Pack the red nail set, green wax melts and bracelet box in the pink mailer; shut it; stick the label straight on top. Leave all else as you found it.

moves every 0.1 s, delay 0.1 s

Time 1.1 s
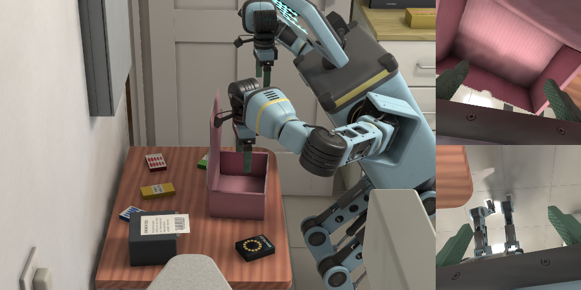C529 R534726772500600499485501599110e530688848 L514744671500600500484500599110e560702612

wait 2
R501501499499501499500
R503502497498502498500
R504502495497504497500
R506503492496506495500
R508503490495507493500
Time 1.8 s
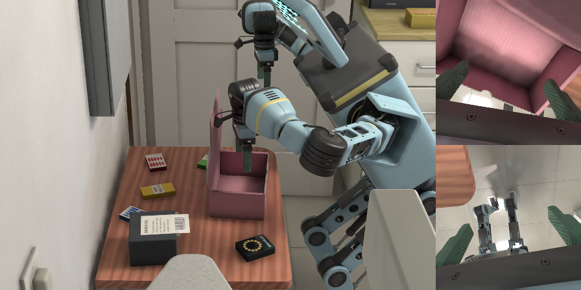C529 R536727770505600495491505599110e529690848 L514744671500600500484500599110e560702612

R510504488494509491500
R511504486493511490500
R513503484492513488500
R514501482492515486500e500505503
R515500480492516484500e500506505
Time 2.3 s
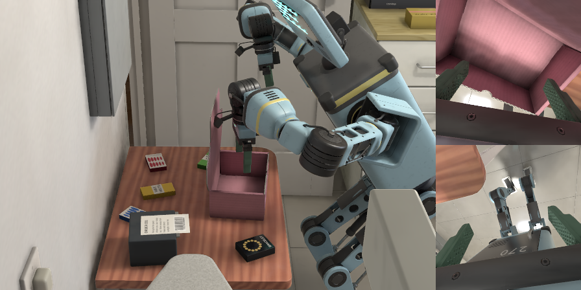C529 R542729762522595479515518597110e528693849 L514744671500600500484500599110e560702612

R515498479491518482500e500508503
R515496477492520479500
R514493476492522477500
R512490474493524475500
R509487474494525472500
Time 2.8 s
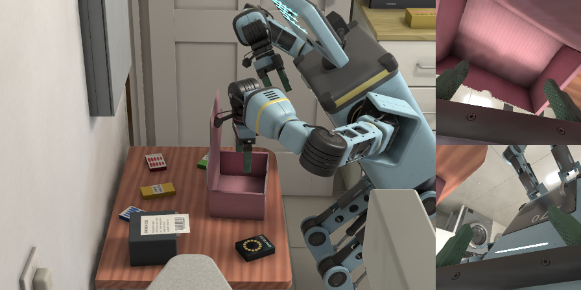C529 R550726749544577453558516580110e528698851 L514744671500600500484500599110e560702612

R505484474494526469500
R500482474495527466500
R495480474497528464500
R489479475498528461500
R481478477498528459500
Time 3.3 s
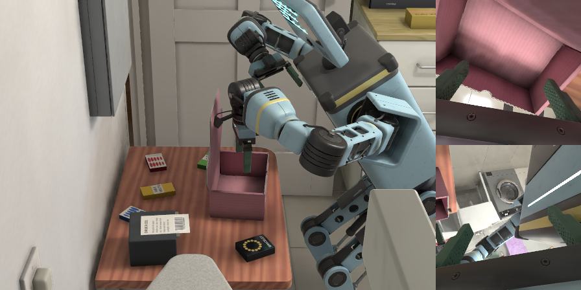C529 R549715735551540424586470541110e527705853 L514744671500600500484500599110e560702612

R473479480498528456500
R466480483498529453500
R458482487498529450500
R451484493497527450500e505509507 Le500500500
R448488498496525453500e506506507 Le500500500
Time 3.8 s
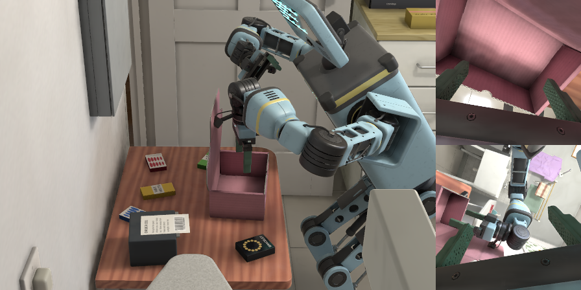C529 R528705727522502403540409507110e529712856 L514744671500600500484500599110e560702612

R448494503497524457500
R450500508498522459500
R452506511498521461500
R453513514499521462500
R453520518500522462500e505502506
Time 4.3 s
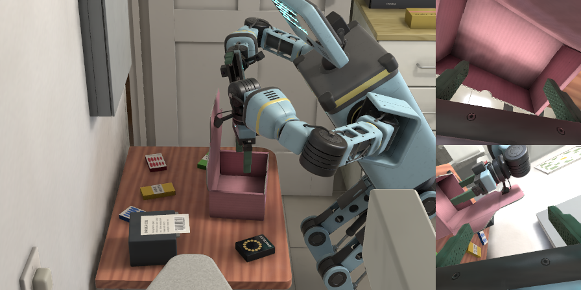C529 R501707732479498402467406509110e532712860 L514744671500600500484500599110e561702612

R453525524500524461500
R452530530501526461500
R453529536502528464500
R458525540503528468500e505499504
R464522543503528471500
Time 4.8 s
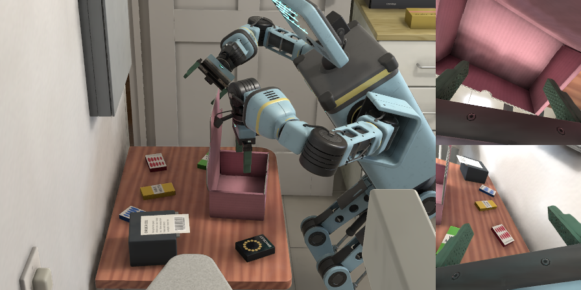C529 R477721749443527422425445536110e536713863 L514744671500600500484500599110e560702612

R472521544503527474500
R479518545503525476500
R486517545504524476500e504498504
R494517543504522477500e503499502
R500516541504521478500e503498502
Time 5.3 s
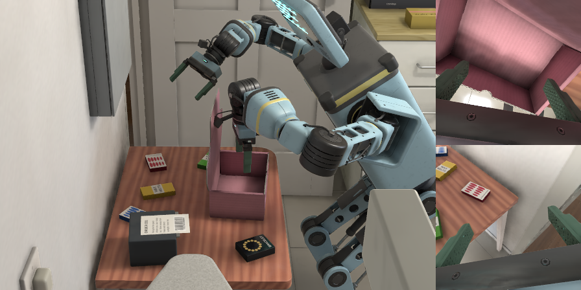C529 R467731773435560454431477568110e538712865 L514744671500600500484500599110e561702612

R505514539503520479500e503499502
R510511536503518479500
R514510534504516480500
R516507531504515482500
R518506528504514483500
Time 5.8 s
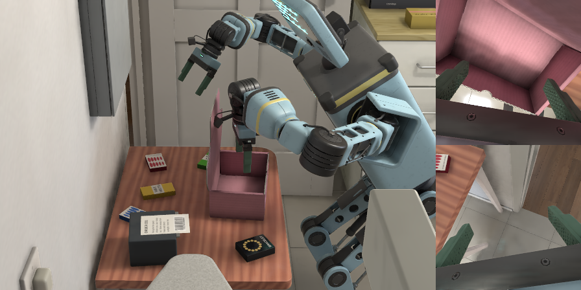C529 R473737792451584477451495587110e540711867 L514744671500600500484500599110e561702612

R519504525503512483500
R519502523503510484500e502501502
R519500521503509486500e502502502
R518500518504508488500e501501501
R517499516503507489500
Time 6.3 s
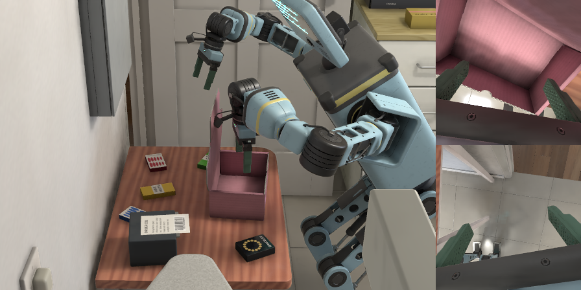C529 R483738804473596490468501595110e542710868 L514744671500600500484500599110e561702612

R515498514503506490500
R513497512503505491500
R512498509502504492500
R510498508501503494500
R507498506501502496500
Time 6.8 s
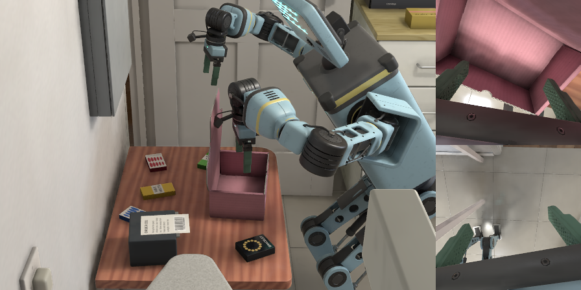C529 R490737810487599495476502597110e543710868 L514744671500600500484500599110e561702612

R505498504501502497500
hold
hold
hold
B500501500
B500503500
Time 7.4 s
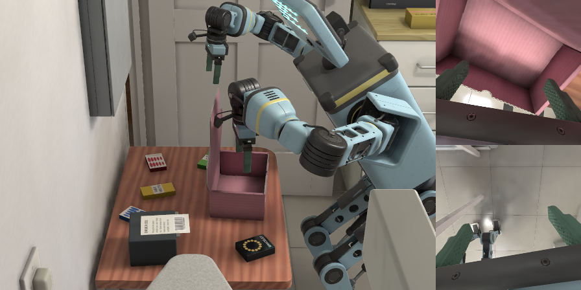C529 R492736811490599496478501598110e543710868 L514744671500600500484500599110e561702612

R500500500 B500507499
B499511499
B499514498
B499517498
B499520498
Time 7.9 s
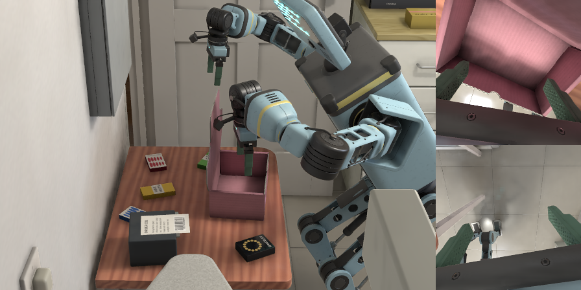C529 R493736806490599496479501598110e545710863 L515744666500600500485500599110e561702606

B498523497
B498526497
B498528497
B498530497
B498533496
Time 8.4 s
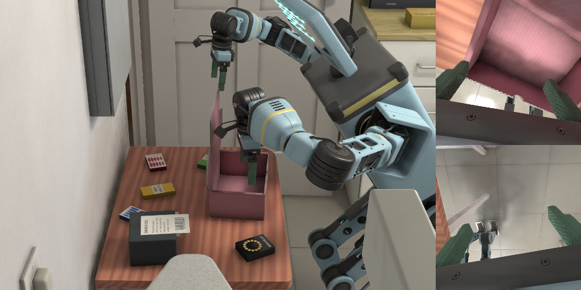C529 R497736793490599496480501598110e549710850 L517744653500600500486500599110e563702593

B498535496
B498536496
B498537495
B497538495
B497539495
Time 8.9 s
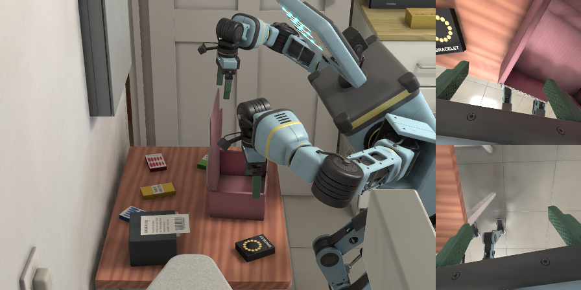C529 R502736776490599497481501598110e555710831 L519744635500600500487500599110e564702574

B497539496
B498540496
B498539496
B498538495
B497538495
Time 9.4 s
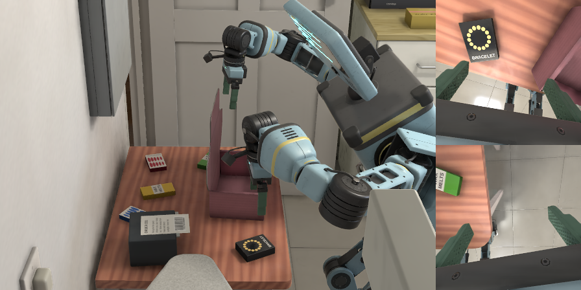C529 R507736757490599497483501599110e561710812 L522744616500600500489500599110e566702554

B497537496
B498535496
B498533496
B498531496
B498529497
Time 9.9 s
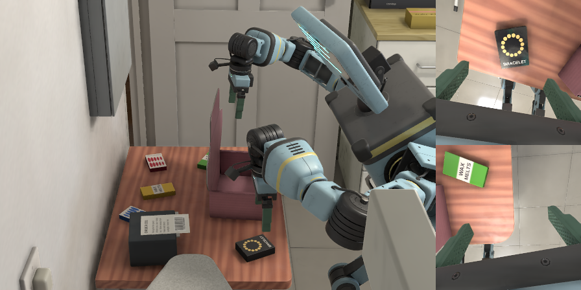C529 R511736740490599497485501599110e566710794 L524744599500600500491500600110e567702537

B498527497
B498524497
B499521497
B499517498
B499514499
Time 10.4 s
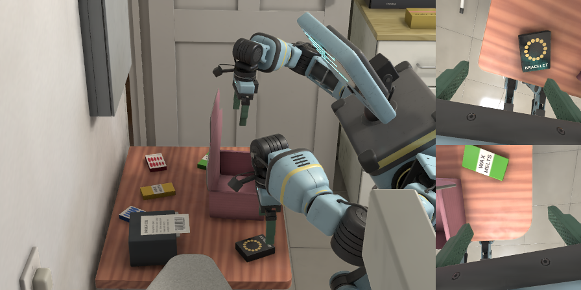C529 R514736729489599497486501599110e569710783 L525744588500600500492500600110e567702525

B499511499
B500508499
B500505499
hold
hold
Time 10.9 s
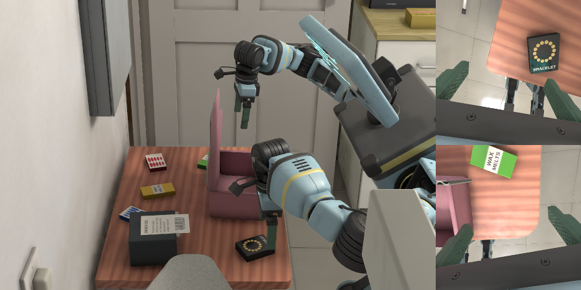C529 R514736726490599497486501599110e570710779 L526744584500600500492500600110e567702522

hold
R484505515500499501500 L498506512499495503474
R467511529500498502500 L495513523498489507500
R458515533500498503500 L494517528498487509500
R455515526500498503500 L495516526498487509500
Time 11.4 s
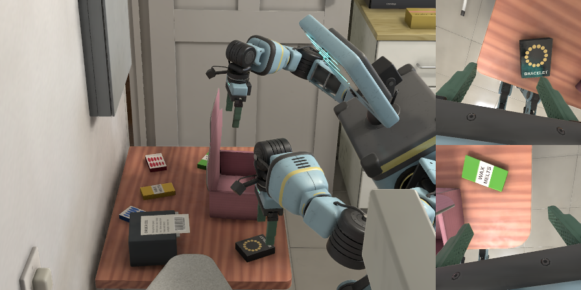C529 R503740735487599496484502599110e569712779 L524748593492600497479501598084e563702526

R452513512500498503500 L495517523498487508500
R450513498500498504500e472500480 L495518522498487508500
R450514487500498504500e468498475 L495519519498488508500
R451513481500498504500e467499472 L495518515498489508500
R452513476500498504500e467502467 L497512508499493505500
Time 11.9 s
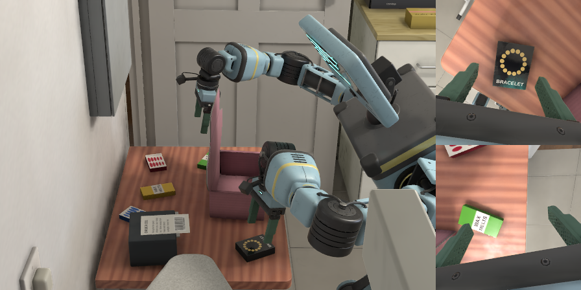C529 R477747734482598495480501598110e555712768 L521758603478597489457501590084e555703536

R453514474500498503500e467502463 L499504503500497502500
R454514473500498503500
R455517473500498504500
R457522474500498504500
R462525478500498504500
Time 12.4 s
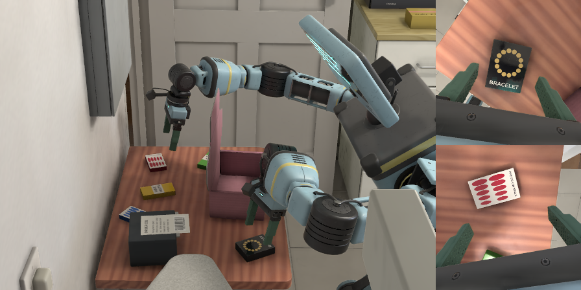C529 R453755721477597494477501597110e538715746 L521759604477597488455500589084e554703537

R477518486
hold
hold
L501500500
R499500499
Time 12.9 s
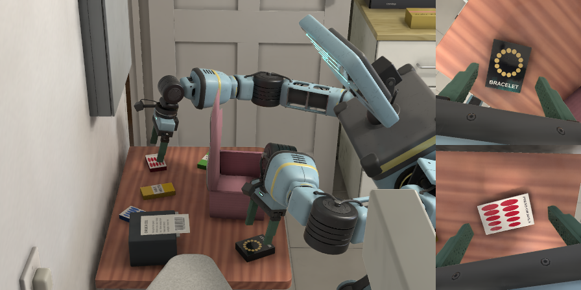C529 R447760717475597494476500597110e535717739 L521759604477597488455500589084e554703537

hold
hold
L500501499
hold
L499500500
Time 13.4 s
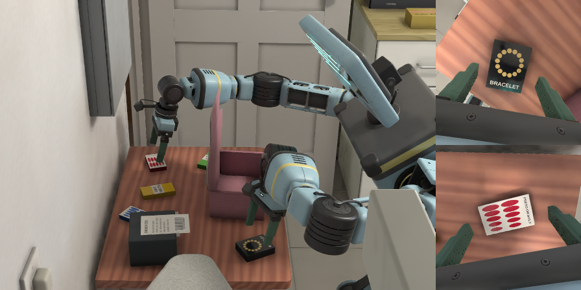C529 R447760717475597494476500597110e535717739 L521759604477597488455500589084e554703536

hold
hold
R497513497500499500497 L498513500500500500497e499503500
R495525495500498500500 L496526499
R496526496500498500497 L496526499
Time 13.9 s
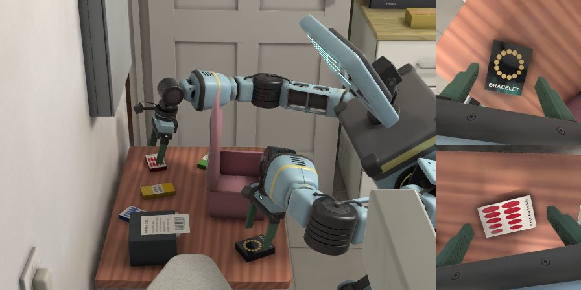C529 R446765716475597493474500597107e534720737 L520764604477597488455500589081e554705537

R497517499 L497518499500500500497
R499508499500500500497 L499509500
R500503499 L500503500500500500497
R500501500500500500497
R500501500 L500500500500500500497
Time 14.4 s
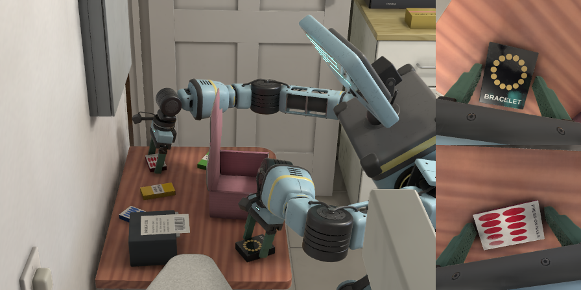C529 R445769715475597493474500596098e534722736 L519769603477597488455500589075e553708537

R500501501500500500497
L500500500500500500497
R500501501501500500497
L500500500500500500497
R500501501501500500497
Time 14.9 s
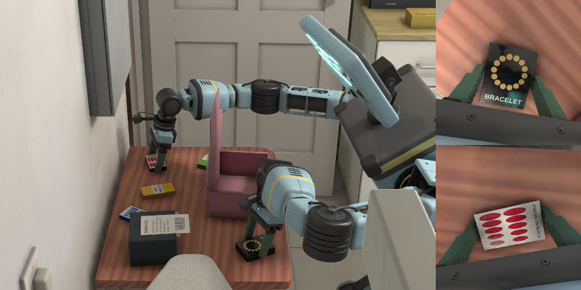C529 R445769715475597493473500596093e534722736 L519769603477597488455500589066e553708537

L500500500500500500497
R499501501500500500497
L500500500500500500497
R500501501501500500497
L500500500500500500497
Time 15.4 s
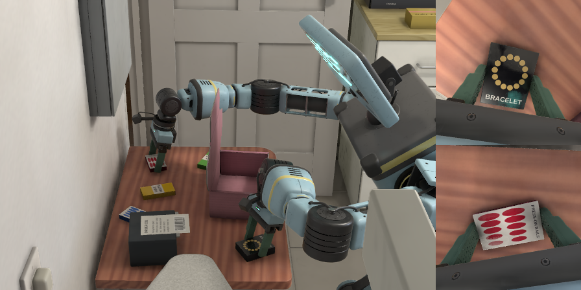C529 R445770715475597493473501596086e534722736 L519769603477597488455500589063e553708537

hold
R500501501500500500497
hold
hold
R500501501501500500497
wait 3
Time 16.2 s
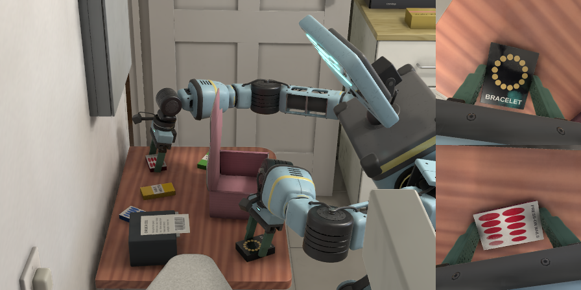C529 R445770715475597493474501596085e534722736 L519769603477597488455500589063e553708537

L499500501
hold
L500500501
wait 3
R504489503
R511477507500501500500e508486519
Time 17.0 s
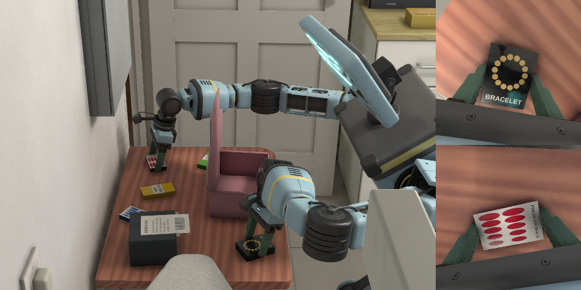C529 R446768716476597493474500597085e534722737 L519769604477597488455500589063e553708537

R523472514500503501500
R536477521500504500500
R543483526500504500500
R546486528500504500500
R548489528500504500500e539496546
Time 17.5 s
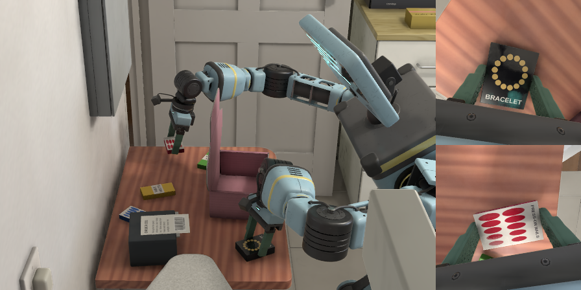C529 R465757727474596495480499598085e548717761 L519769604477597488455500589063e553708537

R549490527499504500500
R550491523499504499500
R551491519500504499500
R553491509500505499500
R553490498500505499500
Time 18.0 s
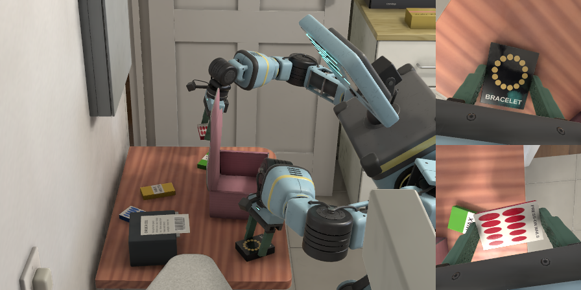C529 R492753738474596497488500599085e570717780 L519769604477597488455500589063e553708537

R546489481500505500500
R538488466499505500500e505493502 Le501500500
R529487454499504499500e489489493
R520486449499504499500
R513487446500504499500
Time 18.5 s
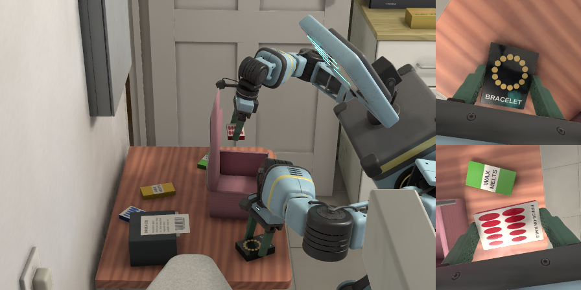C529 R511746720474596499497500600085e570713780 L519769604477597488455500589063e553708537

R508488445500504500500
R505491444499504500500e462485467
R504494443499504500500e463485464
R503497443499504500500e464487460
R502500444499504500500e466490456
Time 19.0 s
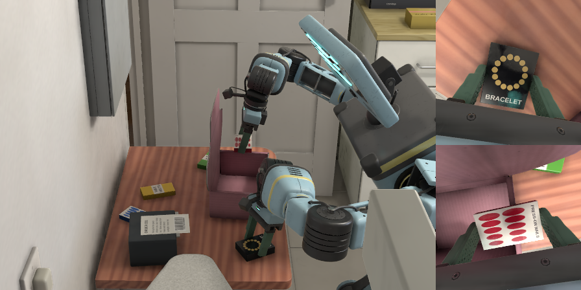C529 R514742690474597501505500600085e550706762 L519769604477597488455500589063e553708537

R502506445500504500500e469493455
R500513449500504500500
R497526466499503500500
R495538485499502500500
R493544498 L500500501500500500497
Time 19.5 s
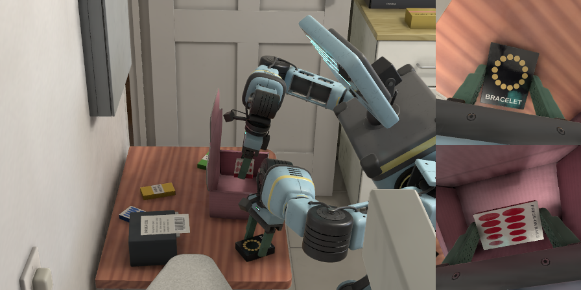C529 R513753669474597503512500599085e538708743 L519769604477597488455500589063e553708537

R493544501e498520501
R495536501
R498524500
R500513500
R500504500500499500515
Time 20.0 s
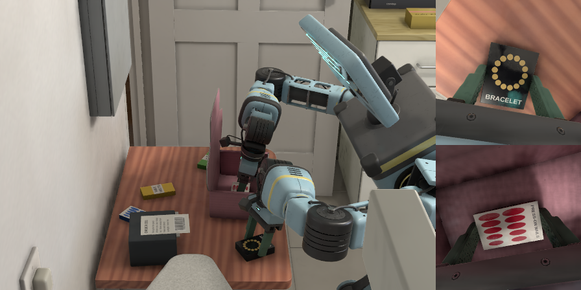C529 R511769669474597503512500599085e537716744 L519769604477597488455500589063e553708537

hold
R500499500500500500500
hold
R500498500 L500498500
R503480500 L501489503
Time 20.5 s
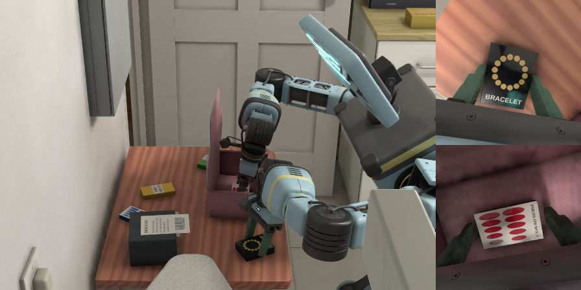C529 R511769669474597503512500599100e537716744 L519769604477597488455500589063e553708537

R506458500500500500497 L502477506500502500500
R507448500 L500466516500506500500
R507450502500498500497e505473501 L498462527500510500500
R504463511500492501500 L496463536500511500500
R500477521499486502497 L496466541500511500500e490478533
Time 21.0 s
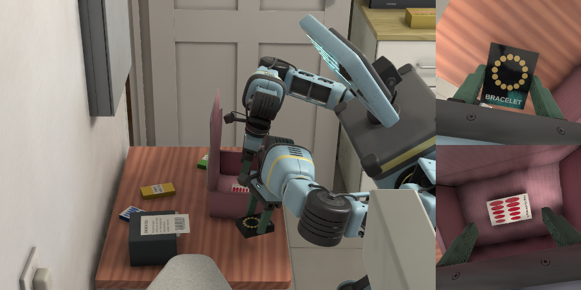C529 R514746671473596501506500600094e540705746 L519752614476597491466500594063e550700545

R498488531499483502500 L496472545500512500500
R498493537499482502497 L496477547500512500500
R498497540499481502500 L496484549500511500500
R498500542499481502497 L497490551500511501500
R497501543499481502500 L498496553500511501500e492498546
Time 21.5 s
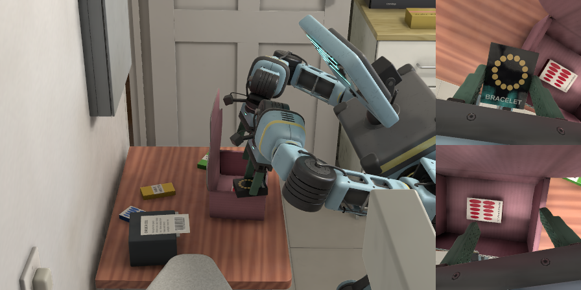C529 R513742690471595489472502596085e554710767 L516741640474597496487500599063e544693567

R496502544499482502497 L497500553500512500500e495498546
R493503543499482502500 L497505552501512500500
R491504541500481502497 L496510550501512500500
R488505538500481502500 L494521538500510500500
R484506535499481502497 L493532524500507501500
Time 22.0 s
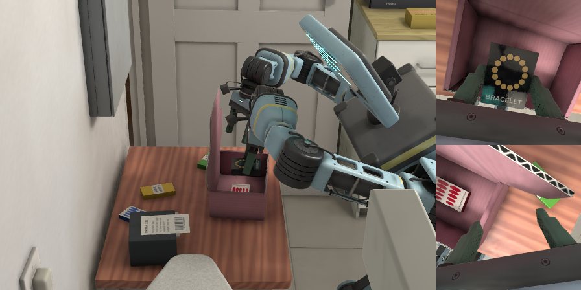C529 R509744713473594478441503581079e571716781 L514746667475597502508501600063e542697590

R481509529499481502500 L491539511501504501500e495521508
R479512523500481502497 L491540503e496518501
R477517516500481502500e497503499 L494532500
R477522510499481502497 L498521500500500500500
R479526504499481503500 L500510500
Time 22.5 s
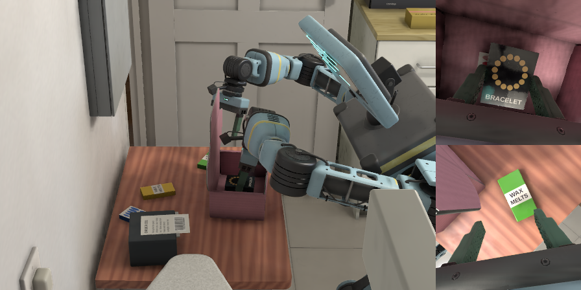C529 R498751724480592467417502555070e572719781 L511763670474597503512500599063e540705593

R482530499499482502500 L500505500500500500514
R489520498499489501500
R496507498500496501500
R500500500
hold
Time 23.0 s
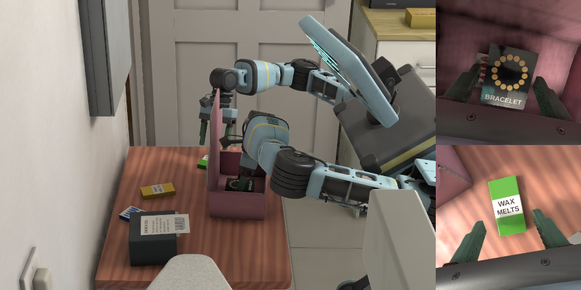C529 R493759724484591463408500540070e569722779 L511764670474597503512500599077e540706593

hold
hold
R499513497500500500497 L503482499
R498524494 L506464499
R498525494500500500497 L508456499
R498517496 L508460499
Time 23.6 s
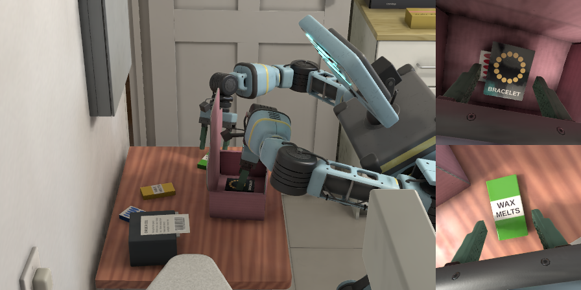C529 R492766722484591463408500540064e568724779 L512755669474597503512500599077e541700592

R499509498500500500497 L505475499
R500503499
R500501500 L500500500
R500500500500500500497
hold
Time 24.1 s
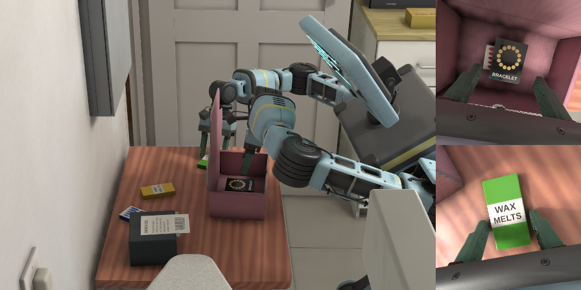C529 R491769721484591463408500540058e568725779 L514746669474597503512500599077e542697592

R500500500500500500497
hold
R500500500500500500497
hold
R500500500500500500497
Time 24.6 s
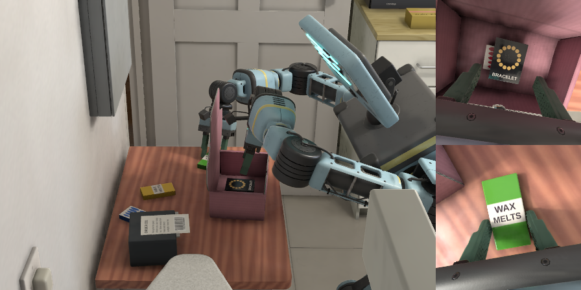C529 R491769721484591463408500540052e568725779 L514746669474597503512500599077e542697592

hold
R500500500500500500497
hold
R500500500500500500497
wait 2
R503490503500502500500 L496495487503507502497
R508479506500504500497 L492490473505514505500e498499457
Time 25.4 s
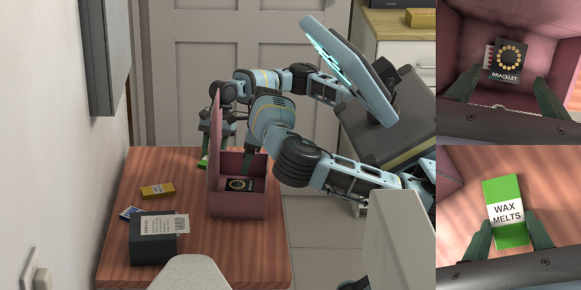C529 R492769721484591463409500540047e568725779 L514746669474596504513500599076e542697589

R518474507500510500500 L490488465506516506497e500500448
R529475508500516500500 L491488467507517506500e503503448
R536478505500518500500 L491489469507517505497e505507450
R538480499500518500500 L491489469506517505500
R536479490500518500500 L490488468506516506497
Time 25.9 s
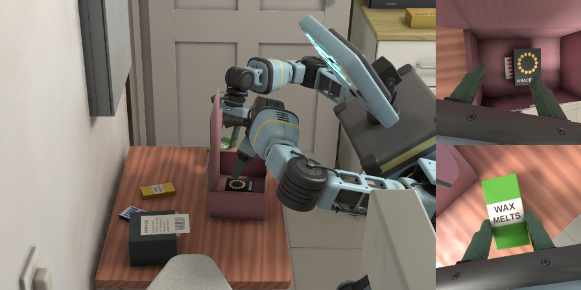C529 R505756725475591468421500561047e582720786 L509740651468592524543491590068e544700561

R533478483499519500500 L490489468506516506500
R527477476499519500500 L490488470506516505497
R521477470500518500500 L489488471506517505500
R513481462500518499500 L488488472507517506500
R507485457499519499500 L486489473507516506500e513513473
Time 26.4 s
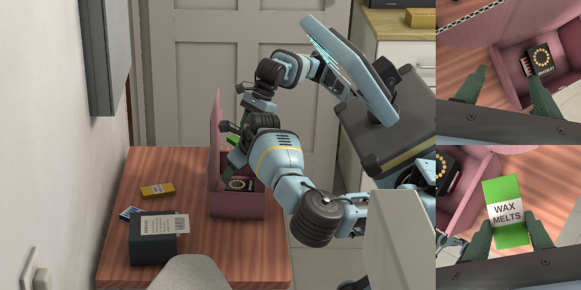C529 R520745713465591479447499584047e578717784 L504733635469584544569488571062e551708541

R503490453499519500500e451482472 L483489477506516506500e506505486
R500494452499518500500e449481464 L480488480506517506500e505512489
R498498452499518499500e448483457 L478489484507517506500e500515495
R497500452499519499500e452485452 L476488486507516506500
R497502454499519500500 L475487490506516506500
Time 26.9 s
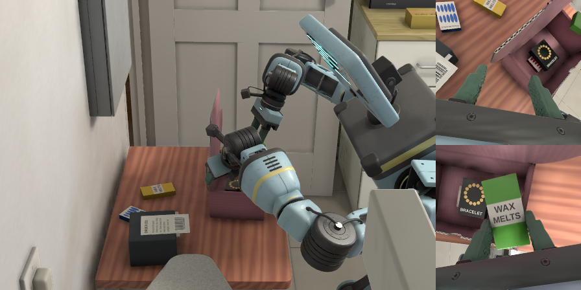C529 R521741688461592491478500598047e552708764 L494727623477575562589489545062e553714535

R497506458500518500500 L475488492506517506500
R495512465500517500500 L473487495506517506500
R494519473499516500500 L471488497506516506500
R492527486499510500500 L472490499505515506500
R490532496e495514495 L473490500505514506500
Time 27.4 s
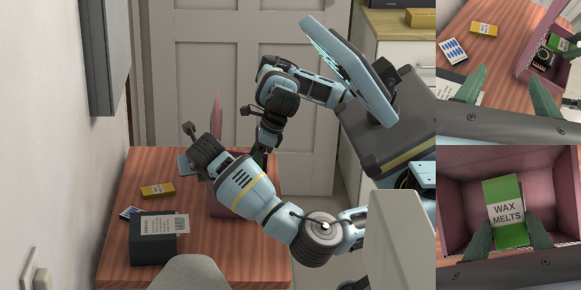C529 R518747669460591504510500599047e538708743 L480720620492565575599496514062e546716548

R492530501 L481492501504510504500
R496522501 L492497500502504502500
R499514500 L498499499
R500505499500500501515
R500501500
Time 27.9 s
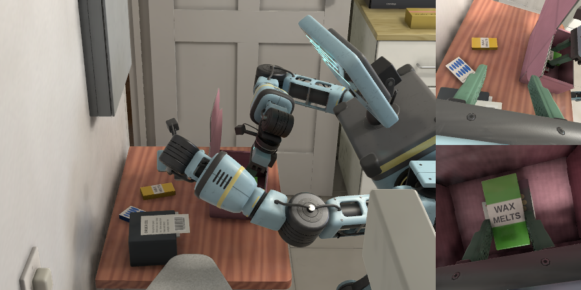C529 R515760669460591504511500599047e537713743 L474718620498561579600500502062e543714556

R500500500500500500500
hold
hold
R504486500
R508465500500500500497
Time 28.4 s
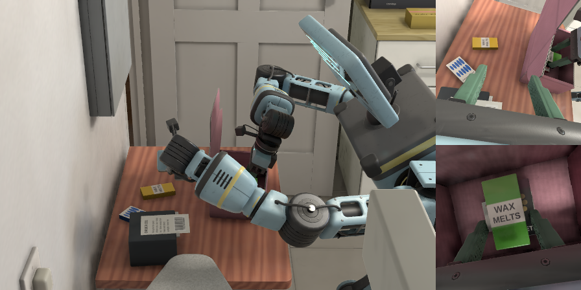C529 R516759669460591504511500599062e537712743 L473718620498561579600500503062e543714556

R508457500499497501500
R504464502498491503497
R499474506497487504500e512491520
R497480509497484505497e515496525
R495482510496483505500e518500530
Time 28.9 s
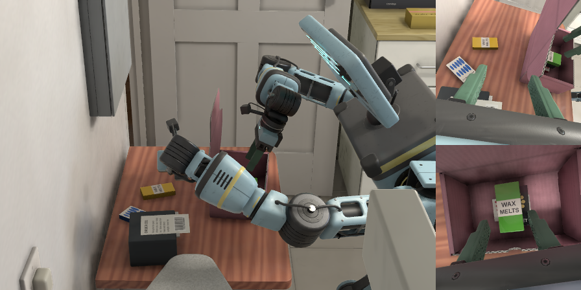C529 R518741670455589495497504600053e542705750 L473718620498561579600500503062e543713556

R495484511496483505497
R494484513496483505500
R495485514496483505497
R495485514496483505500
R495485514496483505497
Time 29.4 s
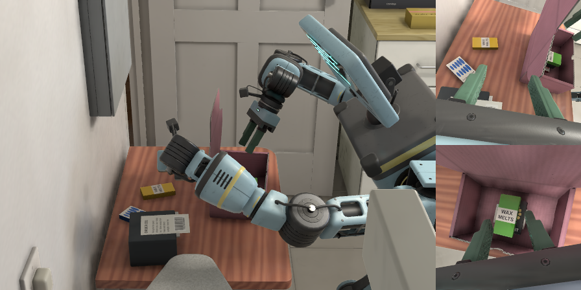C529 R515732677452584473464510593047e553709766 L473718620498561579600500503062e543713556

R495486515496483505500
R494486515496483506497
R494486515496483506500
R494486515496483505497
R494487516496482505500
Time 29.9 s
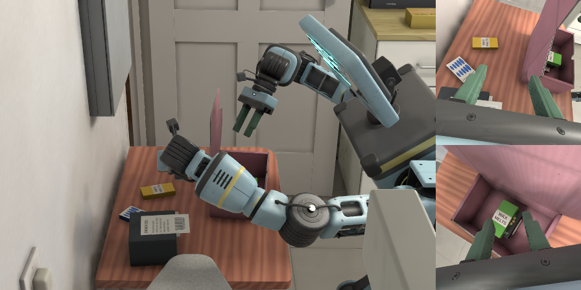C529 R513724685456576452436511576038e565714777 L473718620498561579600500503062e543713556

R494487516496482505497
R493488516496483505500
R492488516496483505497
R490489516496483506500
R488490515496483506497
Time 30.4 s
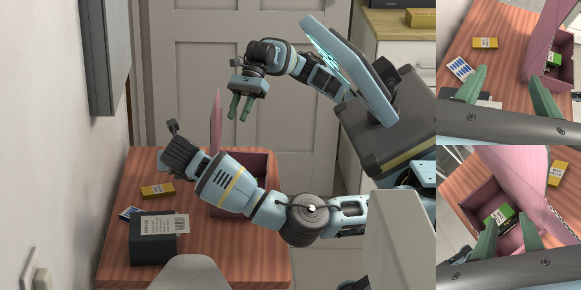C529 R509717693468568434414509550032e571718781 L473718620498561579600500503062e543713556

R486491515496483505500e496502498
R485493515496482505497
R483494515496483505500
R482496515496483505500
R486497510497487504500
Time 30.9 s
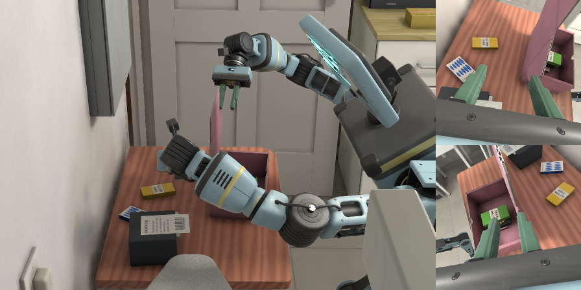C529 R501713702486559421402503520026e565720777 L473718620498561579600500503062e543713556

R494499504
R499500500500499501500
R501500500500500501497
hold
hold
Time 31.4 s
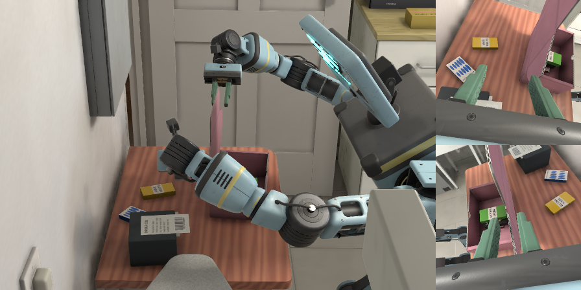C529 R498712704491557419401500511023e564720776 L473718620498561579600500503062e543713556

R499508488 L502506506
R498520470500500500497 L504516516
R498524465 L505523523
R498518474e494504496 L505524525e500512500
R499509487 L505516519e500508500
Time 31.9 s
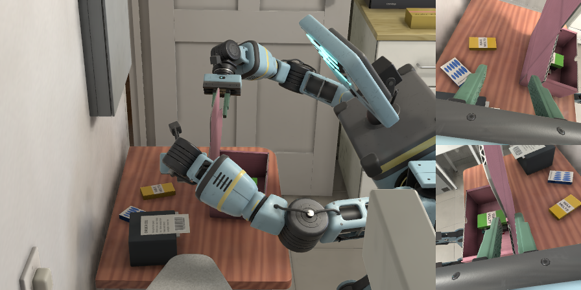C529 R497720693491557419401500511020e561723774 L475725627498561579600500503062e542719556

L503507508
hold
R500500500500500500480
hold
R500500500
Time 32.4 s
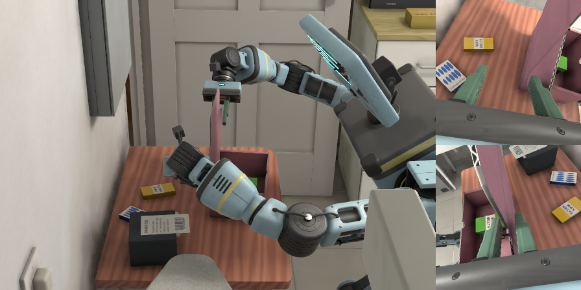C529 R497721691491557419401500511012e561723774 L476728630498561579600500503062e542720556

hold
hold
L507501499501501500500
L517503498502503500500
L524505499504505500500
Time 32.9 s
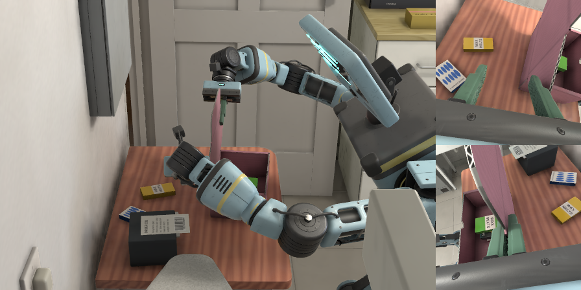C529 R497721691491557419401500511003e561723774 L478728630499561579600500502062e544722553

L525505502506507500500
L524505507506507499500
L523504513506507499500
L521503518507505499500e502512497
L517502522507503499500
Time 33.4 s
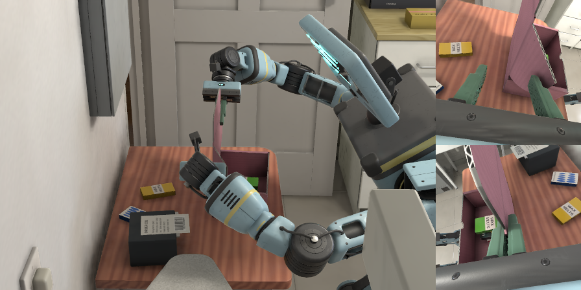C529 R498721691492557418400500510003e560723773 L490730634508552585600500491062e546730548

L512501525507502499500
L508500527507501500495
L505500528508500500500
L503499528509500499478
L498498526507500499500
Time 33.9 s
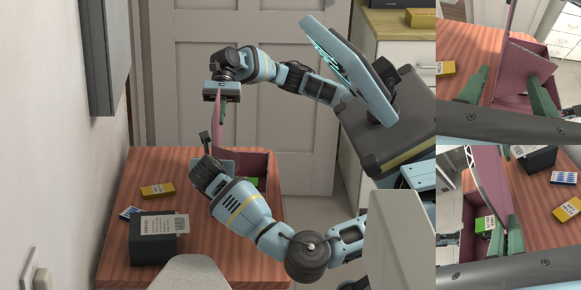C529 R497721691491557419401500511003e561723774 L495731647511539591599500488050e545737553

L492496523504499500500e493499518
L492496517502499500500e494495514
L496498508
hold
L499500499500500500470
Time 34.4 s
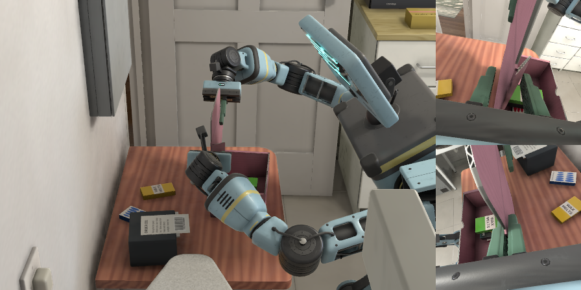C529 R497721691491557419401500511003e561723774 L493729656511534593599500489037e543737559

hold
hold
hold
R500500500500500500517
hold
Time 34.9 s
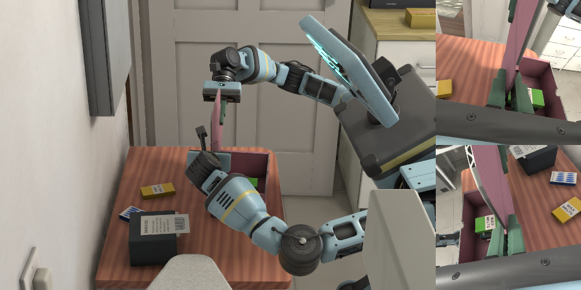C529 R497721690491557419401500511005e560723774 L493729656511534593599500488009e543737559

L500500500500499500497
hold
R500500501500500500504
R501491512
R502476528
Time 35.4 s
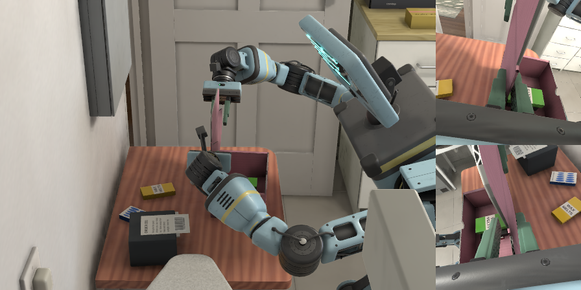C529 R497721691491557419401500511024e561723774 L493729656510534593599500489009e543737559

R496471538499502500500
R485477540498506500517
R475491535497508500500
R470506529497510500523e501500501
R479524519498508500500e507507505
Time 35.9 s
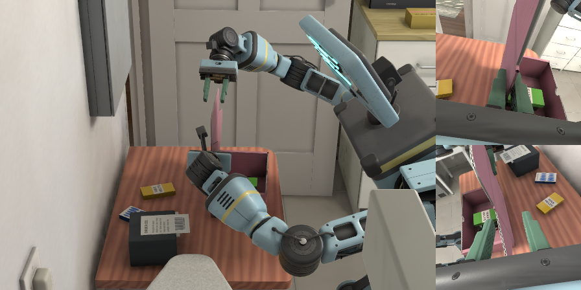C529 R490711710483554418402500520048e563720775 L493729656510534593599500489009e543737558

R495538510499503501500e515514510
R511536501498499501500e518513512
R522520497496496501500
R527508492495493501500
R527505486494491501500
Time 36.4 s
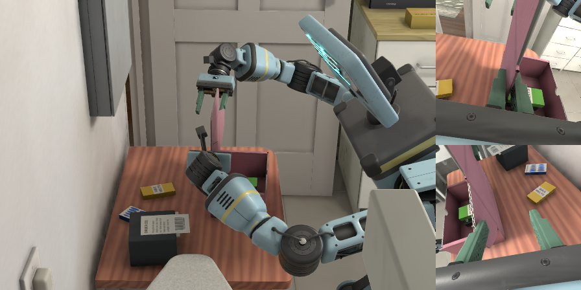C529 R493724713481549415402500521061e572726781 L493729656511534593599500488009e543737559

R523505480493492501500
R519503475492495501500
R513501471492497501500
R506500470492498501500
R501499469492499501500e493504496
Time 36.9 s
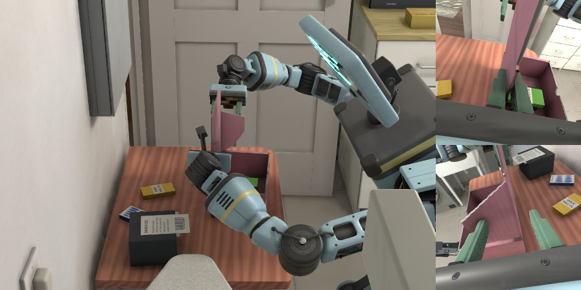C529 R502726701489537408401500512061e574729782 L493729656512534593599500487009e543737559

R497498469491500501480
R492497471492500501500
R486496475494500501500
R487496483
R493498493499501500500
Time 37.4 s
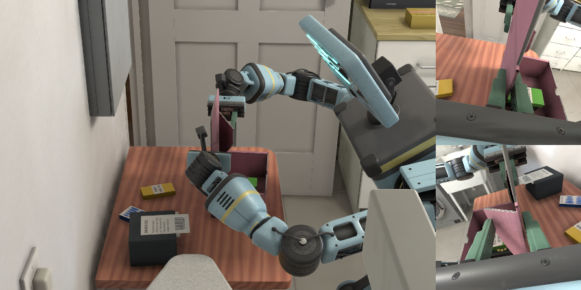C529 R498725686490525404401500511041e567733777 L493729656510534593599500489009e543737558

hold
R500499500500500500466
hold
L500500500
hold
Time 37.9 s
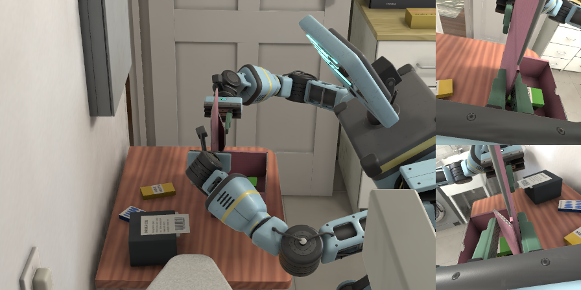C529 R497724685489524404401500511014e566733777 L493729656511534593599500489009e543737559

hold
hold
R500500500500501500496 L499500500500499500503
hold
L500500498
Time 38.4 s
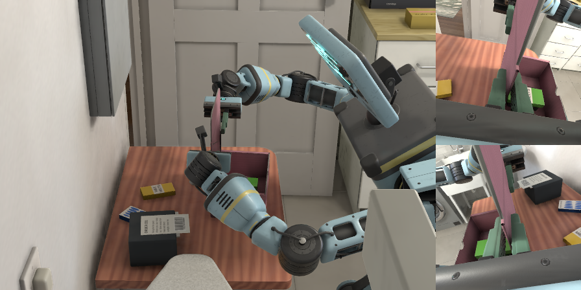C529 R497724685489524404401500511010e566733777 L493729656512534593599500488012e543737559

L505502491499499500500
L508504482498499500524
L506505475495499501500
L502502474493500501534
L499496476492500501500
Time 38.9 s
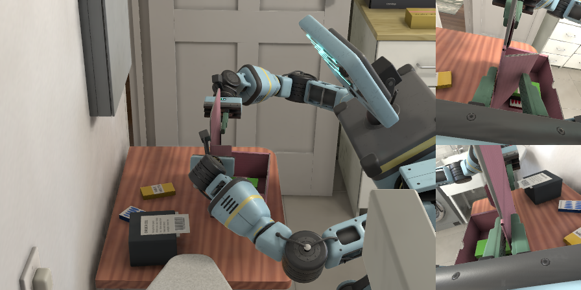C529 R497724685489524404401500511009e566733777 L495731648510539592599500489043e545736551

L496488479491500501500
L494472486489500501500e495462502
L493457495487501502500
L495451504487501502500
L497453512490500501500
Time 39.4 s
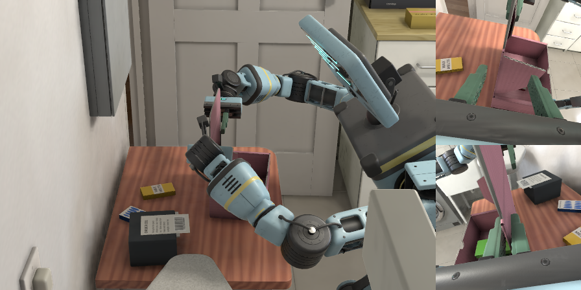C529 R497724685489524404401500511009e566733777 L493716641509556582599501488061e543716556

L501457523
L506464534
L511479543e497480529
L515490546500500500500
L522497534
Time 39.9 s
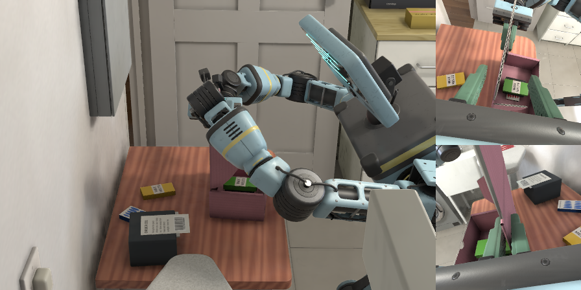C529 R497724685489524404401500511009e566732777 L495699657509561578599500488061e541703572

L528499520
L531502508500500501500
L531508504499500503500e503504480
L528517503497501508500e503502481
L523525503495502512500e503502484
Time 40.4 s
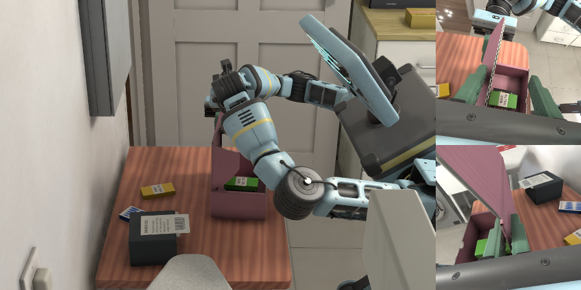C529 R498724685491524403400498509009e566733777 L509700665505563578599504490061e542704565

L515531503494502514500
L508535503494502515500
L502537503493501515500
L499534503493501514500
L498522502496501509500
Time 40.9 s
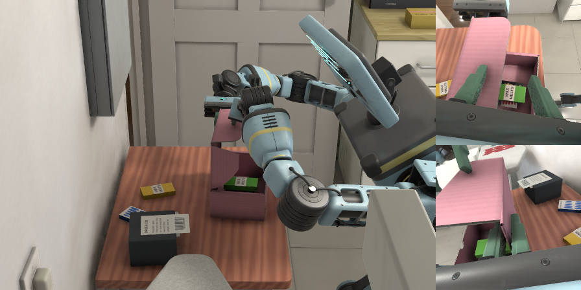C529 R498724685490525404401499510009e566733777 L515716667488570570594530487061e543706560

L499505501498501504500
L497482501497500505500
R500500500499501500510 L493462504496500508500e504469513
R501500500500500500503 L486451507496501509500
R502501502 L480450509496501509489
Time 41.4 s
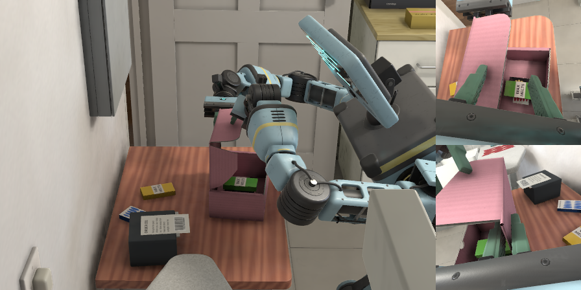C529 R498724685489524404401500511020e566733777 L512708668478572566589542484061e544696565

R507503507500500500497 L477453510496500509500
R512505515502500500524 L476461513496500511500
R512504521505500499500 L474483520495500514500
R507503524507500499540 L472508525494500516500e502493526
R502504524508499499528 L476523525494500516500
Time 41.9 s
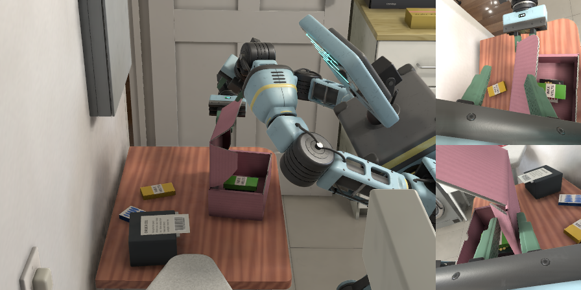C529 R502726692489529405401500511040e573731781 L500691676464572559579557478050e546686581

R498509522509498499500 L483526521495500515500
R491522519512495499500 L492517513497500509500
R486534514515492499460e481499489
R484540509516490500460
R485540506516489500460
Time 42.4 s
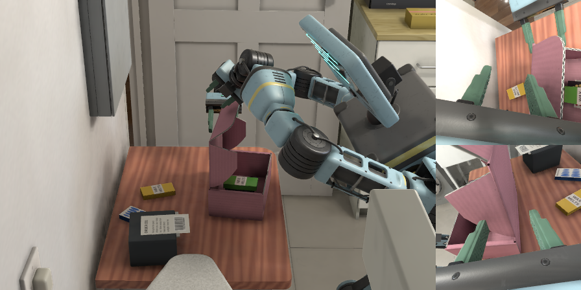C529 R498737702498549413400499502047e567730778 L494699683452569555568568474050e545687586

R487542503515488500461
R490538501512488500500 L500501500
R495523500507493500500
R498507500
R500500500
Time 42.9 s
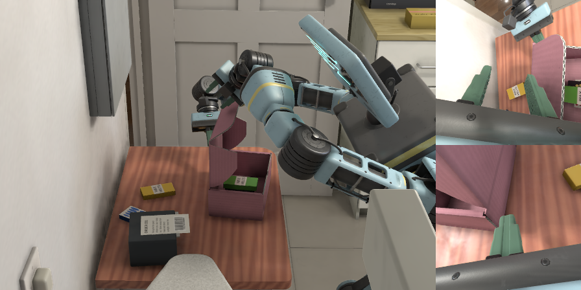C529 R492754703512565425401500485000e557733770 L493699683452569555568568474050e545688585

hold
hold
hold
hold
R501502483500501500500 L503504501500502501500
R502504467500502500500 L506508502500503501500
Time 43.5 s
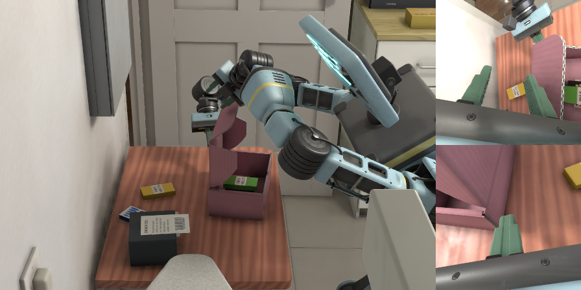C529 R492754703511565425401500486000e557733770 L494699683452569555568568474050e545688585

R506504468500502500500e497501497 L510510502500503501500
R508501480 L514509502499503502503
R506499491 L520507501499502503500
L522507500498500504500
L523507500498500504500
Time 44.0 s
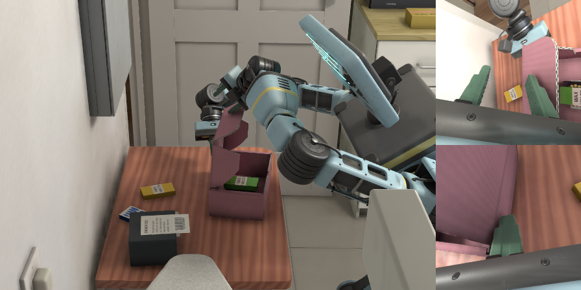C529 R495755691509565425401500488000e556734769 L501703684452567556564571470053e545688581

L524507500498500504506
L523509499499500504500e504492493
L522511499499500504500
L521513499498501504500
L520514499498501505500
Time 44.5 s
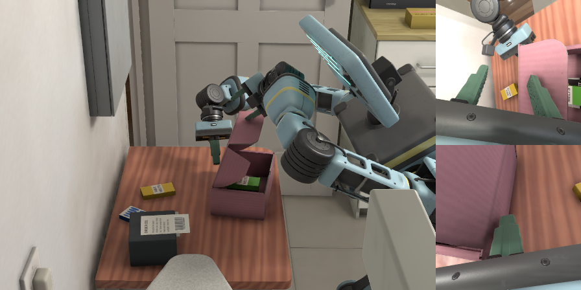C529 R495755691509565425401500488000e556734769 L513708683446565554558575468059e546685578

L518516499498500505500
L517518500498500504500
L516520500498500504500
L514521500499500504500
L510522500499500504500
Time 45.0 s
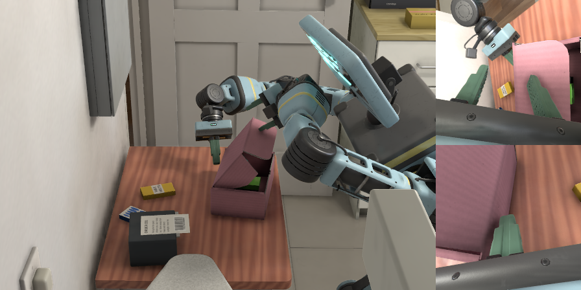C529 R495755691509565425401500488000e556734769 L523717683441561552551579465059e546685578

L505524500498500504500
L500525500498501503500e497507504
L497524500499501503500e496509502
L497524500e495511502
L498526499500499500497e495512503
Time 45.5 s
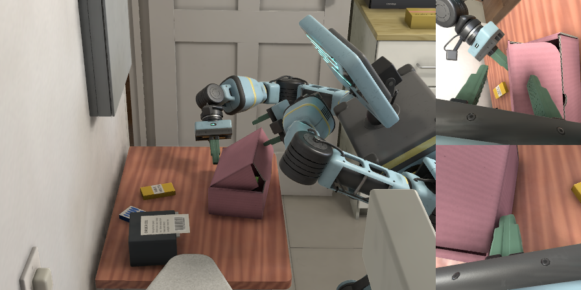C529 R495755691509565425401500488000e556734769 L525729683438559551545581463059e544689580

L502526499
L504524498499500499500
L507518497495500494500
L509512495490499489505
L511509495488499486500
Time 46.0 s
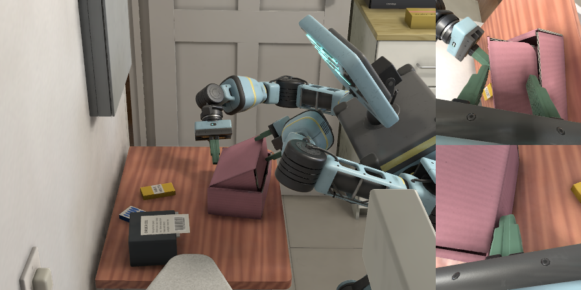C529 R495755691509565425401500488000e556734769 L528740682441565548551576460056e543692582

L512509495488499486509
L511513497492499491500
L508517500
L507519501501500501500
L505517501502500502500
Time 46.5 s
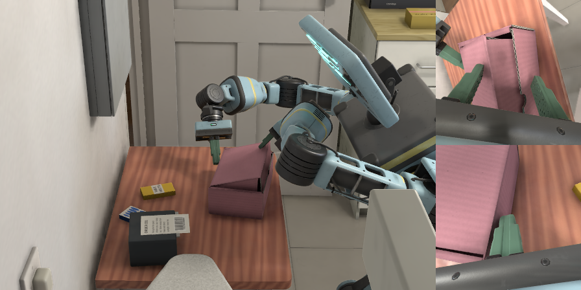C529 R495755691509565425401500488000e556734769 L533747680451579538562561452070e543693586

L503516502502500502500
L502515502502501503500
R494499501 L502515502503501504500
R489497502 L502514502503500503500e498507503
R490492501 L501509501
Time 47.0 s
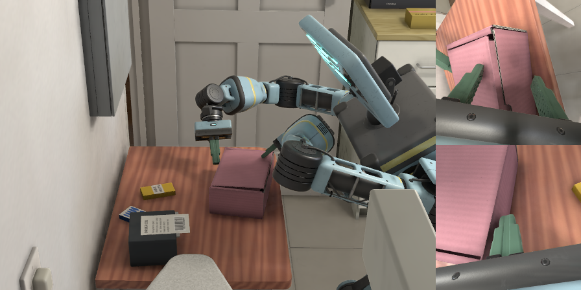C529 R494754691509565425401500488000e555734767 L535755681447574542558567454070e541698587

R496485501502500500500 L501501499501500501500
R499472501508500501500 L504487494501497502500
R502463499514500502500 L506475485502493503500
R507465492518500503500e490469491 L499475470504491504500
R512474486518500502500 L489482456504490504500
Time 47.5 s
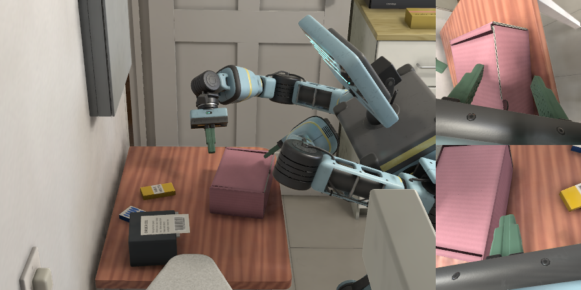C529 R493742691508575435401500488000e550724764 L537750677441570540558571461070e543694582

R515479481518500502500 L482485449504490504500
R516481480518500502500 L481486449504490504500e509494450
R517480480518500502500 L482486450504490504500e513494452
R517480481518500502500 L481487451503491504460
R517480481518500502500 L477490453503491504460
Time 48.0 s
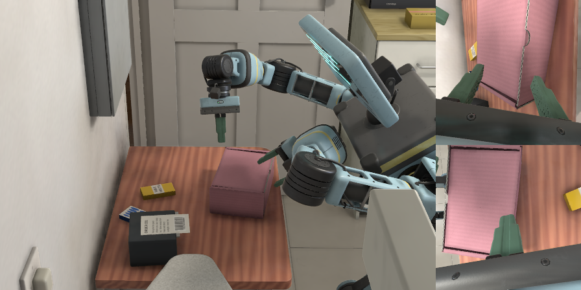C529 R501730681504593464401500488000e543710753 L528742650429562534558578477070e548692556

R516480480518499502500e489467469 L473493456503491504460
R516480480518499502500e494461469 L468498460503491503473
R516480482517500502500e499459470 L463503463503492503500
R510488489511500501500e501474481 L459506466503493503500
R503496497e501490493 L457508468503493503500
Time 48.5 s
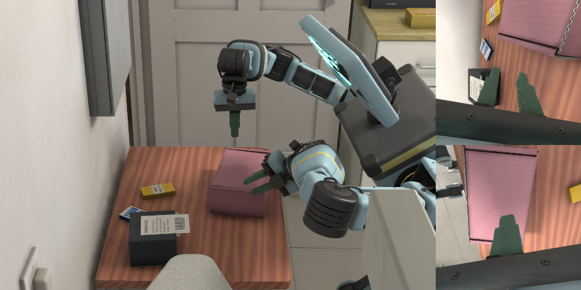C529 R510720671500600496401500488000e540692738 L511741627421556526555583491026e556699536

L456509469503493504500
L456509469503493504500e508516484
L456508468503493503500e507512487
L459508470503493503500e504512492
L474505481
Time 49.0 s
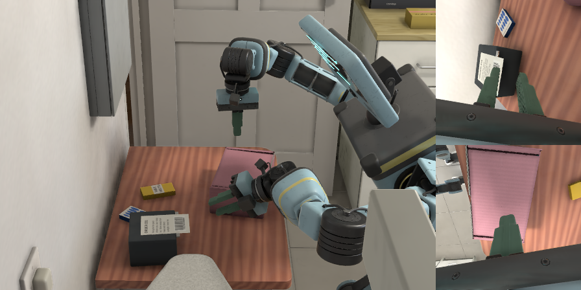C529 R510720671501600497401500488000e541691738 L487745609415550518551586502026e560707528

R500500500
hold
L501499501500499500500
hold
hold
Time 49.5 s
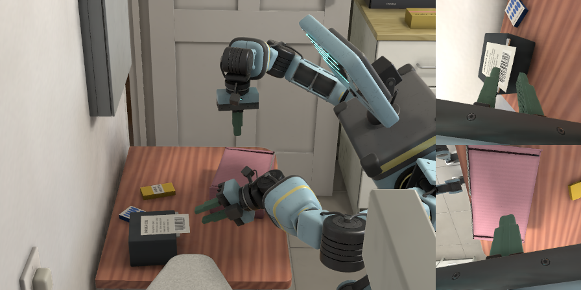C529 R510720671501600497401500488000e541691738 L483746606414548516550587505026e560707528

L491506498500501500500
L481511495
L479512495
L483508498
L489501499
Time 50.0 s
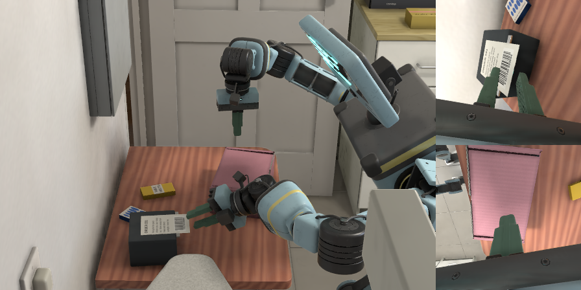C529 R510720671501600497401500488000e541691738 L476750605414549516550587504026e558710529

L495495500500500500474
L499494500
L500495500
hold
hold
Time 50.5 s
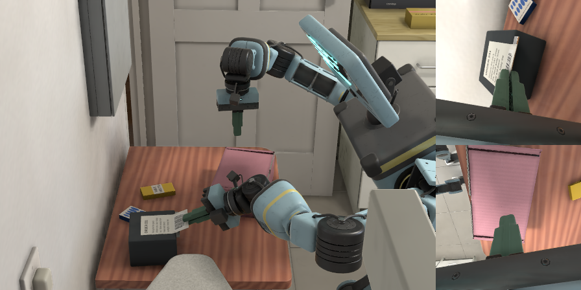C529 R510720671501600497401500488000e541691738 L474747605414548516549587504000e558709529

hold
R503501504500503500500 L500489499500500506500
R505502507500505500500 L499475499499500511500e504496496
R504502505500504500500 L498462499499500510500e504487499
L500458503500500506500e504482500
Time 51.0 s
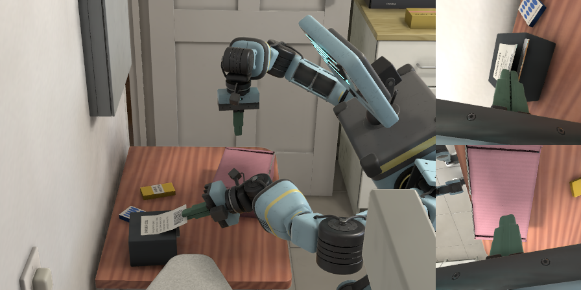C529 R512720673501600497400500492000e541692741 L473741604409539516540592503000e560707529

R500500500 L508466512500501504500e500484505
L518479524500503504500e497488507
L527491535500505503500
L533498541500505503500
L535502544500505503500
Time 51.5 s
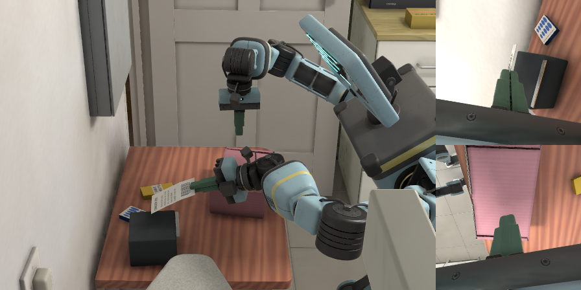C529 R512721673501600497400500493000e541692741 L482728616408532521533594501000e557702534

L535503545500506503500
L536502545500506503500e483496528
L536502544500506503500e483495534
L536502545500506503500e483496538
L535502545501506503500
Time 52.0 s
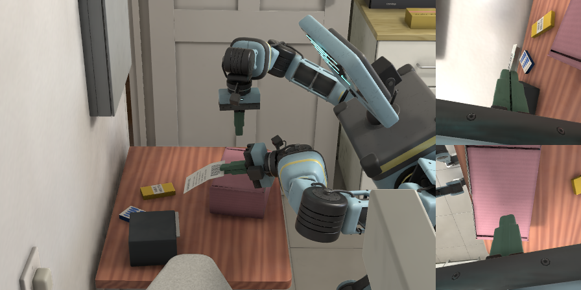C529 R512720673501600497400500493000e541692741 L501729640409527530528596498000e547701550

L536502545500506503500
L536501544500505503500
L536502545500505503500e489498551
L533502541500505503500e493499548
L521501526500504502500e497501530
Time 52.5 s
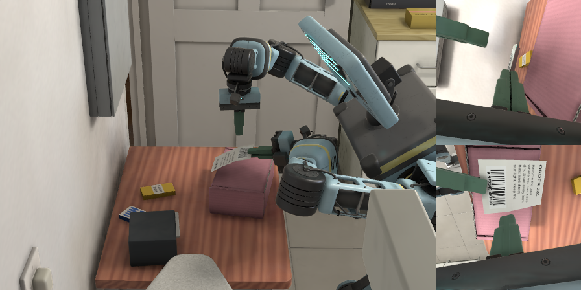C529 R512720673501600497400500493000e541692741 L520730665411521540522598496000e541701576

Le500499510
hold
hold
R494520502 L501510499
R487540504 L503520498
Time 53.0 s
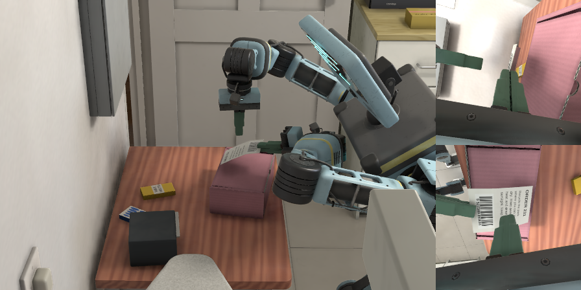C529 R511721673500600497400500493000e541693741 L524730669411520542520598496000e540701579

R484550504 L503525498
R485547503e496523506 L502523498
R490540502e498516505 L502518498500499500500
R493531501 L502512499
R497523501 L501507500
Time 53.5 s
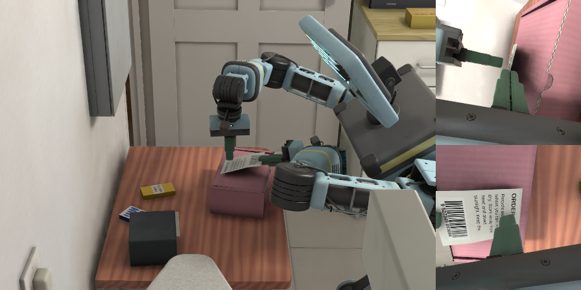C529 R504745675501600497400501493000e539704743 L525741668411520541520598496000e539708581

R499517501 L500504500
R500509500 L500501500
L501500500500500500513
R499507500500500500500
hold
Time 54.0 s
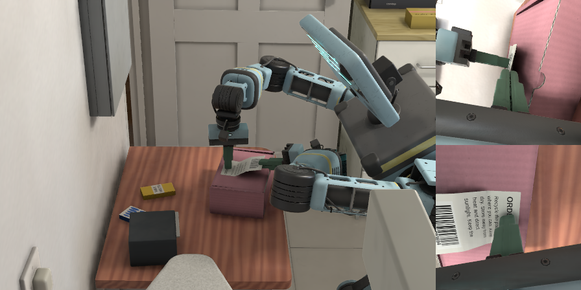C529 R504749675500600497400500493000e539706744 L525743668411520541521598496012e539709581

L499500500
L500499500
L509497498
R500506500 L518494494499501499500
R500498500e500503502 L514494486495503495500e503487485
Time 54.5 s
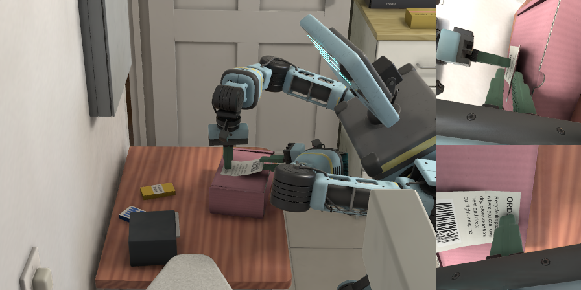C529 R504749675500600497400500493000e539706744 L528742667411521541521598496013e539708582

R503490499e502494501 L505493477491505490500
R522489494 L499491472489507487500
R540495491 L497489471489508486500
R532508494 L494486470490509486500
R512516498 L491483470491509486540
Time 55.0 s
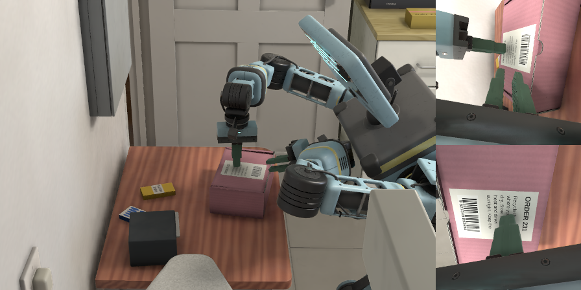C529 R514747673500600497400500493000e540705746 L530737654423545545538589476013e546697556

R501513500 L487482471491509486540
R499504500 L485482472490509486540
R499497500 L484482473489509487540
R503489499 L485484476490509488527
R522488495e503491502 L491490485494506492500
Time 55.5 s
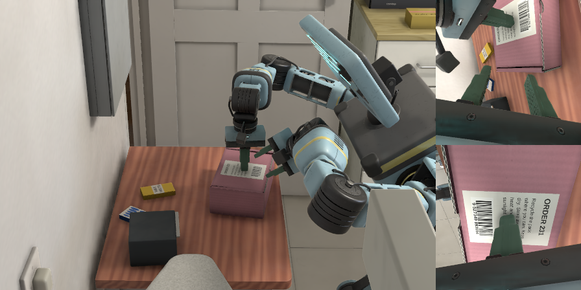C529 R515749672500600497400500493000e540705746 L523727639445570546553571454065e559690536

R540496492e504491504
R532508494
R512516498
R500514500
R499503501
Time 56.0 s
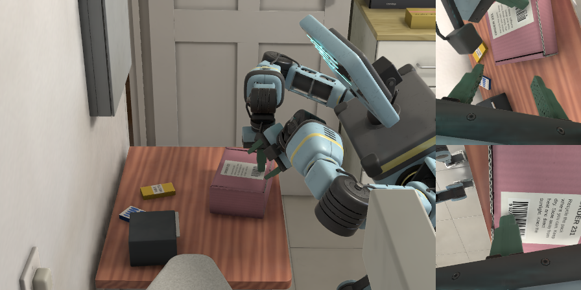C529 R527750670500600497400500493000e541704747 L522726636451574545555567450070e560690536

R498490501 L500500500
R498475503500500500540
R496467510499500500540
R494468518500500500540e511485512
R491470526500500500540
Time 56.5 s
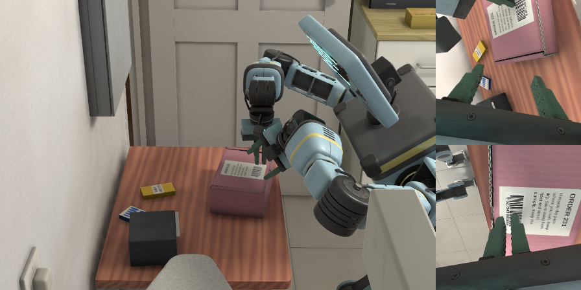C529 R526740673500600496400500493024e543700749 L522726636451574545555567450070e560690536

R490471531500500500539
R489472533
R490474531
R494484519
hold
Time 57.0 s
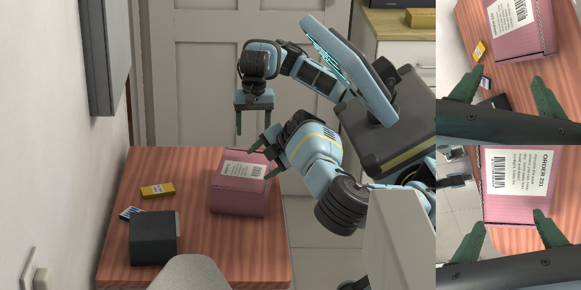C529 R521725689500600496400500493070e550697758 L522726636451574545555567450070e560690536

R500500500
hold
hold
hold
hold
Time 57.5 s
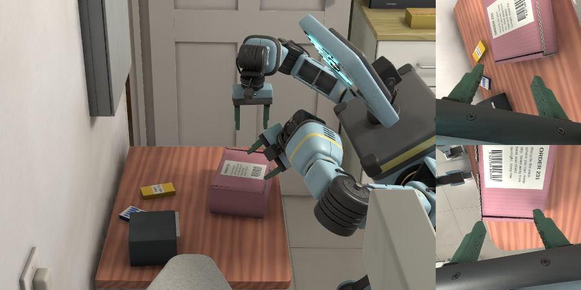C529 R521725689500600496400500493070e550697758 L522726636451574545555567450070e560690536

hold
hold
hold
hold
hold
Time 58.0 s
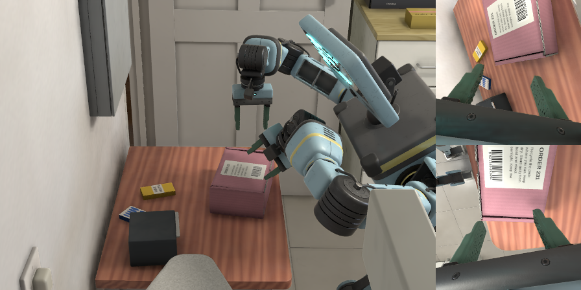C529 R521725689500600496400500493070e550697757 L522726636451574545555567450070e560690536

done
